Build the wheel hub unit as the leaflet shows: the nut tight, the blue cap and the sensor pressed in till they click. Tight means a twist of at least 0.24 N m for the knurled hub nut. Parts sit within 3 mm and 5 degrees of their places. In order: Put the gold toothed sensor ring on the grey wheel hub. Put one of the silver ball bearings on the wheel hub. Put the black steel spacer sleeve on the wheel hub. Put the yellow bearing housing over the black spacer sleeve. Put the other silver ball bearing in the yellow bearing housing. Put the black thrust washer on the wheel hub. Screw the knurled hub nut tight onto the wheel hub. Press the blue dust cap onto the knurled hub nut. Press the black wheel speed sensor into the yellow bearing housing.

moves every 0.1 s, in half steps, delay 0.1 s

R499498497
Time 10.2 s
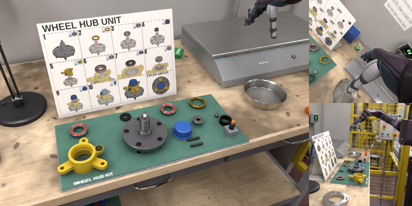C540 R580586436500600500450500586080t513490603i518589604m503590605r489590602l476588586e659542407

hold
Ri501500500r500491501l500498501
Rm501500500r500464495l502480506
Ri502500500m502500500r502447473l505455497
Rr502457456l506449473
Rl503469461
Rr501497482l501490471
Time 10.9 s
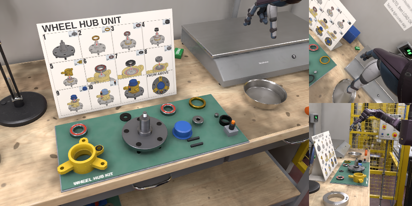C540 R580586437500600500450500586080t513490603i520589604m505590605r491534568l482535573e659542407

Rl500500487
Rr500501496l501500495
B501503505
B502512517
B504524532
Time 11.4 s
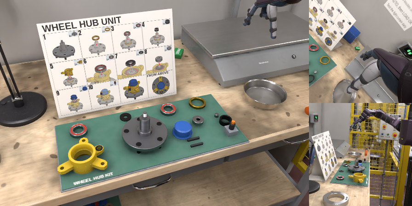C540 R578586436500600500449500586080t513489603i520589604m505590605r492534556l482533550e655542408

R488500494 B506534547
B507542559
B507548566
B507549568
B507547565
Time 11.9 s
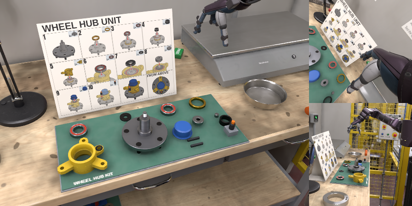C540 R536587420500600500434500575080t513489603i520589604m505590605r492534556l482533550e619542407

B506543560
B505536550
B504526537
B503514520
hold
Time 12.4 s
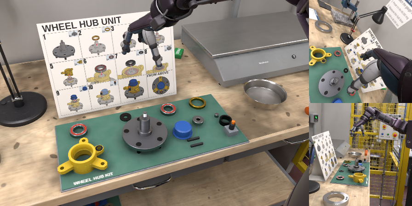C540 R492586391500600500420500559080t513489603i520589604m505590605r492534556l482533550e577542397

hold
hold
hold
hold
hold
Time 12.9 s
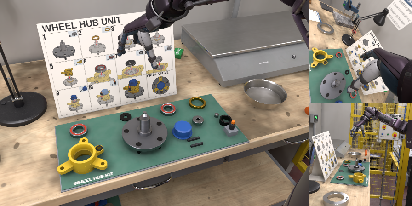C540 R493586392500600500419500559080t513489603i520589604m505590605r492534556l482533550e577542397

hold
hold
R500500496
R498502490496500500500
R494508481487502503500
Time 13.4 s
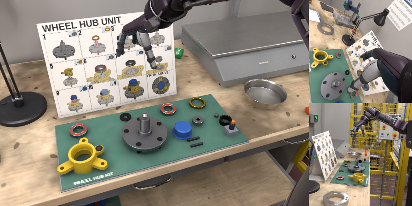C540 R492586392500600500419500559080t513489603i520589604m505590605r492534556l482533550e577542397

R492516471477504506500
R491522461467504508500
R488524449457506509500e501536512
R486524439447510511500e500546513
R487522430436514510500e506550514
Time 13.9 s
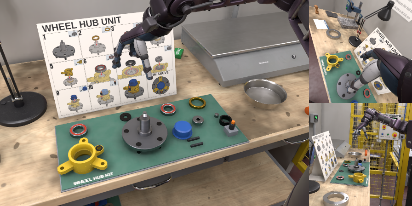C540 R489591382493596473422512561080t513489603i520589604m505590605r492534556l482533550e576549399

R487514428426518509500e507552513
R486504427417524509500e511558513
R486494432408530509500e517562511
R487482442399534504500e522568509
R490472459392538500500e526572507
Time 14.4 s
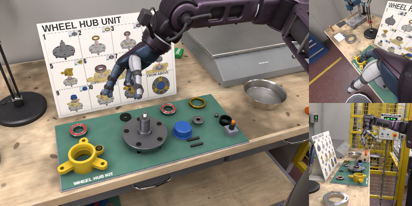C540 R486592364478562424430544557080t513489603i520589604m505590605r492534556l482533550e578560401

R489462481386544498500e535574502
R490458506382548493500e537572499
R493460535378552489500e547566495
R497468563372556486500e552564491
R503480589371556483500e554558487
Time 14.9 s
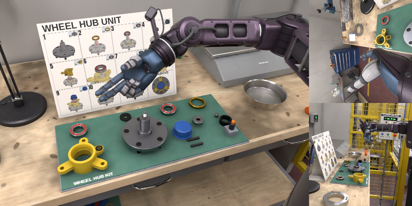C540 R482580364439470426449586506080t513489603i520589604m505590605r492534556l482533550e588580401

R512500612370558482500e558556483
R523520626372558481500e562548480
R536540636372560481500
R549558636375560481500
R561572630378562484500
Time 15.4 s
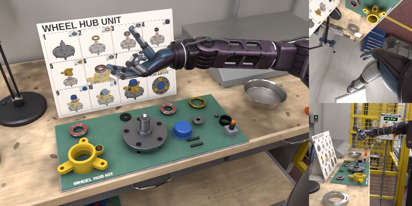C540 R487583398417449522447561441080t513489603i520589604m505590605r492534556l482533550e603590397

R573582625379564487500
R583588615378566491500
R590590600381568495500e547506479
R595590583386570500500e540506480
R598588564387570500500e536502483
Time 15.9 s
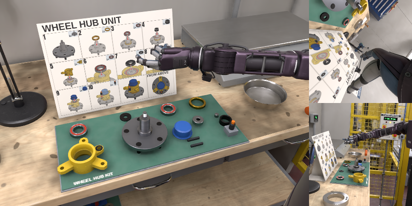C540 R508607430449519584415499448080t513489603i520589604m505590605r492534556l482533550e616592391

R599582544394570501500e533500483
R594574523402566502500e531498484
R586564504411560503500e526498484
R575552489418554503500e523496487
R566542482428548501500e519494489
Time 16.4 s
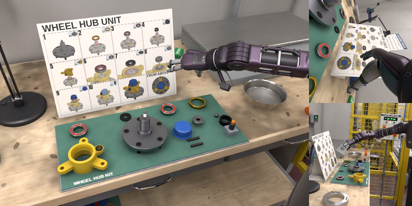C540 R533628437489584553404478515080t513489603i520589604m505590605r492534556l482533550e623592387

R555532477437544499500e518494491
R545522474449536498500
R535516475456530498500
R526510480467522499500
R517506484476516499500
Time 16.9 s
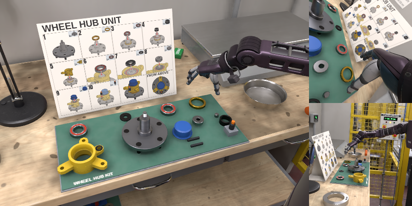C540 R546635430499600509415495553080t513489603i520589604m505590605r492534556l482533550e627591385

R511502488485508499500
R504500493494504499500
R499500497
hold
hold
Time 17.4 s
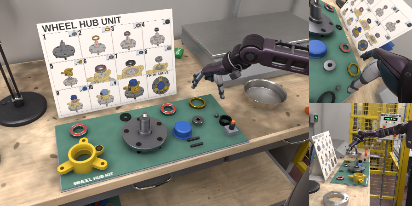C540 R548636427500600500419500558080t513489603i520589604m505590605r492534556l482533550e627591385

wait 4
R497498496
hold
hold
hold
R497488501
R495484506t500505501i500494501m500494500
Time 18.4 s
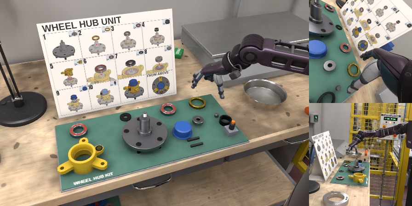C540 R548636427500600500418500558080t513489603i520589604m505590605r492534556l482533550e627590385

R487512516t500510501i500492501m500490500
R482550527t500508501m500495500
R481566533t500505500i500496500m500495500
R480566530t500508501i500496501m500496500r500500499l500500499
R483550520t500501500i500499500m500497500l500501500
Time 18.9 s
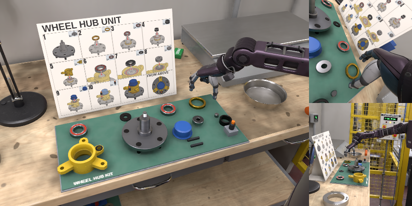C540 R545642433500600500418500558070t513499605i520580605m505582605r492534556l482533550e623593387

R487534511l500501500
R495516504l500500501
hold
hold
R499500497
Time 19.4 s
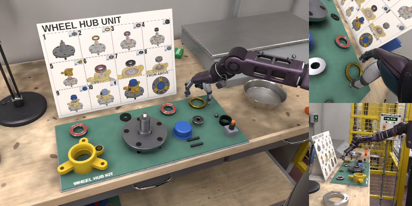C540 R543650436500600500418500558066t513500605i520579605m505579605r492534555l482533550e618600387

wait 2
R499510497
R499520497t500505500i500495500m500495500
R501522498
R501518498i500495500m500495500
R499510497501500498500t500504500i500495500m500495500
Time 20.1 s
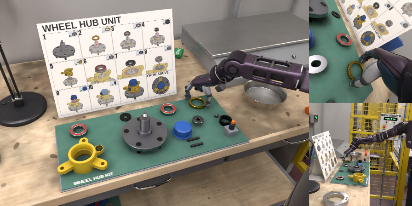C540 R543654436500600500418500558059t513503605i520576605m505575605r492534555l482533551e617602386

Rt500504500i500495500m500495500
Rt500504500i500495500m500495500
Rt500499500i501500500m500495500
Rt500504500i500498500m500498500l500500499
Rt500512499i499495500m500495499r500500498l500500498
Rt501520498i499491499m500492498l501500498
Rr500500497l501500498
Rt501520498i499489499m500490498l501500498
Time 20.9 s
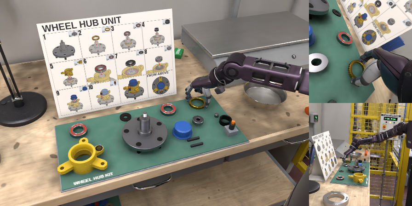C540 R543655436500600500418500558049t513508604i520570605m505570605r492534553l482533548e617602386

R497490496r500500498
R494472495r500500498l500500498
R479456480r500500498
R455448457
R435446438r500500498l500501498
R426448430
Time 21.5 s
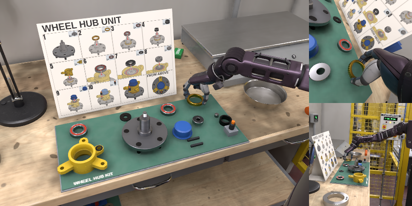C540 R539648432501600500418500558049t512508605i520570605m505570605r492533550l482533546e617601387

R424452429
R424452429r500501499l500501499e443516514
R424452429e442496522
R426452430e439482527
R427452428e432478528
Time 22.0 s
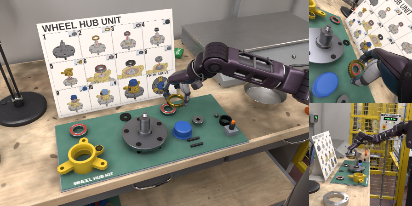C540 R520635415501600500419500558049t512508605i520570605m505570605r492534548l482535544e604604391

R427452428r500501499l500500499e425472527
R427454428e426450530
R429458432e426430530
R446478447e443436523
R471506469e472466510
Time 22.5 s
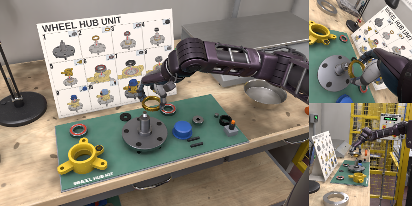C540 R499624396501600501419500558049t512508605i520570605m505570605r492535547l482535543e582591399

R489518487e494488504
R498512495e504496502
hold
hold
hold
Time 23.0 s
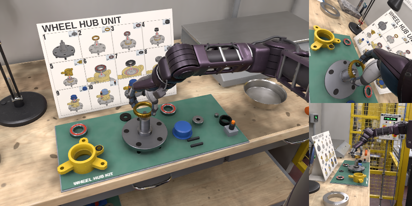C540 R497626393500600500418500558049t512508605i520570605m505570605r492535547l482535543e581590399

R499498497
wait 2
R501514498e506498501
R503532499499500502500e511496501
R503552499e512506499
R503562499
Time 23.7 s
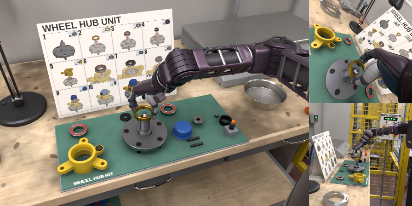C540 R497632394500600500418500558049t512508605i520570605m505570605r492535547l482535543e582590399

R502560496
R499550497
R499536497
R502526496
R502520496
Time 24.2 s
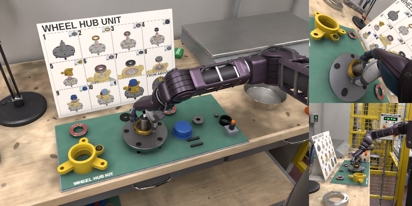C540 R497644394500600499418500558049t512508605i520569605m505569605r492535547l482535543e582594398

R498520499
R498510499
R499502497
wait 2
Rt501510500i500496500m500496500
R499500497t501500500i500499500m500499500
R499498497t500498500i500502500m500502500
R499494497t500496500i500504500m500504500
R499478497t500497500i500504500m500504500
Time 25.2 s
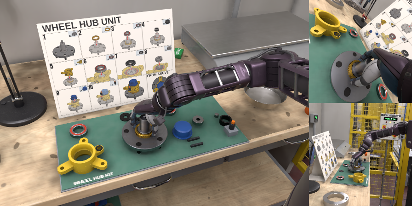C540 R497646394500600500418500558053t512505605i520571605m505570605r492535547l482535543e582596397

R499458497i500503500m500503500
R496428498t500499500i500503500m500503500r500500501l501498502
R487412500t500501500i500502500r500499505l501498505e486452513
R456428502t500501500r500500504l500499503e454450510
R425462506t500499500i500502500m500503500r500499503l500500502e428466501
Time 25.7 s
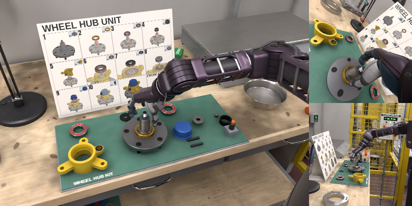C540 R495631394499600500418500558060t512503605i520575605m505575605r492534550l482533546e578588400

R403500509m500502500r500500502l500500501e413492489
R398526510
R398538510r500500502l500500501
R400542511l500500501
R399542509r500500502l500500501
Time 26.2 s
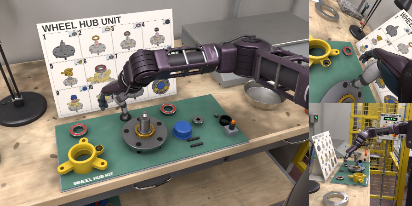C540 R471634397500600499418501558063t512501605i520577605m505577605r492534553l482533548e555589394

R399544509l500500502
R406544508
R419546508
R449544503
R478538500
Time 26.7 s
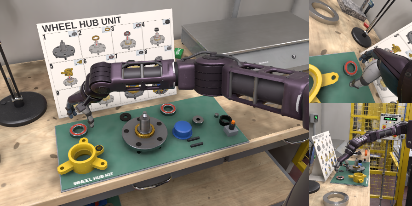C540 R447646400501600499418501558063t512501605i520577605m505577605r492534555l482533550e532593378

R496524500
hold
hold
R502500496
hold
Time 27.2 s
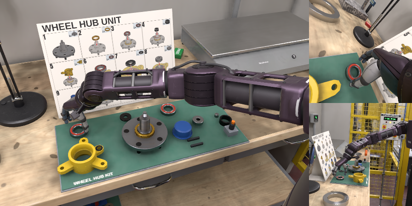C540 R446650400500600499418500558063t512501605i520577605m505577605r492534555l482533550e531594376

hold
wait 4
R502498496
hold
hold
hold
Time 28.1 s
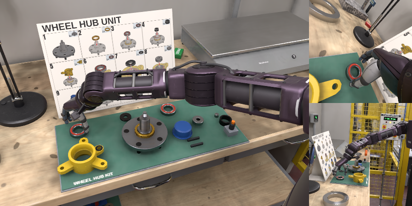C540 R446650400500600500418500558063t512501605i520577605m505577605r492534555l482533550e532594377

R503510499
R504520497t500504500i500495500m500495500
R504522497
R502518496t500504500i500495500m500495500
R502512496t500504500i500495500m500495500
Rt500504500i500495500m500495500
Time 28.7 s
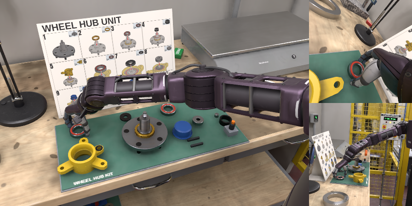C540 R447654400500600500418500558054t512505605i520572605m505572605r492534555l482533550e531596375

Rt500504500i500501500m501500500
Rt500502500i500499500m500499500
Rt501509500i499495500m500496500r500500499l501500499
R499498497t501516499i499491500m500491499r500500497l501500498
Rt501518498i499490499m500490498
Rt501519498i499490499m500490498l501500498
Rr499500498l500500498
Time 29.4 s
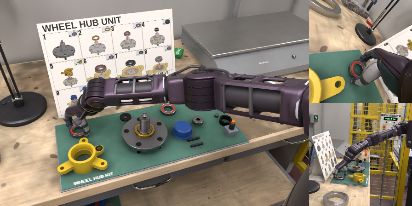C540 R447655400500600500418500558048t513508605i520569605m505569605r492534552l483533547e531597375

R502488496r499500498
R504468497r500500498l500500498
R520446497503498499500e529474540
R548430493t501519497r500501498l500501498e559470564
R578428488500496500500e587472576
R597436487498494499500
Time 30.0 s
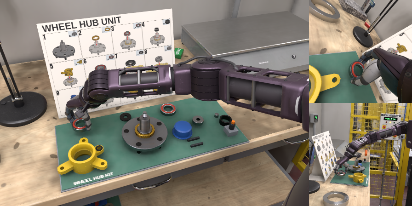C540 R453644399500600501418499557047t513508605i520568605m505569605r492535549l482533544e542591387

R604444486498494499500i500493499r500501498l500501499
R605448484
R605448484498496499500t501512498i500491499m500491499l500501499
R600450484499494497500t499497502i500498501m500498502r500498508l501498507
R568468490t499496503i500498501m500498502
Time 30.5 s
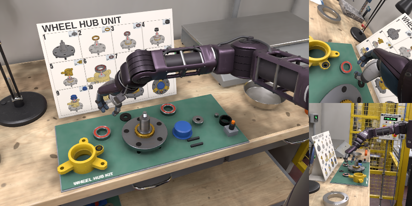C540 R479630396499600500415499553015t514529602i520557604m505557603r492536547l482535543e568586399

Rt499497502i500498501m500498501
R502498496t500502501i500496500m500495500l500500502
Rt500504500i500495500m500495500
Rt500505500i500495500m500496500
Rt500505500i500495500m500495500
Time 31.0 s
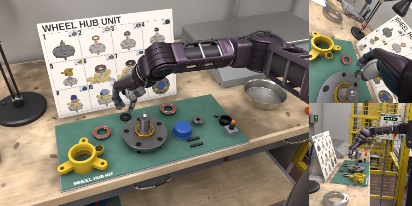C540 R484627395500600500415500552013t513527605i520553605m505552605r492534555l482533550e570585399

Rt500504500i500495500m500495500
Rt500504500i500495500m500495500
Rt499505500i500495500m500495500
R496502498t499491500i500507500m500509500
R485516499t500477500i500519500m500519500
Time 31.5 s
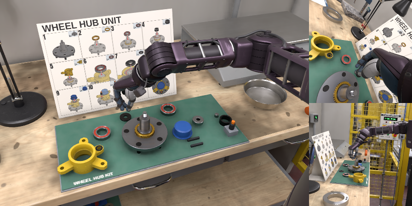C540 R484627395500600500415500552000t513533605i520546606m505546605r492534555l482533550e570585399

R470534501t500469500i501528500m500531500
R451556504500498500500i500523500m500523500
R438570506
R436576507502498501500
R441570506501498503500
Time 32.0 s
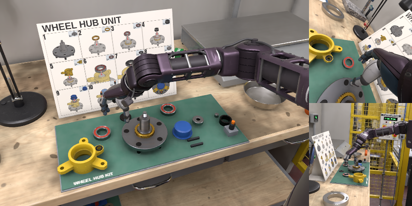C540 R475638397501600500414501551061t512503605i520576606m505577605r492534555l482533550e562591396

R457550505
R472532501
R487514500
hold
hold
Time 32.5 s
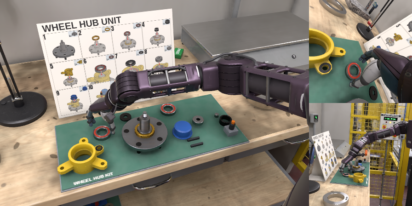C540 R465650398500600500414500551063t512501605i520577606m505578605r492534555l482533550e553596390

hold
hold
R499510497
R497522496t500503500i500497500m500495500
R497526496
R499520497t500503500m500495500
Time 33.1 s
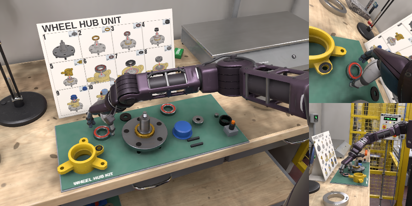C540 R465652398500600500414500551062t512502605i520576606m505577605r492534555l482533550e552598390

R501510498503500499500t500503500i500497500m500495500
Rt500503500m500495500
R500500496t500503500i500497500m500495500
Rt500503500i500497500m500500499
Rt500499500i500496500
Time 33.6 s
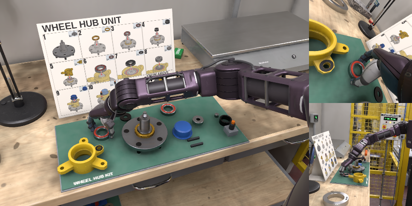C540 R465655398500600501414500551052t512506605i520571606m505570605r492534555l482533550e552599389

hold
Rt500503500i500500499m500498500
Rt501511500i500497500m500495500r500500498l500500498
Rt501518498i499493499m500492499
R501486498t501518498i499492500m500491499r500500497l501500498
R501466498t501518498i499490499m500489498l501500498e503478511
R502436496t501518498r500500498
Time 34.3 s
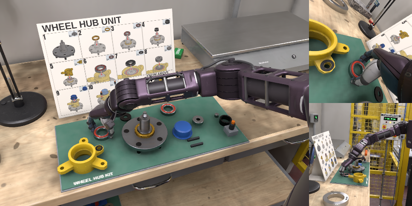C540 R465654398500600501414500551049t513508605i520570605m505569605r492534553l482533548e552599389

R508406497r500500498l500500498
R526394493r500500498l500500498
R553402489
R581420488r500500498l500501498
R599440486e593468534
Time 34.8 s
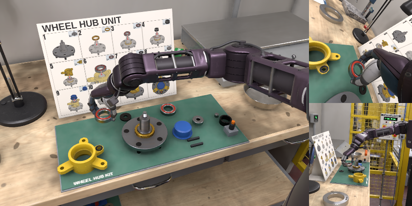C540 R470633397500600501414499551048t513508605i520569605m505569605r492534550l482533546e558589395

R607456485e598470528
R606466482t500518498r500501499l500501499
R584482485
R552510491
R521522495r500501499l500501499
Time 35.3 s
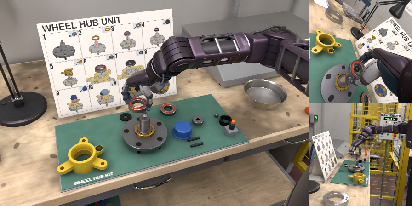C540 R495623394500600501414499551048t513508605i520569605m505569605r492534548l482534544e580583401

R505516498
R501504498
hold
Rr499501499
hold
hold
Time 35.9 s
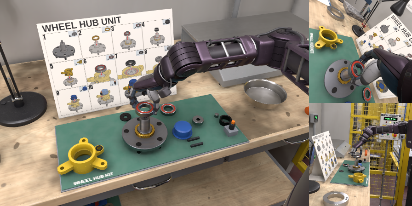C540 R497626394500600501414500551048t513508605i520569605m505569605r492536547l482535543e583584401

R499514497
R499528497497500501500
R499532497
R499528497
R500530496
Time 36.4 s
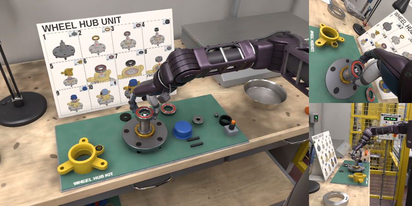C540 R497631394500600499414500551048t512508605i520569605m505569605r491536547l482535543e583586400

R500534496
R499538497
R499540497
R499534497
R499524497
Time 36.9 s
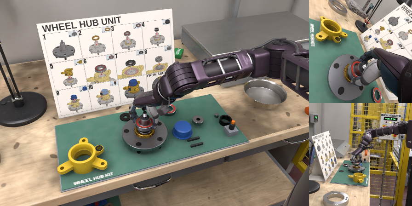C540 R497641394500600499414500551048t512508605i520569605m505569605r491536547l482535543e583591399

R499512497
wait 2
Rt500510499i500496499m500495499
Rt501500500i500499500m500499500
R499498497t500498500i500502500m500502500
R501494498t500496500i500504500m500504500
R502478496i500504500m500504500
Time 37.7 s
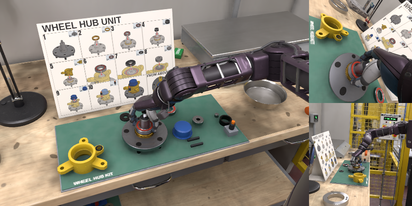C540 R497643394500600499414500551052t512505605i520570605m505570605r491536547l482535543e583592399

R501456498i500504500m500504500
R504430500500498500500t501500500i500503500r500500501l500499501e506462510
R516416504500496500500t501505500i500496500m500496500r500498509l501498507
R550448512500488500500
R581492522500480500500t500505500i500496500
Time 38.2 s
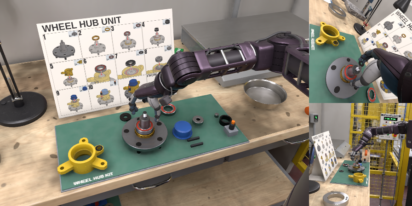C540 R498630394500600499413500550057t512504605i520574605m505573605r491535549l482534545e585585400

R599522526500478500500t500504500i500498500
R601530527500478500500t500509500i500495500m500496500r500500499l500500499
R599534526500476500500t500501500i500500501m500500501r501500500l500500501
R598536528501476498500i500501500m500501500
R598536528501478498500m500502500r500500501l500500501
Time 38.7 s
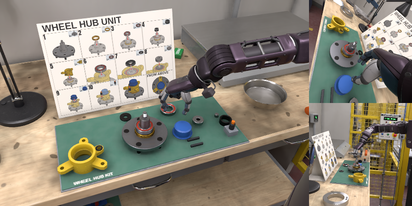C540 R524635402500600500405500530043t513512605i520568606m505568605r492534555l482533550e615577395

R600536529500478500500t500498500
R600536529500476500500
R598534528500476500500
R592532527500478500500
R584530525500480500500
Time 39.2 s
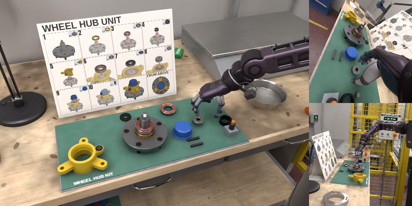C540 R550644409500600500401500510047t512509605i520569605m505570605r492534556l482533550e629568387

R565524518500484500500
R544516511501488498500
R521506504
R506502501
hold
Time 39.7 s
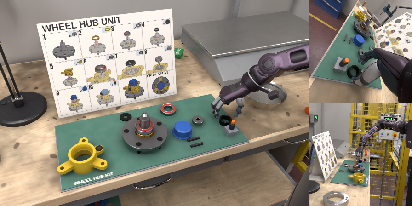C540 R563648413500600500400500500047t512509605i520569605m505570605r492534556l482533550e631567385

R496500498500500500500
hold
hold
R499498497
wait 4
R496500498
hold
R496500498
hold
hold
R498512499
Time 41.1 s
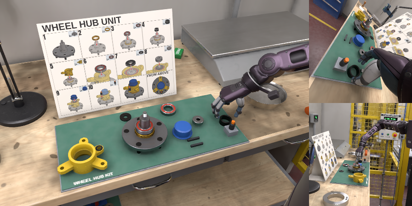C540 R563649413500600500400500500047t512509605i520569605m505570605r492534556l482533550e631567385

R498524499t500505500i500495500m500495500
R498528499
R498522499t500505500i500495500m500495500
R499514497t500504500i500495500m500495500
Rt500504500i500495500m500495500
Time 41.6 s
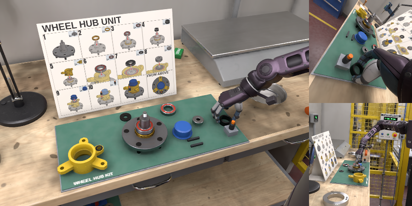C540 R563654413500600500400500500036t513514605i520563605m505563605r492534556l482533550e629569387

Rt500499500i500499500m500495500
Rt500502500i500499500m500499500
Rt501509498i499496499m500497499r500500498l500500499
Rt501515497i499494499m500496498l500500498
R498498499t501511498i499495499r500500497l501500498
Rt501511498i500494499m500495498l501500498
Rm500495499r500500498l501500498
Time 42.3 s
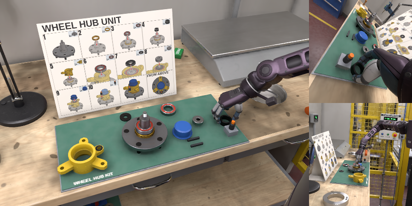C540 R563654413500600500400500500033t513516604i520562605m505562605r492534553l482533548e629569387

Rr500500498l500500498
hold
R496498498r500500498l500500498
hold
Rr500500498l500501498
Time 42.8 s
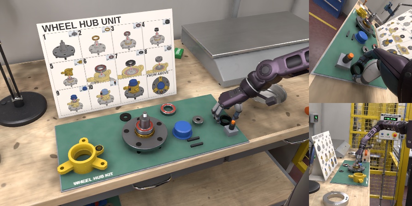C540 R563654413500600500400500500033t513516604i521562605m505562605r492534551l482533546e629569387

hold
hold
R497476496r500501499l500501499
R493452496
R471430490
R447422481500498500500
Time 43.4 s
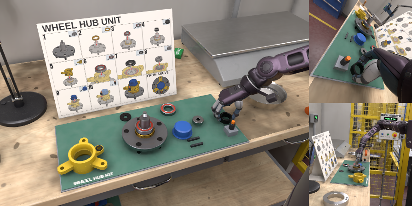C540 R562650413500600500400500500033t513516604i521562605m505562605r492534548l482535544e631568386

R419432474500496500500t501513498i499492499m500494498r500501499l500500499
R399450468500496500500t501514497m500493498
R389460466500496500500t501515497
R389462466500496500500r499501499
R391464466500496500500i499492498
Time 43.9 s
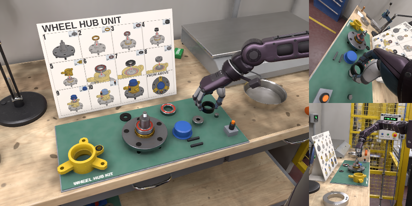C540 R542635407500600500400500497032t513516604i520562606m505561605r492535547l482535543e625570390

R392464465500496500500e418530537
R390462464499496502500e408520534
R392464465500496500500e407518528
R397474465500496500500
R402486468
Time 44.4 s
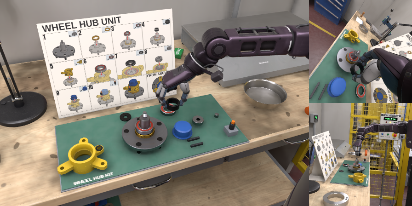C540 R512625398500600500400500493032t512516604i521561605m505561605r491536547l481535542e598579400

R422498473501498503500
R448506482501498503500
R476506490
hold
hold
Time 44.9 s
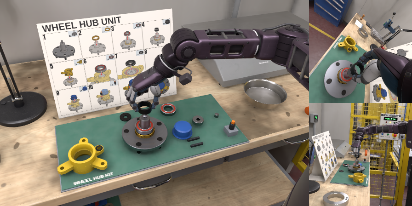C540 R497625394500600500400500492032t512516604i521561605m505561605r491536547l481535542e587582401

hold
hold
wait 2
R502500496501500498500
hold
hold
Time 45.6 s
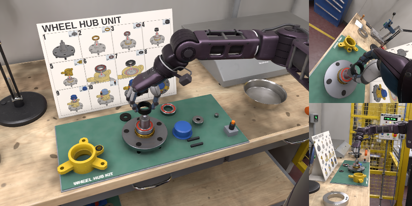C540 R497625394500600500400500492032t512516604i521561605m505561605r491536547l481535542e587582401

R502498496
hold
hold
R499516497t502515497
R499532497
R499536497
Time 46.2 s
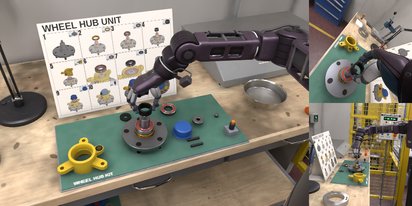C540 R498628393500600500400500492032t513516604i521561605m505561605r491536547l481535542e587583401

R499530497
R499532497
R499536497499500502500
R499534497
R499526497
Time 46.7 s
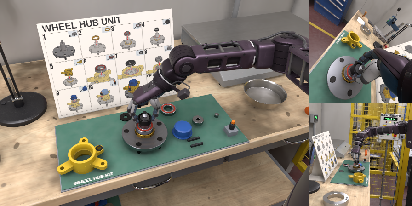C540 R497637394500600500400500492032t513516604i520561605m505561605r491536547l481535542e587586400

R500514496
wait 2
Rt501508499i499496499m500497499
R501498498t501500500i500499500m500499500
Rt500498500i500502500m500502500
R499494497t500496500i500504500m500504500
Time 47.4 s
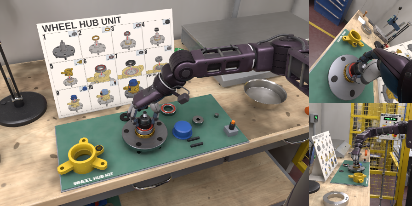C540 R497639394500600499400500492035t513514604i520562605m505562605r491536547l481535542e587588400

R499478497i500504500m500504500
R497458496500498500500
R487434491500492500500i500502500m500502500r500500501l500500501
R473424482501486498500t500495500i500505500m500506500r500498505l501498504e470468507
R455452470501476498500t500484500i500517500m500518500r500499504l500499503
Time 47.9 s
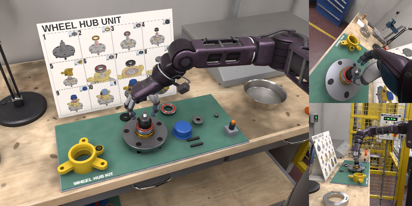C540 R496629393500600499401500488042t512511604i520567605m505566605r491536547l481535543e586585400

R439492462500466500500t500482499m500519500r501498504l501499505
R429520459500462500500t500486499i499511500r501498503
R427530458500462500500i499506500r500499503l501499503
R428534456500462500500
R431532455501460503500l500500501
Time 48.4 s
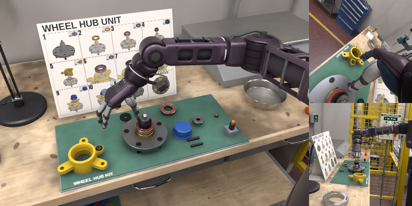C540 R478631382501600499410500456080t512492604i520586605m505586605r492533554l482533549e563587397

R432532458501462503500r500500501l500500501
R432532458502462501500
R433532459500464500500r500501501
R440528460502466501500
R453520469502474501500
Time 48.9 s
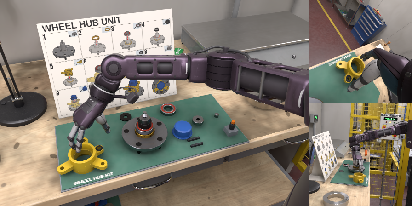C540 R462638374501600499427500431080t512492604i520586605m505586605r492534555l482533550e545591388

R470512480502482501500
R486506488
hold
hold
hold
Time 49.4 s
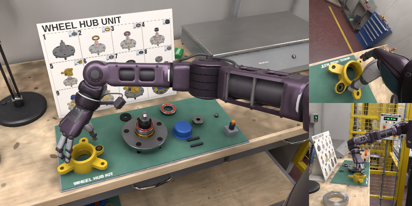C540 R456641370500600500435500424080t512492604i520586605m505586605r492534555l482533550e534592380

hold
R500512500
R502526501t500507501i500496500m500495500
R503532499
R501526498t500506500i500496500m500495500
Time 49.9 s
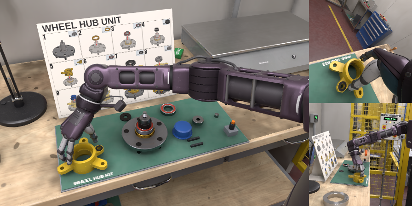C540 R456645371500600500435500424075t512495605i520583606m505584605r492534555l482533550e534593379

R499514497t500504500i500496500m500495500
Rt500504500i500495500m500495500
Rt501500500i500498500m500501500
Rt500513501i500496501m500495500r500500499l500500499
Rt501526499i500489501m500488499r500500497l500500498
Rt502536496i499483501m500482498l501500498
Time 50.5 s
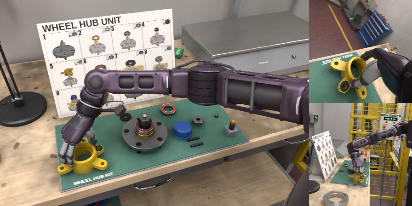C540 R456647371500600500435500424066t513502605i520580606m505580605r492534554l482533549e534595378

Rl501500498
Rt502534495i499482500m500481498r500500498l501501498
Ri499482500m500482498r500500498
R502490496r500500498l500500498
R502470496
R504444500502506501500r500500498l500500498e516472526
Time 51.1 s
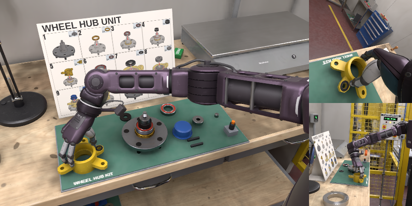C540 R456646371501600500435500424064t513502605i520579606m505579605r492534550l482533546e534594379

R512420504501516503500e530460542
R523418507499526502500
R529440510500534500500r500501498l500501499
R529464513500538500500
R529476513500538500500
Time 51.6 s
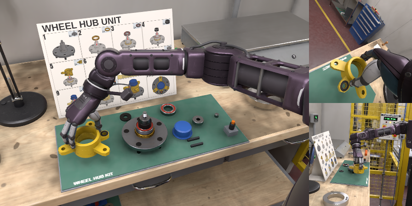C540 R461632373500600501421500438064t513502605i520579606m505579605r492534548l482534544e543588388

R529476513498538499500
R529476510497538501500
R529476510499538502500i498482500r499501499l500501499
R529478513500538500500
R531478514500538500500
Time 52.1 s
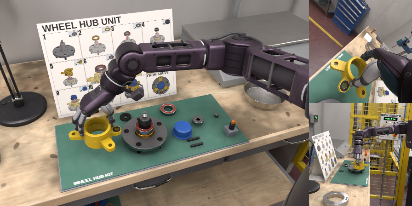C540 R469628378499600500404499471064t513502605i520579606m505579605r491535547l482535543e557585396

R529476513500538500500
R529476513500540500500
R529476513500540500500e526482511
R529476513500540500500
R529476513500538500500
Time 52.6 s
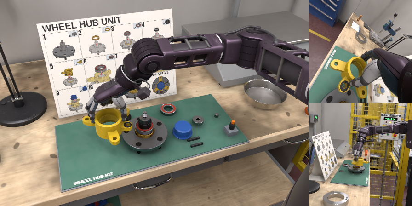C540 R475624381499600500400499502064t513502605i520579606m505579605r491536547l482535543e563582398

R530478511499538497500
R530478511499538497500
R529476513500538500500
R529476513502538501500e513484505
R529476513500538500500e509474505
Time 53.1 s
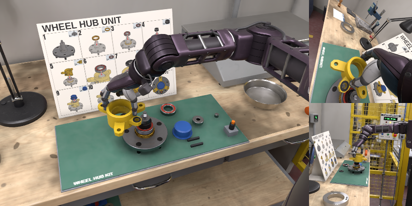C540 R484619386499600500408500539064t513502605i520579606m505579605r491536547l482535543e569580400

R530478511500538500500e509468505
R530478511500538500500e507466504
R529480513501540498500e507470504
R529486513501540498500e505470503
R528494512500538500500
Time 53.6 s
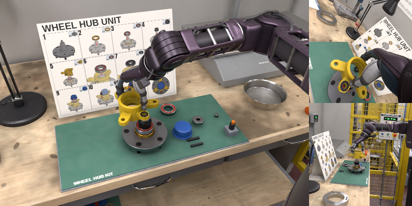C540 R491616390500600500427500568064t513502605i520579606m505579605r491536547l482535543e571572401

R529500510500536500500
R527502509500536500500e495440497
R522500509501530498500e491444495
R517500506501522498500e496456495
R512498504500514500500e496478495
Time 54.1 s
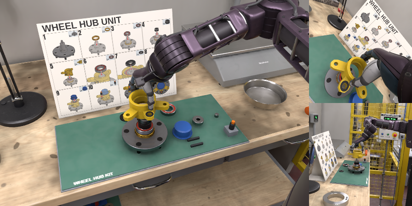C540 R497618393500600500449500586064t513502605i520579606m505579605r491536547l482535543e571561401

Re501490498
hold
hold
Rt501534495r500501500
hold
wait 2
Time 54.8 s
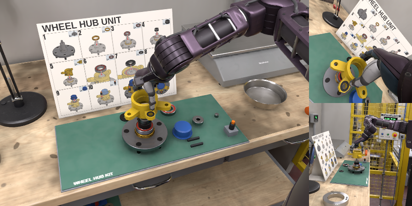C540 R498618394500600500451500587064t512502605i520579606m505579605r491536547l482535543e571560400

hold
R501492494
hold
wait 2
R502512496500504500500e490498497
R502534496500506500500e482498495
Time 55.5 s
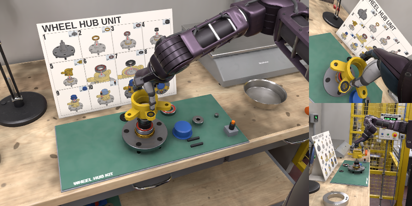C540 R498618394500600500451500587064t512502605i520579606m505579605r491536547l482535543e570560400

R502554496e479494493
R502558496e480502494
R502544496
R502528496
R503520495
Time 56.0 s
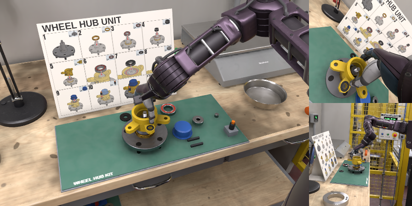C540 R498631394500600500453500588064t512502605i520579606m505579605r491536547l482535543e566561400

R503518495
R502508496
hold
hold
hold
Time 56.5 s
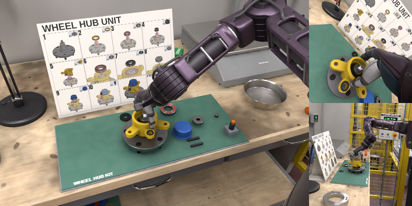C540 R498635393500600500453500588064t512502605i520579605m505579605r491536547l482535543e565563400

hold
R501504498t501518500i499491501m500491500
R501502498t499500500i500499500m500499500
Rt500498500i500502500m500502500
R501500498t500496500i500504500m500504500
R502498496t500497500i500504500m500504500
R500492496i500502500
R499474497t500498500m500502500r500499504l501498502
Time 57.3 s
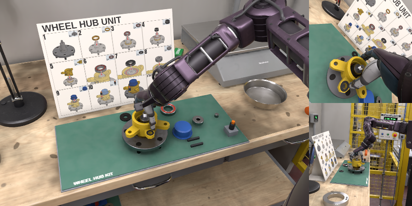C540 R498635393500600500453500588074t512497605i520584605m505583605r491536547l482535543e565563400

R503458504t501504500i500495500m500495500r500497509l501497507
R518458530t501504500e537476506
R537470559i500496500m500495500r500499505e561484509
R549500579500498500500t500503500e578502511
R554530588t500512501i500494501m500494500r500501498l500501499e572520508
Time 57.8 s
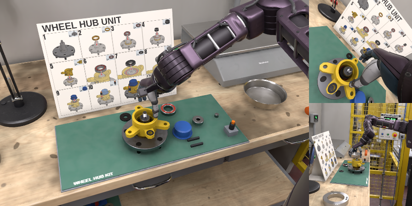C540 R501627400500600500453500588066t513500605i520579605m505579605r491533555l482532549e573559401

R553544590501496498500t500504500i500498500m500497500r500501500l500501500e567528505
R552550587t500497499m500501500l500500501e563542503
R545560575502498501500i500502499r500500501e546544501
R535570559m500502500e522534500
R519564532
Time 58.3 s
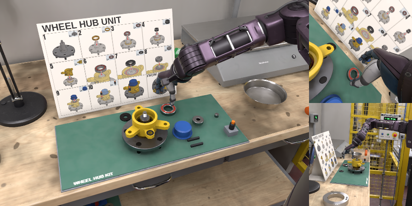C540 R515639422500600500451501587062t512502604i520577605m505577605r491534555l482533550e588567402

R505548512
R501526498
hold
R499500497
hold
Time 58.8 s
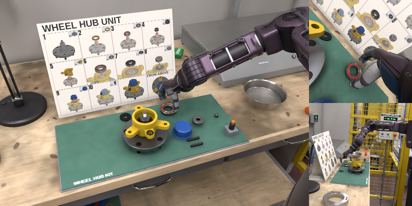C540 R517649426500600500451500587064t512501604i520577605m505578605r491534556l482533550e588571402

hold
hold
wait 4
R498510499500498500500
R498522499t500507500i500494500m500495500
R499526497
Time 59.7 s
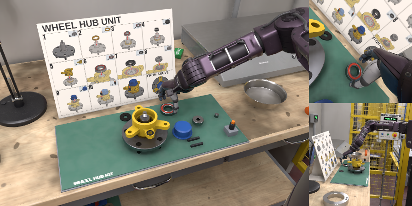C540 R517651427500600500450500587064t512501604i520577605m505578605r491534556l482533550e587572402

R499520497t500507500i500494500m500495500
R499510497t500506500i500494500m500495500
Rt500501500i500495500m500495500
R501500498i500500501m500495500
Rt501505500i500498500m500499500
Rt501512500i500495500m500497500r500500498l500501498
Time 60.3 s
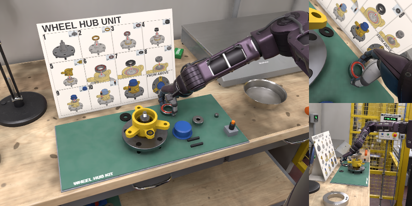C540 R517654427500600500450500587050t512507604i520570605m505570605r491534555l482533550e586574402

Rt501517499i499492499m500495499l501500498
Rt501517498i499492499m500493498r500500497l501500498
Ri499491499m500492498l501500498
Rr500500498
Rm500493499r500500498l500500498
R499496497r500500498l500500498
R499478497
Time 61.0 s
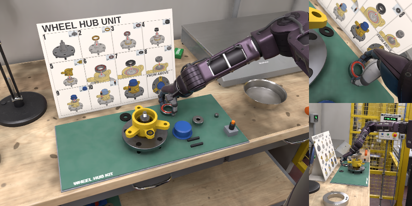C540 R517654426500600500450500587048t513509604i520570605m505570605r492534551l482533546e586574402

R499454497500498500500r500500498l500501498
R495424488500494500500
R486406475500488500500
R475412453500478500500r500501498l500501499
R463426436500468500500e496462498
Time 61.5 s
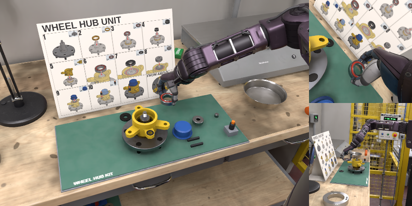C540 R514637422500600500443500582048t513509604i520570605m505570605r492534549l482534544e591567402

R459446427500462500500
R456456423500460500500
R455460421498460499500
R457462422498460499500
R458466424500462500500
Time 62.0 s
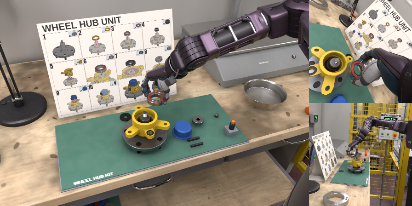C540 R503625403500600500418500558048t513509604i520570605m505570605r492535548l482535543e586561402

R462474433500466500500e470480498
R473496452500476500500
R486518475500488500500
R497520489
R502508496
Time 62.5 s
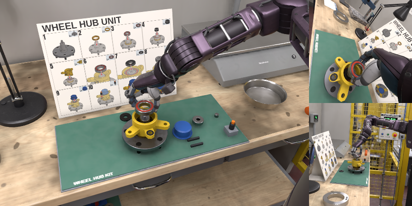C540 R497625393500600500410500543048t513509604i520570605m505570605r492535548l482535543e581559401

hold
hold
R499498497500498500500
hold
R499498497500500500500
Rt500516498r500501499
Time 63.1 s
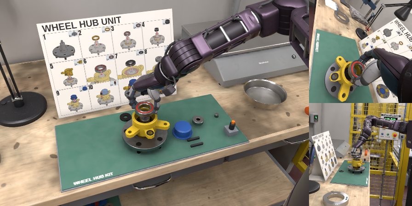C540 R497626393500600500409500542048t513509604i520570605m505570605r492535548l482535543e580560402

hold
R501506498
R501520498
R501528498
R500524496
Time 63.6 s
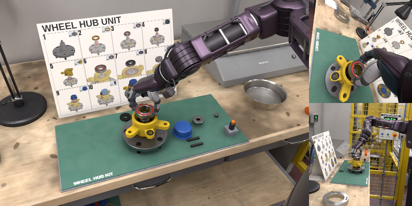C540 R497629394500600500409500542048t512509604i520570605m505570605r492536547l482535543e580562402

R499514497
R499506497
R501500498502500501500
hold
hold
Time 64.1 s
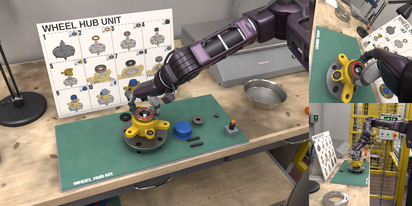C540 R497631394500600500409500542049t512508604i520570605m505570605r492536547l482535543e580563402

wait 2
Rt501508500i499495500m500496500
R499498497t500499500i500499500m500499500
Rt500498500i500502500m500502500
R499496497t500497500i500505500m500505500
R499488497t500497500i500505500m500505500
R502480496m500503500r500499502l500499502
R502484496r500498505l500499503
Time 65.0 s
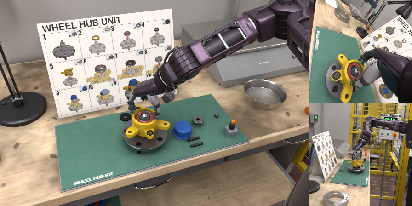C540 R497630394500600500409500542057t512504604i520574605m505575605r492536547l482535543e580563402

Rt501499500r500500504
R499498497t501500500r500500502l501498503
Rr500500502l501498503
hold
Ri499501500m500499500l500500501
Rt500497500i498504500m500490498
Rt500492500i496509500m499472485r500500501
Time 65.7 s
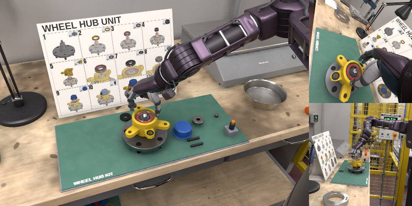C540 R497628393500600500409500542059t513503604i520575605m505575605r492534553l482532549e580562402

Rt500488499i494512499m500466469r500500502l500500501
Rt500489499i495509498m501474465
Rm501489476
Rr500500501l500501501
Rm500499495
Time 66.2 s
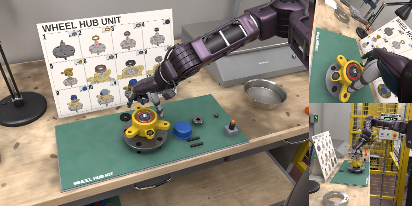C540 R497628393500600500409500542060t512489603i513588604m505536567r492534555l482532550e580562402

Rm500500496
hold
hold
hold
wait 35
R497482501500498500500
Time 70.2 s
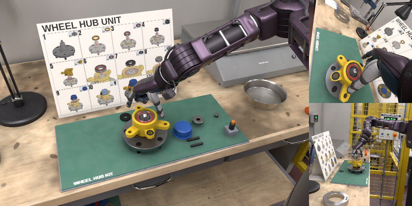C540 R497628393500600500409500542061t512489603i513589604m505536562r492534555l482533550e580562402

R493470505500492500500t500505501i499495501
R485482520500480500500t500510499i499486495e501482498
R476504533500470500500t500513494i500483488
R470516541500464500500t500513488i500488487
R469520543500462500500t500510488i500497494
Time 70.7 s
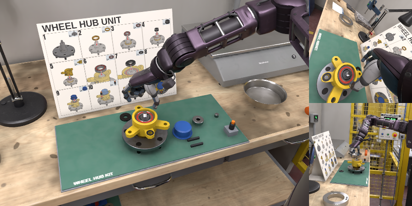C540 R493626400500600500403500524036t513504598i513570593m505536562r492534555l482533550e578559401

R468520544500462500500t500504494i500499498
R468520544502462501500t500501500i501498499
R468520544502462501500t500503501i501495498m500500499r500500499l500500499
R469526543502462501500t500501499i500501500m500501500r500499500l501500500
R471544539501464503500t500500498
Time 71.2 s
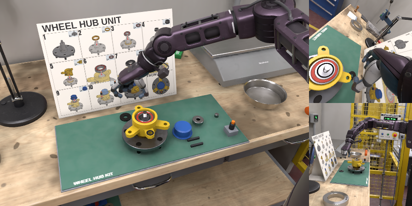C540 R485632412501600500400501491029t513510593i513567591m505536562r492534555l482533550e569568401

R475566532501466503500m500500501
R483584520502478501500
R493588510502490501500
R499570502e479544485
R501548498i500499500e483526489
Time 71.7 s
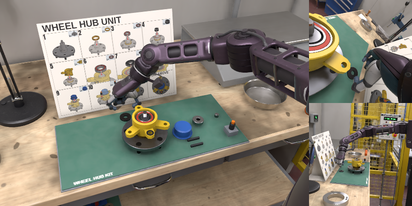C540 R481651417500600499403500475032t513509591i513570592m505537563r492533555l483533550e558585396

R502524496
hold
R501500498
hold
hold
hold
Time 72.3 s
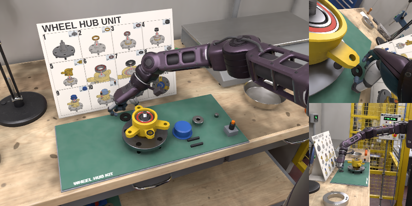C540 R481655417500600500403500475031t513509591i513569592m505537563r492533555l483533550e557586395

hold
R502506496501498498500
R505516496t500501500
R502520496t500503500i500497500m500500499l500500499
R501516498i500498500l499500500
Ri500498499
R502502496
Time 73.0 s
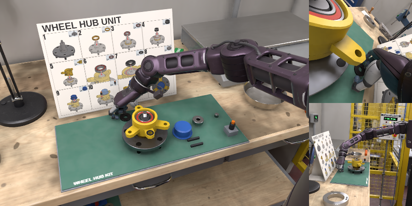C540 R481658417500600500403500474028t513511591i513567591m505537562r492533555l482533550e556589394

Rt501505499i501495500m500500501
Rl501500500
Rt501505500i500495501
Ri500495500
hold
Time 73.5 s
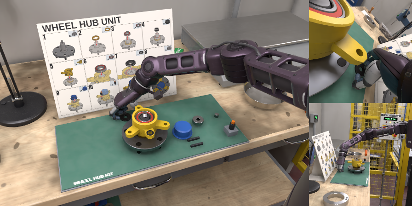C540 R481658417500600500403500474021t514516590i514563591m505537563r492533555l482533550e556589394

Rt500497500i500499500
Rt500500499i500498499m500500499l500500499
Rt500502499i501496499m500500497r500500498l500500498
hold
R501500498t500503500i500495500m500500497r500500497l500500498
Rt500504499i501494499m500500497l500500498
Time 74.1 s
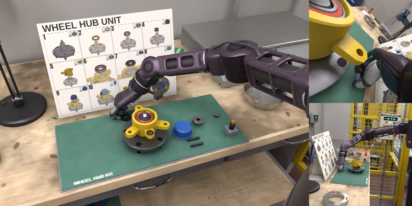C540 R481659417500600500403500474020t514516590i514561591m505537560r492533553l482533548e556589394

Rt500505499i501493499r500500498
Ri501492498m500500497r500500498l501501498
Rr500500498
R501490498m500500497r500500498l500501498
R501472498
R501440498t500506498m500500498r500501498l500500498
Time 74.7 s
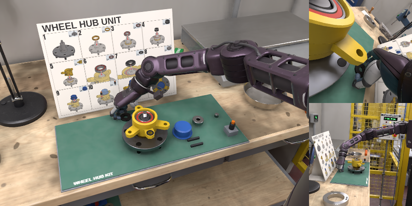C540 R482658417500600500403500474020t514516591i514561592m505537555r492533550l482534545e557588395

R500410496
R504394488500502500500e529428522
R512394477500506500500m500501499r499501499l500501499
R526408457500512500500
R544430433500520500500
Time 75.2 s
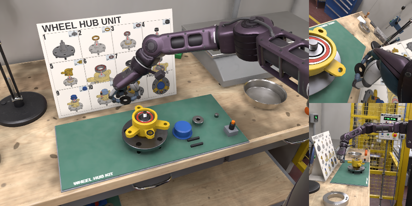C540 R482637415500600501403500476020t514516591i514561592m505537553r492534548l482534543e563574399

R556458417498526499500
R557482410498526499500r500501499
R547498421498522499500
R535508441497516501500e533498501
R520510465498510499500e521510502
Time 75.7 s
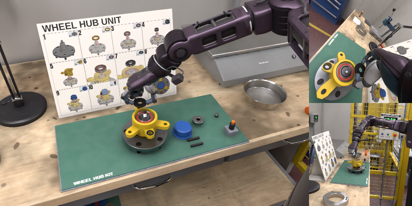C540 R496628395500600501400500497020t514516591i514561592m505538553r491535547l482535543e581560402

hold
hold
hold
hold
hold
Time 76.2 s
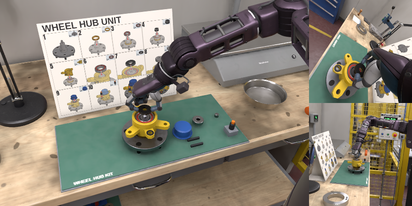C540 R497629393501600500400501500020t514516591i514561592m505538553r491536547l482535543e582561402

hold
hold
R502500496
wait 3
R496506498
R496512498501500503500
R497518496
R499520497
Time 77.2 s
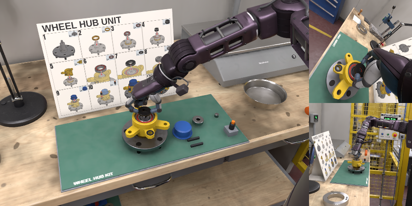C540 R497631393499600500400499500020t514516591i514561591m505538553r491536547l482535543e582562402

R499526497
R498520499
R499510497
hold
R498502499
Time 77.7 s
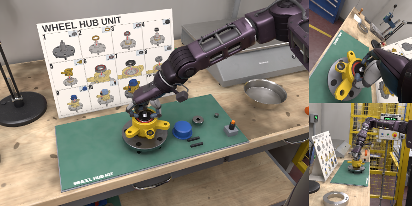C540 R497635393499600500400499500020t514516591i514561592m505538553r491536547l482535543e581564402

hold
hold
Rt500503499i501496499
Rt499500500i500499500
R498500499t500498500i500502500
Rt498495500i499505500
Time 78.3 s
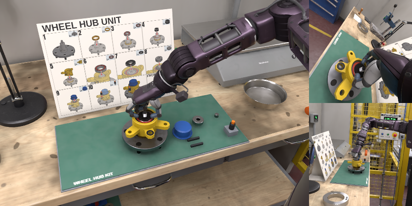C540 R497635393500600500400500500021t514516591i514561592m505538553r491536547l482535543e581564402

Rt498495500
R499498497i499505500
R499484497t499497500i499505500
R499468497t500497500i499505500
R500458496t501500500m500499503r500499502l500499501
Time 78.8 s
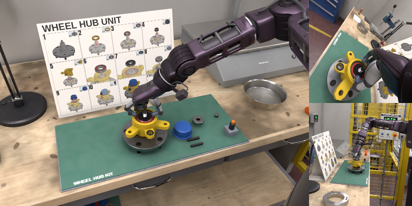C540 R497632393499600500400499500029t512510591i513566591m505538553r491536547l482535543e581563402

R502460496m500499506r500499505l500498505
R502474496m500499506r500499504l500499504
Rt500501500i500499500m500500505
Rm500500504r500500502l500500501
Rl500500501
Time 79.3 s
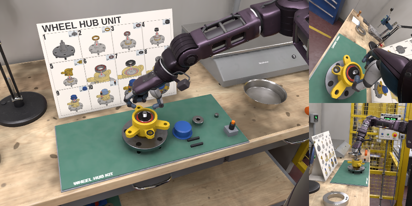C540 R497627393499600500400499500027t513512591i513567591m505536561r492534552l482534547e583561402

R499500497l500500501
Rt501500501i500501502m500500501r500500501
Rt501497506i500506508m500501510
Rt502489512i502514513m499512530r500500501l501500501
Rt500482511i505518510m499531539r500500502
Rt501482506m500549531
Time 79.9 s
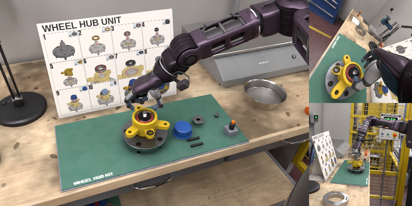C540 R497627393499600500400499500042t514505600i514578603m504541584r492534554l482533548e583561402

Rt499489501i505505501m501536514l500500501
Rt499496500i503503500m501524502
Rt498498500m501510499
hold
Rt500499500l500499501
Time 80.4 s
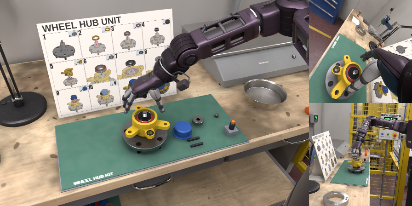C540 R497627393499600500400499500080t513490603i520589604m505588606r492534555l482533549e583561402

R501488498
R501472498e504480497
R520470506t500512501i500488501m500488500e526484498
R551486519t500513501
R577512530t500512501i500488500m500489500
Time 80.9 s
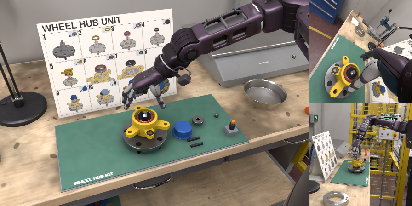C540 R499623394499600500400499500075t513494604i520581606m505583606r492534555l482533550e588559401

R587534536i500490500m500489500
R587548536t500503499i500496500m500495500
R586552538499500497500t500503498i500496500m500495500
R585550537t500498500i500499500m500499500
R587550536t500503500i500496499m500495499r500500499l501500499
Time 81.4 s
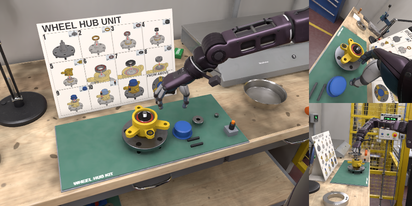C540 R519631403499600500400499500054t513505605i520571606m505572605r492534555l482532550e605566399

R584552534t500504500i500498500m500498500r500499500l501500500
R576552532500502500500t500503500
R555550524t500503499r500500501
R529544513t500502500i500498500m500498500
R510532503501500498500t500507499i500496499m500496499r500501498l500500498
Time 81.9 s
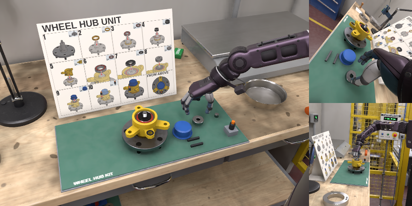C540 R540645411500600500400500501047t513509604i520568605m505569605r492534555l482532550e618572394

Rt500501500i500501500m500501500r499500500l500501500
Ri500502500m500502500r500500501
Rr500500501l500500501
hold
hold
hold
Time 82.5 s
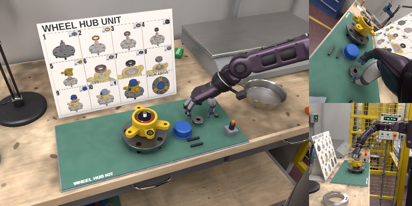C540 R540648412500600500400500501046t513510604i520568605m505569605r492534555l482533550e618572394

hold
R496498498
hold
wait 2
R498512499
R498526499502500501500t500506500i500495500m500495500
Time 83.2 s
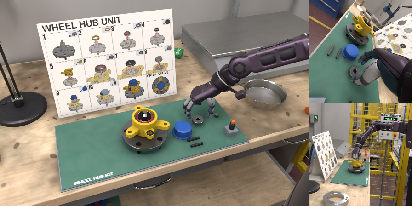C540 R540648412500600500400500501046t513510604i520568605m505569605r492534555l482533550e617572394

R498530499
R499524497i500495500m500495500
R499514497t500504500i500495500m500495500
Rt500504500i500495500m500495500
Rt500499500i500495500m500495500
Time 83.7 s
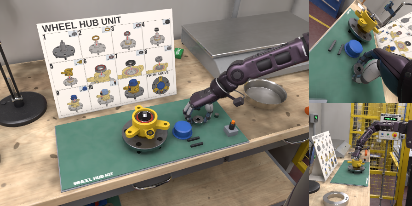C540 R540654412500600500400500501033t513516605i520561605m505562605r492534555l482533550e615573396

R499498497i501500500m500495500
Rt500503500i500499500m500499500
Rt501512498i499496499m500498499r500500499l500500499
Rt501519496i499492498m500495497r500500497l501500498
Rt501519495i499491498m500492497
Rt501518495i499490498m500491497l501500498
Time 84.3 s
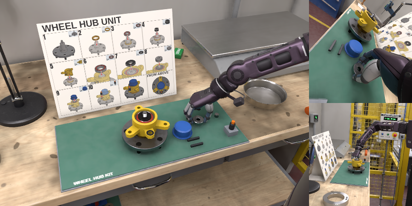C540 R540654412500600500400500501028t513518604i520560605m505559605r492534554l482533549e615573396

R497488496r500500498l501500498
R497468496500498500500r500500498
R484448492500490500500r500500498l500500498
R464434482500480500500
R444432473500470500500r500500498l500500498
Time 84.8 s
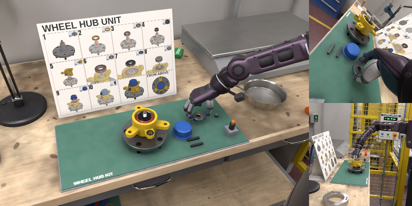C540 R538647411500600500400500496028t513518604i520559605m506559605r492534551l483533546e616571395

R435442469500464500500
R431450469500460500500
R432456467500460500500t502518496r500501498l500501499
R432456467500460500500
R432456467500460500500
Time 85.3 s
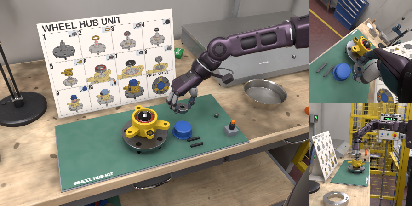C540 R523635405500600500405500467028t513518604i520559605m506559605r492534549l482533544e605569399

R432456467500460500500
R432458467500460500500
R433468468500462500500
R438484468500464500500
R447498473500468500500
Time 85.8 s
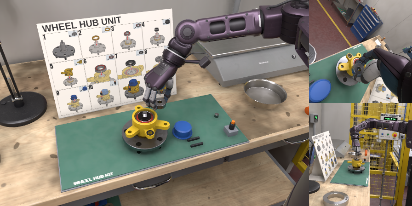C540 R506625397500600500423500437028t513518604i520559605m506559605r492535548l482534544e585566402

R461506480500478500500
R477506488500488500500
R492502494502494501500
hold
hold
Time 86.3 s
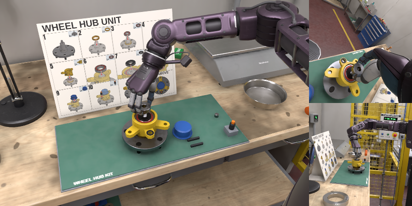C540 R497625393500600500435500424028t513518604i520559605m506559605r492535548l482534544e573568401

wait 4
R502498496
hold
R502498496
hold
hold
R501504498498500499500
R500510500e496500498
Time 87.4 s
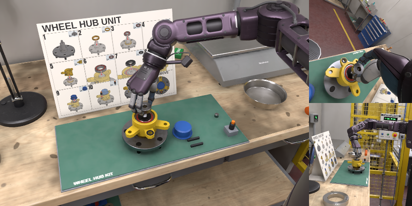C540 R497625393500600500435500424028t513518604i520559605m506559605r492535548l482534544e574568402

R500514500
R501512498500506500500
R502508496501538498500
R501502498503570499500
R501500498502582501500e542462501
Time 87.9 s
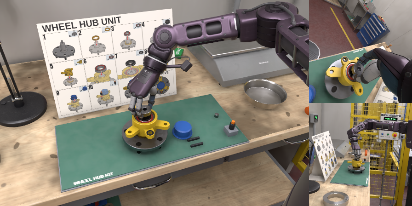C540 R497628394501600500428500430028t513518604i520559605m506559605r492535548l482534544e575568402

R501500498502578501500
R500500500500576500500
R501500498500572500500t504518495m499491497r500501499l500501499e514478498
R502500496500570500500e512512502
R501500498500568500500e513536505
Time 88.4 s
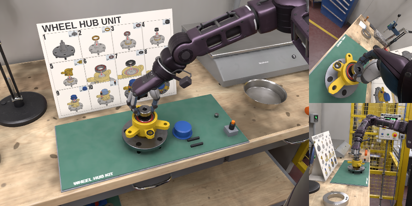C540 R497628394501600500400501491028t512518604i520559605m506559605r492535548l482534544e581559401

R500500500499548502500
R501500498500524500500
hold
hold
R499498497500500500500t502515496i499492498m499493498
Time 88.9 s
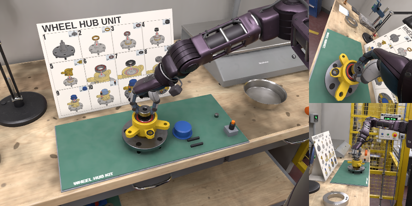C540 R497628394501600500403501525028t513518604i520559605m505559605r492535547l482535543e582563402

Rt501507499i500497499m500497499
Rt500499500i500501500m500501500
R504496497t500497500i500503500m500503500
R515496501500496500500t500496500i500505500m500505500
R526496507500492500500t500493500i500508500m500508500r500500502l500500502
R528498515502490501500t500495500i499506500m500507500r500499503l500499503
R526500520500488500500t500498500i499502500m500504500r500499506l500498505
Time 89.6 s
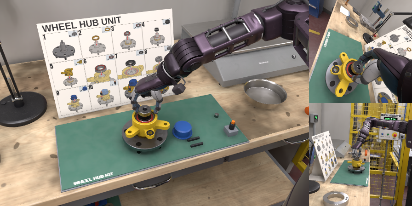C540 R500628395500600499402500521044t513512605i521570606m505567605r492535548l482535544e587563402

R526500520500488500500m500501500
R529500513500488500500i499494500m500499500r500499504l500500502
R533500501500488500500i499491500r500500502l501500501
R533500488500488500500i499489500r500500502l501500502
R524498474501488498500i500489499
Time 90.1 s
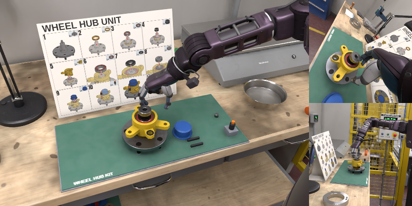C540 R506628399500600500401500512048t513511604i519575605m505568605r492534554l482533548e593564401

R515498467501488498500i501491499
R504500462500488500500
R499502463500488500500i502500500
R494504463499486497500i502503501
R487506464499486497500i501505501
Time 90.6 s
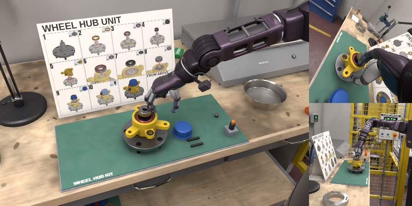C540 R510627393499600500400499502039t513511605i519563604m503563604r492534555l482533550e596564401

R477506470499486497500m502507502
R470506480499488497500m502510502
R464506495499488497500m502511502
R464506509500488500500m501512502e463488501
R470502523500488500500m500509501e470490501
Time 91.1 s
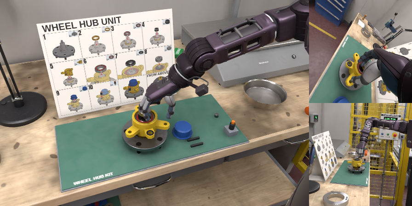C540 R505628387500600500400500492042t513511605i520567605m506565605r492534555l482533550e591564402

R477500531500490500500
R487500534500490500500
R493500535500490500500m498498500
R498498535500490500500m499495500
R502500535500490500500m499494500
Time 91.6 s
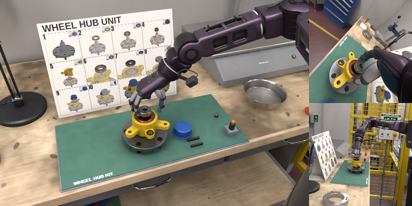C540 R500628395500600499402500481049t513511604i521572605m506573606r492534555l482533550e586564402

R513500531502488501500i498493500
R523500525502488501500i498491500m500498499
R531500514501490498500i499490500
R534500500501490498500i500489500
R532500485500488500500i501490499
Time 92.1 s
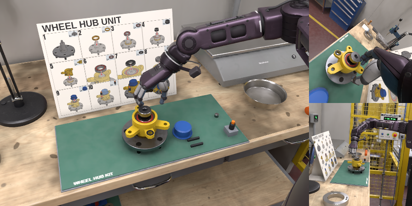C540 R504628402500600500404500472045t513511604i518569605m505568605r492534555l482533550e590566402

R524500474500486500500
R518500469501488498500
R512500468501488498500i501503501
R509502462499486497500i501506501
R502504461499486497500m502503502
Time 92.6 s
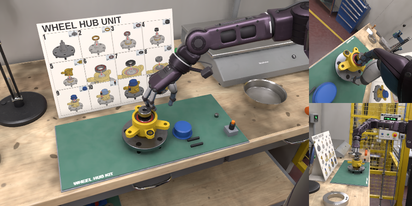C540 R509628398499600500407500464040t513511604i520562605m503565604r492534555l482533550e594567401

R490506463499486497500i500503500m502507502
R479506471499488497500m502509503
R469506482501488498500m502511502
R464506495501488498500m501512502e461494502
R464504509500488500500m500510501e461500502
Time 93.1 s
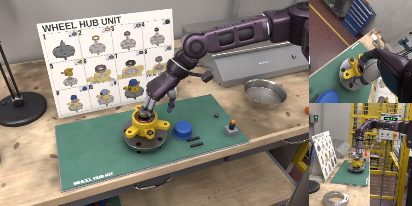C540 R506628391500600500412500453043t513511605i520567605m507567606r492534555l482533550e588567402

R468500519500490500500
R476500526500490500500
R479500527500490500500m498497500
R484498532502490501500m499494499
R488500532502490501500m499494499
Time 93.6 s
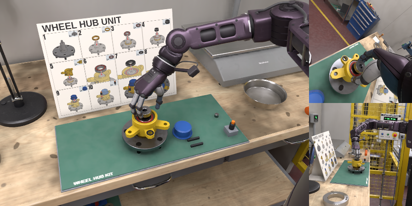C540 R500629395500600499417500445048t513511604i521571605m506574606r492534555l482533550e581568402

R494500524i498494500
R500500509500498500500i498492500
Ri498491500
Ri499491500
Ri499490500
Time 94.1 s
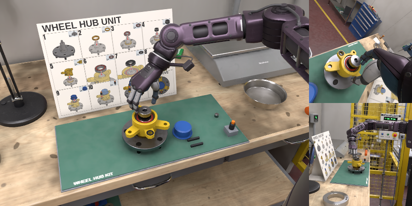C540 R498629400500600499419499441046t513511604i519572605m505568605r492534555l482533550e578570402

Ri500490499
Ri500490499
hold
Ri501491499
Ri501491499
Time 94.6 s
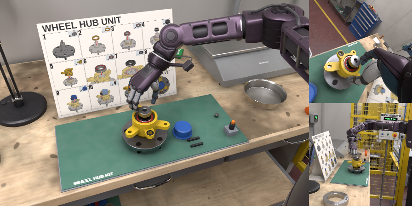C540 R497629400500600499419499441045t513511604i519569605m505568605r492534555l482533550e578570402

R506498501
R512498511501496498500i501490499
R519498519501492498500
R527500518500490500500
R533500510500488500500
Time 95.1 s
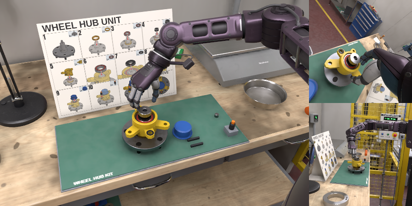C540 R499629403500600500421500439043t513511604i519565605m505568605r492534555l482533550e579570402

R536498496501488498500
R531498484501488498500i502500500
R524498479500490500500i501505501
R523502473500490500500i500508501
R521504468501490498500e515494501
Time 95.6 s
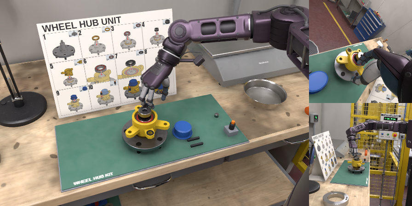C540 R506628403499600500426499432040t513511605i521562605m503565605r492534555l482533550e584570402

R515504463501488498500i499504500
R501506462499488497500m502508502
R489506465499488497500m502510502
R475506474501488498500m502512502
R468504484501490498500m501512502
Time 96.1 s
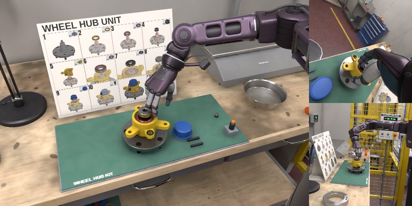C540 R509628396500600499432499426040t513511605i520568605m506561604r492534555l482533550e585570402

R464502495501490498500m500509501
R463500506500492500500
R465500516500492500500m499501500
R469500520500490500500m499496500
R472498524502490501500m499494499
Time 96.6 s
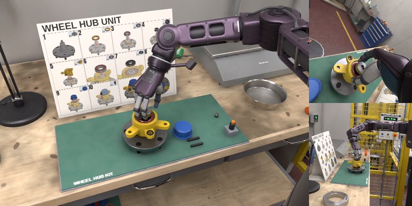C540 R500629395501600499439500421047t513511604i520569605m507574606r492534555l482533550e575571402

R478500529502492501500i499496500
R490500533502492501500i498494500
R501500532502492501500i498492500
R514500530501490498500i499490500e488494496
R525500522501490498500i500489500e500496500
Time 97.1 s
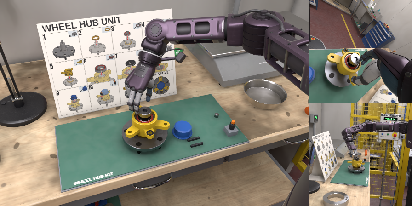C540 R496629402500600499446499416047t513511604i519574605m506568605r492534555l482533550e566573400

R531498509501490498500i501489500m500499500e514500503
R538500497503490499500e524498506
R536500487502488501500i502499500
R532500481500488500500i502503500
R528504476501488498500i501505500
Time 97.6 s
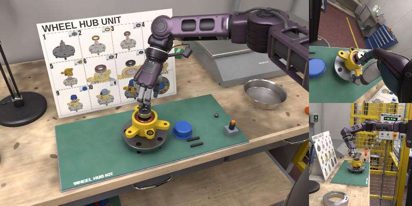C540 R502629405499600500453500412040t513511604i519561605m504566605r492534555l482533550e570572401

R524506472501488498500i500505500m502506502
R513506466501488498500m502509502
R500506464501490498500i500502500m502511503
R486504466501490498500m501511502
R473502473501490498500m500511502
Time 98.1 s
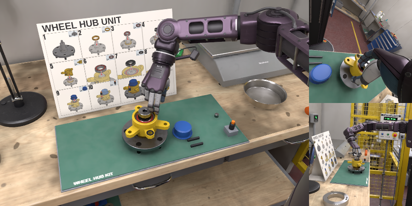C540 R507629399499600500461499408041t513511605i520567605m506563604r492534555l482533550e574572401

R466502483501490498500
R463500492500490500500
R462500503500490500500m498500500
R467500503500492500500m498496499e452490489
R483498489502492501500m499494499e476482494
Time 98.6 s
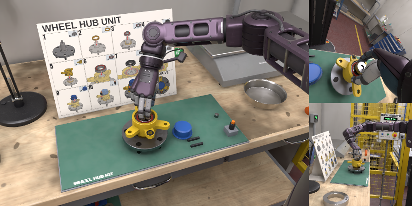C540 R499630396500600499470499405047t513511604i521569605m506574606r492534555l482533550e565573400

R498498479502492501500e496484500
R505498482i499497500e501494503
Ri500499500
Rm500499500
hold
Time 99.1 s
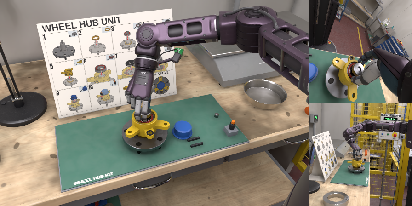C540 R498630394500600499475499403044t513511604i520567605m505568605r492534555l482533550e562570399

Rt500501500i500499500m500498500
Rt500505500i500495500m500495500
Rm500495500
R502500496t499505500i500495500m500495500
Rt499504500i500495500m500494500
Rt500504500i500495500m500495500
Rt500501500i500495500
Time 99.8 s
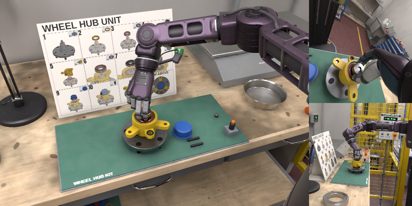C540 R498630394500600499475499403031t512517605i520560605m505560606r492534555l482533550e562570399

R499500497501514498500t501507498i499497499m500496498
R499500497501538498500t502520495i499492498m500491496r500500498l500500498
R501498498500554500500t503531489i498487496m499486494
R501498498501560503500t502523493i499490497m499489496r500500497
R501498498502558501500t502521494l500500498
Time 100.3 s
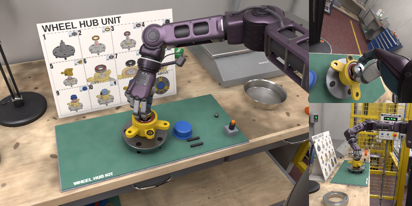C540 R498630394501600500450500413026t513520604i520558605m505559605r492534554l482533548e570570401

R499498497500554500500t502523493i498488497m500487496r500500498
R499498497500550500500t502527490i498487496m500486494r500500498l501500498
R498498499500548500500t503528489i498486496m500485494r499500498l501501498e529474501
R500498500500548500500t502521493i499490497m500489496r499500498
R499498497500550500500t502520494r500500498l500500498
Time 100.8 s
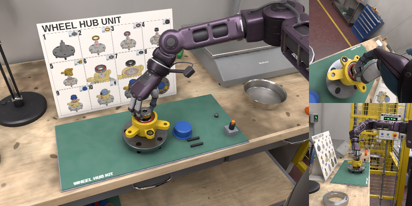C540 R498630393501600500417501445026t513520604i520558605m505559605r492534550l483534545e578565402

R500498500500550500500t502523493i498488497m500487496r500501498l500500498
R501498498500550500500t501521494i498490498m500489496r500501498
R501498498500548500500t501522493i498489497m499488496l500501499e510484498
R501498498500548500500t502525492i498487497m499486495r500501499e513502500
R501498498501550498500t503527491i498487496e512518502
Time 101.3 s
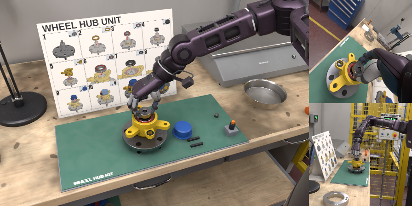C540 R498630393500600499401500485026t512520604i521558605m505559605r492535548l482534543e582561402

R500500500501550498500m500485494
R500500500500550500500t504528490i497486496r500501499
R500498500502550501500t504529489m499484494
R500498500502552501500
R500498500500552500500t504526491i498487496m499485495
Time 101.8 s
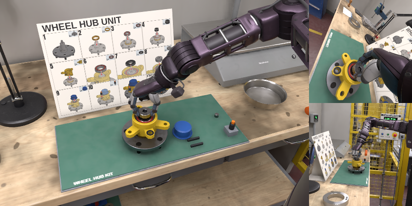C540 R498630393500600500403500523026t512520604i521558605m506559605r492536547l482535543e582563402

R502498501500550500500t505529489i498485495m499484494
R502498501501550498500
R502498501501550498500e470500498
R502498501501552498500m500484493e462490496
R502498501501544498500
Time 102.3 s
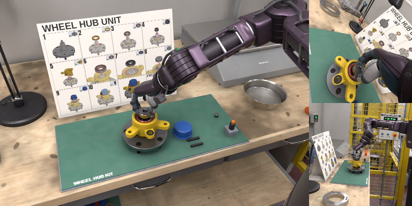C540 R497630393500600500424500566026t510520604i521557605m505559605r492536547l482535543e575565402

R504498500501530498500t508530488
R504498500500522500500
R504498500500520500500t511530488m498483493
R504498500501518498500e486492497
R504498500501518498500
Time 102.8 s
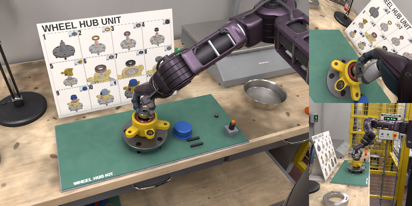C540 R497630393499600500442500581025t508520604i522556605m506560605r492536547l482535543e570565401

R502498496500496500500t512530488
hold
Rt513530488i496487496
hold
hold
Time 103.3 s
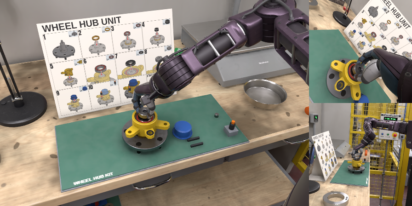C540 R497630393499600500440499580026t511520604i521557605m505560605r492536547l482535543e571564401

R503498499501510498500
R503498499501516498500e484486496
hold
hold
hold
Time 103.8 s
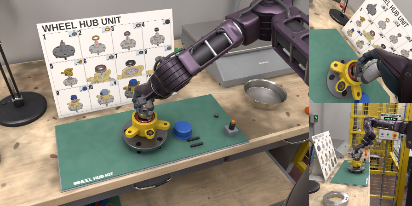C540 R497630393500600500445500584025t511520604i520557605m505560605r492536547l482535543e569563400

Rt506516496i498493498m500491497
R503496499499504497500t499500500i500499500m500499500
Rt500498500i500502500m500502500
R503494499t500496500i500504500m500504500
Rt501492500i499509500m500508500r500500501l500500501
R502492496t502493500i499509500m500506500r500497503l501498502
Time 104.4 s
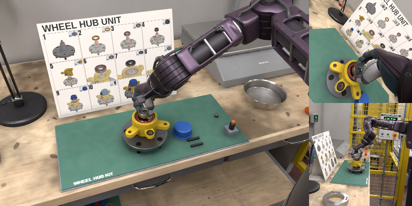C540 R497629393501600500447501584036t511515604i521562605m506565606r492536547l482535543e568562400

R502476496t501497500i499505500m500502500r500499504l500499504e501478498
R505462498500496500500t501496500i500505500m500503500r500499503l500499503e514458498
R526464502500482500500t500490500i500510500m500509499r499501504e546466503
R550480508500470500500i500509500l500500501e583488509
R562498514500462500500l500500501
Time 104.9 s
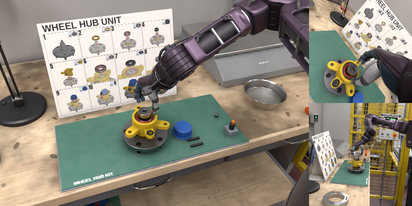C540 R502623394501600500438500578059t512504604i520576605m506575605r491535553l482533547e577556401

R567514514500460500500r500500502l500500501
R565520513500458500500l500500501e605538498
R563520512500460500500l500500501e604538491
R564524515500460500500r500499501l501500501e603538483
R562534514500460500500l501500501e590538479
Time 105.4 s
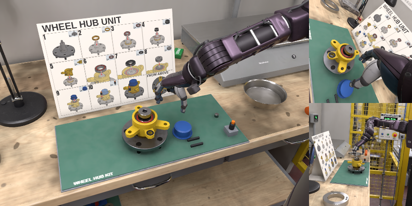C540 R517627398500600500416500554063t512501604i520577605m506577605r491535555l481533548e598562401

R550558512500468500500
R535580507500478500500l500500501
R517574502500488500500
R504556500
R501528498
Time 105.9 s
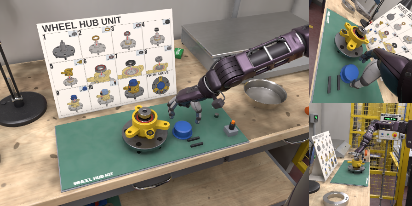C540 R527642400500600500406500535063t512501604i520577605m506577605r491534555l482533550e610570397

R499510497
R499500497
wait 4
R498500499
hold
hold
hold
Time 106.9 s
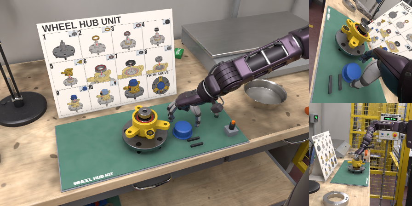C540 R527645401500600500406500535063t512501604i520577605m506577605r491534555l482533550e609571398

R496516498
R496534498500498500500t501506500i500495500m500495500
R498542499
R498536499t500506500i500495500m500495500
R498520499t500505500i500495500m500495500
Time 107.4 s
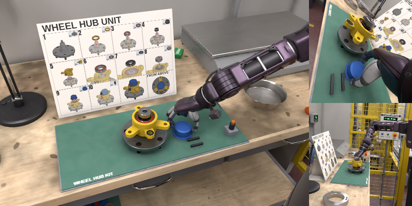C540 R526652401500600500406500534053t513506604i520572605m506572605r491534555l482533550e605573399

R499506497t500505500i500495500m500495500
Rt500505500i500495500m500495500
R501500498i500498500m500499500
Rt501514499i499495500m500495500r500500498l501500499
Rt501522497i499491499m499491498l501500498
Rt502524496i499489499m499490498r500500497
Rt502524495i499487498m500488497l501500498
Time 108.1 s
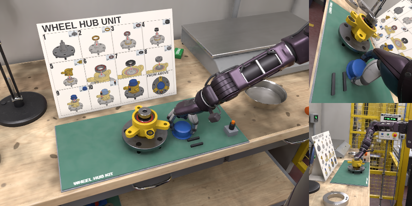C540 R527653401500600500406500534046t513510604i520569605m505569605r491534554l482533548e605574399

Rr500500498l500500498
R499488497t501523496r500500498l500500498
R499468497r500500498l500500498
R499440497
R499412497r500500498l500501498
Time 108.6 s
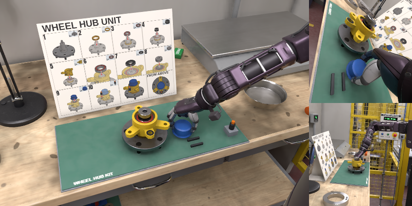C540 R527651401500600500406500535046t512510604i520569605m506568605r492534551l482533546e606573399

R489396495
R471394490
R446408483r500501498l500501499
R419434478
R401460474
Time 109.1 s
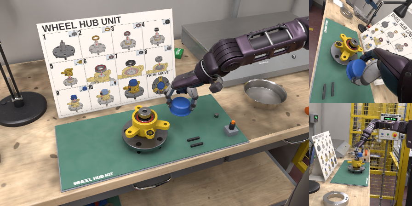C540 R519625399500600500406500535046t512510604i520568605m506568605r492534548l482535543e604565399

R397480474
R413496477
R438508481
R464510486
R486504493
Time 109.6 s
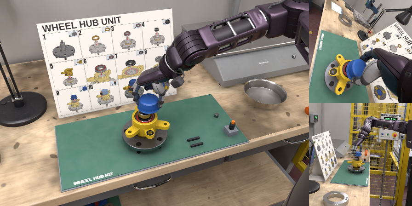C540 R499622394501600500406501535046t512510604i520568605m506568605r492535548l482535543e585563402

Rt503524496r500501499
hold
hold
hold
hold
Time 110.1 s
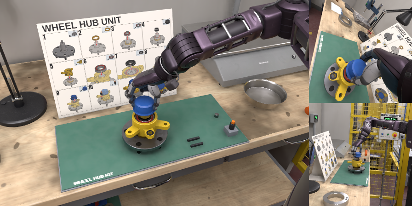C540 R497623394500600500406500535046t513510605i520568605m506568605r492535547l482535543e583563402

hold
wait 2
R503518499
R504534500e502510501
R503536499e497512501
R501522498e496508500
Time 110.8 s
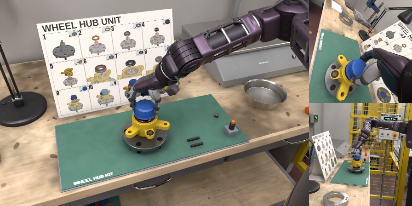C540 R498627394500600500406500534046t513510605i520568605m506568605r492535547l482535543e583564402

R499512497t501524495r500501500
hold
hold
R501506498
R501512498t501525495i499487499
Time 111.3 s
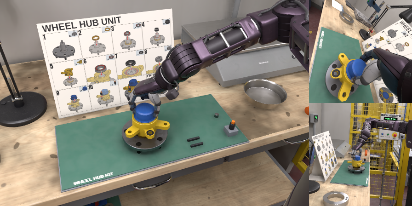C540 R498630394500600500406500534046t513510604i520569605m506568605r492536547l482535543e582565402

R501516498
R501520498
R501520498
hold
R501514498
R501508498
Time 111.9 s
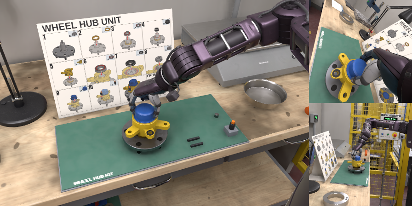C540 R498630394499600500406499534045t513510604i520569605m506568604r492536547l482535543e582566402

R501502498
R501496498
R501494498
R501492498
hold
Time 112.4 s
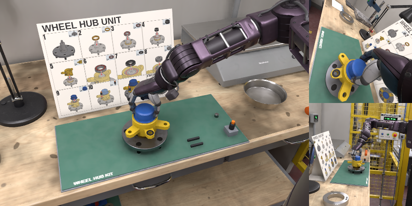C540 R498630394500600500406500535046t513510604i520569606m506568605r492536547l482535543e582566402

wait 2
Rt500513498i499493499m500494499
R499496497t500501500i500501500m500499500
R499498497t500498500i500502500m500502500
Rt500496500i500504500m500504500
R502500496t500497500i500504500m500505500
R502500496i500502500m500502500
R501484498t500498500r500499503l500500501
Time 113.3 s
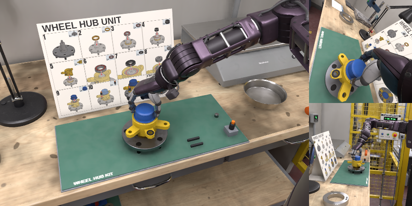C540 R498630394500600500406500535055t513505605i521573606m506573605r492536547l482535543e582566402

R504464497t500499500l501498503
R514438498500496500500r500498506l500498504
R533428501500492500500t500506500i499495500m499494500r500498506l501498506
R563454503500486500500t500512500i499489500m499488500r500499505
R590496508500482500500t500512500i500489500m500488500
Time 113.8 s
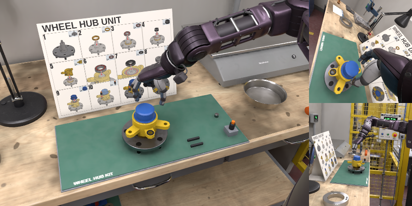C540 R504617395500600500404500529045t513510605i520568606m505567605r492533555l482532549e592562401

R600526511500478500500t500502500i500499500m500499500
R598536510501478498500t500509499i500496499m500496499r500500499l500501499
R596540509501478498500t499503500i500496500m500498500r499500500l500501500
R596542509498478499500t500503500
R596542509498478499500t500507499i500496500m500496500r500500499l500500499
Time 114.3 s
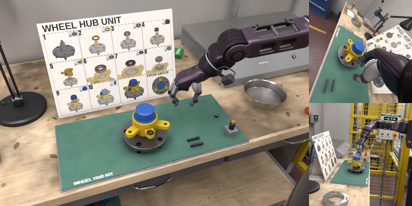C540 R530626398500600500401500510029t513519604i520560606m505560605r491534555l482533550e619569394

R598542510500478500500t500501500i500499500m500499500r501500500l500499500
R598540510501478498500t500499500e573528445
R596540509501478498500i500501500m500502500r500500501l500500501
R590538508501478498500
R583536509501480498500
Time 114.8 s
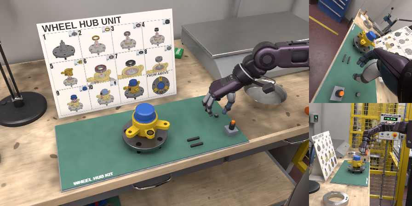C540 R553635400500600500400500493027t513519604i520559605m505559605r492534555l482533550e634575383

R563528508500484500500
R542518506500488500500
R520508501
hold
R498500499
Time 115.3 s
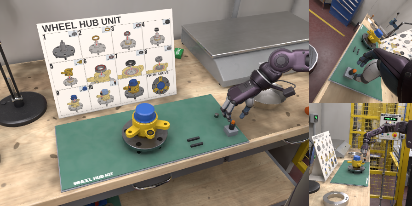C540 R565640402499600500401499483028t513519604i520559605m505560605r492534556l482533550e642577375

hold
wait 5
R496500498
R496500500
hold
hold
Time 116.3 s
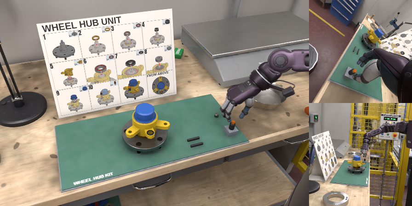C540 R565641402500600500401500483028t513519604i520559605m505560605r492534556l482533550e641577376

hold
R496516498
R496534498t500505500i500495500m500496500
R498540499
R498536499i500494500m500496500e484486519
R498522499501500498500t500504500i500494500m500496500e489490512
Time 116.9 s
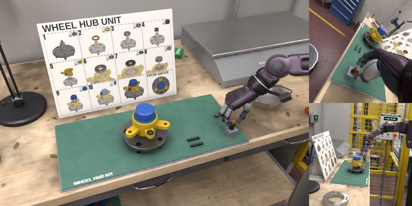C540 R565647402500600500401500483020t513523604i520555605m505557605r492534556l482533550e639576378

Ri500494500m500496500e495494506
Rt500503500i500494500m500496500
Rt500499500i500499499m500495500
Rm500495500
Rm500495500
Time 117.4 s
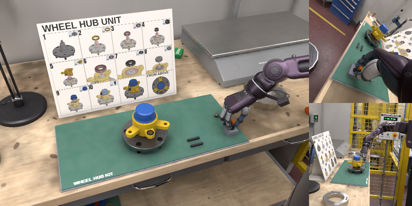C540 R565649402500600500401500483013t512524605i520550605m505550605r492534556l482533550e638575379

Rm500495500
Rt500505499i499499500m500499499
Rt501510497i499497499m500498498r500500498l500500498
Rl501500498
Rt500507498r500500497
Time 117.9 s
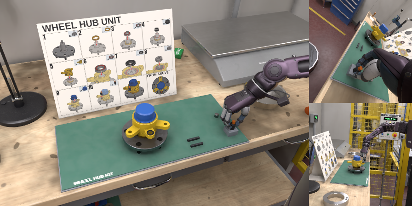C540 R565649402500600500401500483011t513525604i520550605m505548605r492534555l482533550e638575379

Rt500508498i499495499m499495498l501500498
Rr500500498
Rr500500498l500500498
Rt500509498r500500498l500500498
Rr500500498
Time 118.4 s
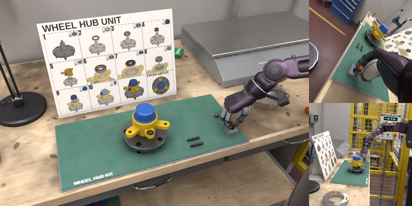C540 R565649402500600500401500483010t513526604i519550605m505548605r492534552l483533547e638575379

hold
Rr500500498l500501498
R498496499
R496480498
R491462495500498500500
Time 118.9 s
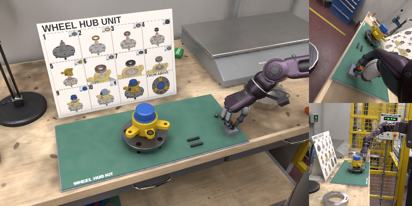C540 R565647402500600500401501483010t512526604i519550605m505548605r492533549l482534544e639575379

R466448487500492500500r500501499l500501499
R437442479500484500500
R412450470500476500500
R400462467500472500500
R397468465498472499500r499501499
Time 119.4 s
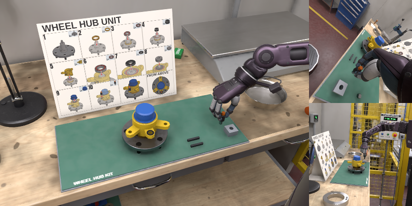C540 R549635397500600500405501468010t512526604i519550605m505548605r492534548l482535543e630572387

R398468466500472500500
R398468466499472502500
R397470465499472502500
R395476464500472500500e391476536
R395482464500472500500t501511497i499494498m500494498r500501500e382476529
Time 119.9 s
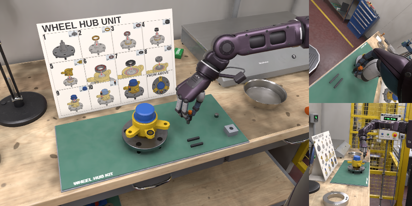C540 R525628389501600500415500448010t512526604i519550605m505548605r491535547l482535543e610569397

R400492467500472500500t501513496i499493497m500494497e384484519
R409502467499474502500m500493497e396494509
R431506473501480503500e424506504
R455506482502488501500e446504499
R478504491502494501500e473506500
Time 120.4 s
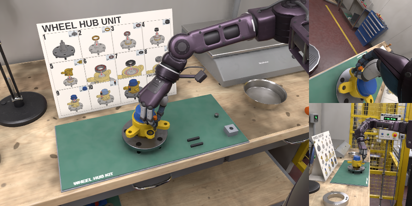C540 R503628382501600500428500431009t512526604i519549605m505548605r491536547l482535543e583566402

Rt501511496i499495498m500495497e496504500
Rt501509498i500496499m500496498
hold
hold
hold
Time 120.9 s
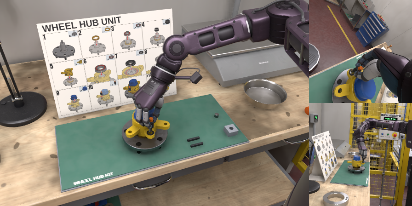C540 R501628382500600500429501430010t512526604i520549605m505548605r491536547l482535543e579566402

hold
hold
hold
R502498496
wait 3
R501500498498500499500
R501500498495500497500
R501502498496500495500
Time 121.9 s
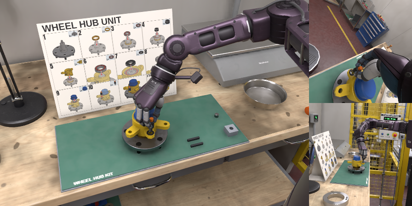C540 R502628382501600499429500430010t512526605i520549605m505548605r491536547l482535543e579566402

R501504498496500495500
R499504497497500496500
R497504496
R497504496
R497506496
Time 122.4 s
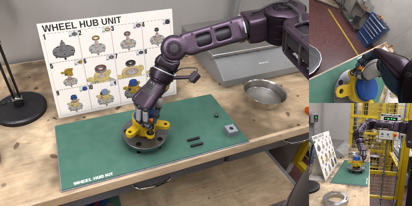C540 R501629382504600497429500430010t512526605i520549605m505548605r491536547l482535543e578567402

R499506497
R499508497
hold
hold
hold
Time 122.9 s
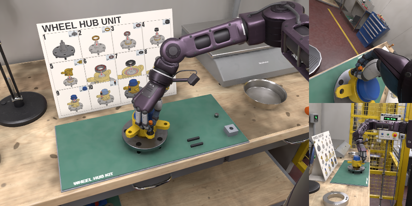C540 R501631382504600497429500430010t512526605i520549605m505548605r491536547l482535543e577568402

R502504496t502511497i498494498m500495498
R502510496t503515495i498492497m500493497
R501514498
R499514497t502517494i498491496m499491496
R500514496i498491497
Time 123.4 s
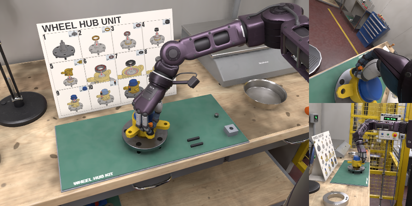C540 R501634382504600497429500430009t513527604i520549605m506548605r491536547l482535543e577569402

R500514496
R501516498t502518494i499491497
R501520498t503520493i499490496m500491496
Rt503523491i498489495m500490495
Rt503524490i498490496m499489495
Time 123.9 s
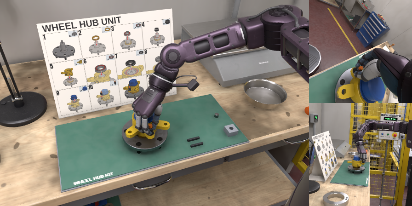C540 R501635382503600497429500430009t513526604i520548604m505547605r491536547l482535543e577570402

R504510497
R503504499
R501498498
R499494497e499490502
R500492496t503522491i498488495
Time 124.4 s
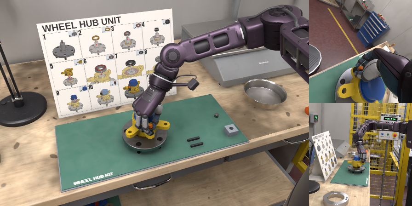C540 R501635382504600497429500430007t513527604i520549605m503546605r491536547l482535543e577570402

R500490496t502519494i498489496m502492496
Rt502521492i498488495m502491495
Rt502523491i497487495
Ri497487495
Rt500523491
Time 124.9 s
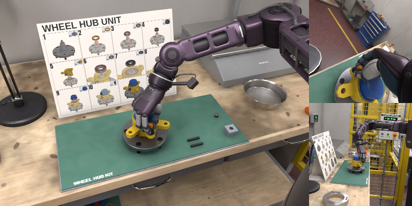C540 R501634382503600497429500430008t514527604i520549605m506546605r491536547l482535543e577569402

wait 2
Rt500512496i498493497m499495497
R502494492t500501500i499500500m499500500
Rt500498500i500502500m500502500
R501496494t500496500i500504500m501504500
R500500496t500494500i500507500m501511500r500500501l500500501
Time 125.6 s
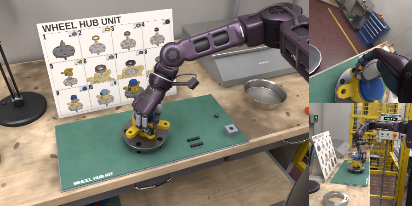C540 R501634382503600497429500430013t514524605i520551605m505548606r491536547l482535543e577569402

R501498498t500495499i500505500m500511499r500497503l501498502
R501480498t499499500m500507500r500498505l500498504
R501458498t499502500m499501500r500499503l500499503
R500436496r500500502l500500502
R503420490t500495500i500507500m500505500r500500502l501500501
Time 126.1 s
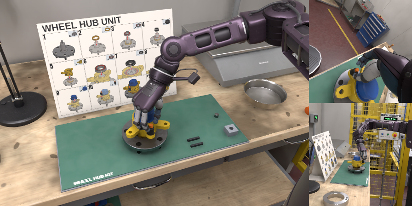C540 R501627382503600497429500430023t513521605i520556605m505557605r491534552l482533547e578566402

R511418465t500484500i500517500m500516500l501500501e517456498
R521426437r500500502l500500501
R527442417r500500502l500500501
R529458414l500500501
R523474429r500500502l500500501
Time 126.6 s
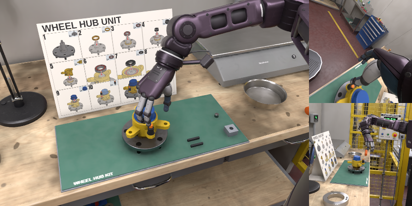C540 R506610367503600497429500430054t513506605i520573605m505573605r492534554l482533548e583557401

R515484449r500500501l500500501
R507492472l500500501
hold
hold
hold
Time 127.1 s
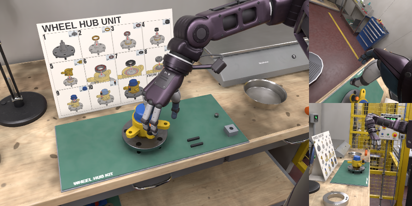C540 R508608360503600497429500430055t513505605i520573605m505573605r492534555l482533550e584555401

hold
hold
hold
hold
hold
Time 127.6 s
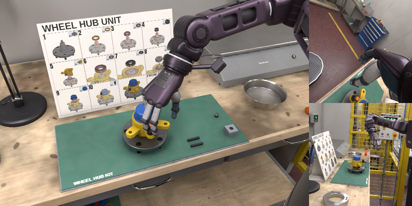C540 R508608360504600497429500430055t513505605i520573605m505573605r492534555l482533550e584555401

hold
hold
hold
hold
hold
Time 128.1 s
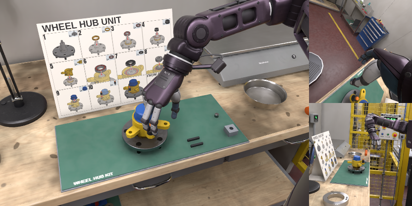C540 R508608360504600497429500430055t513505605i520573605m505573605r492534555l482533550e583555401

done
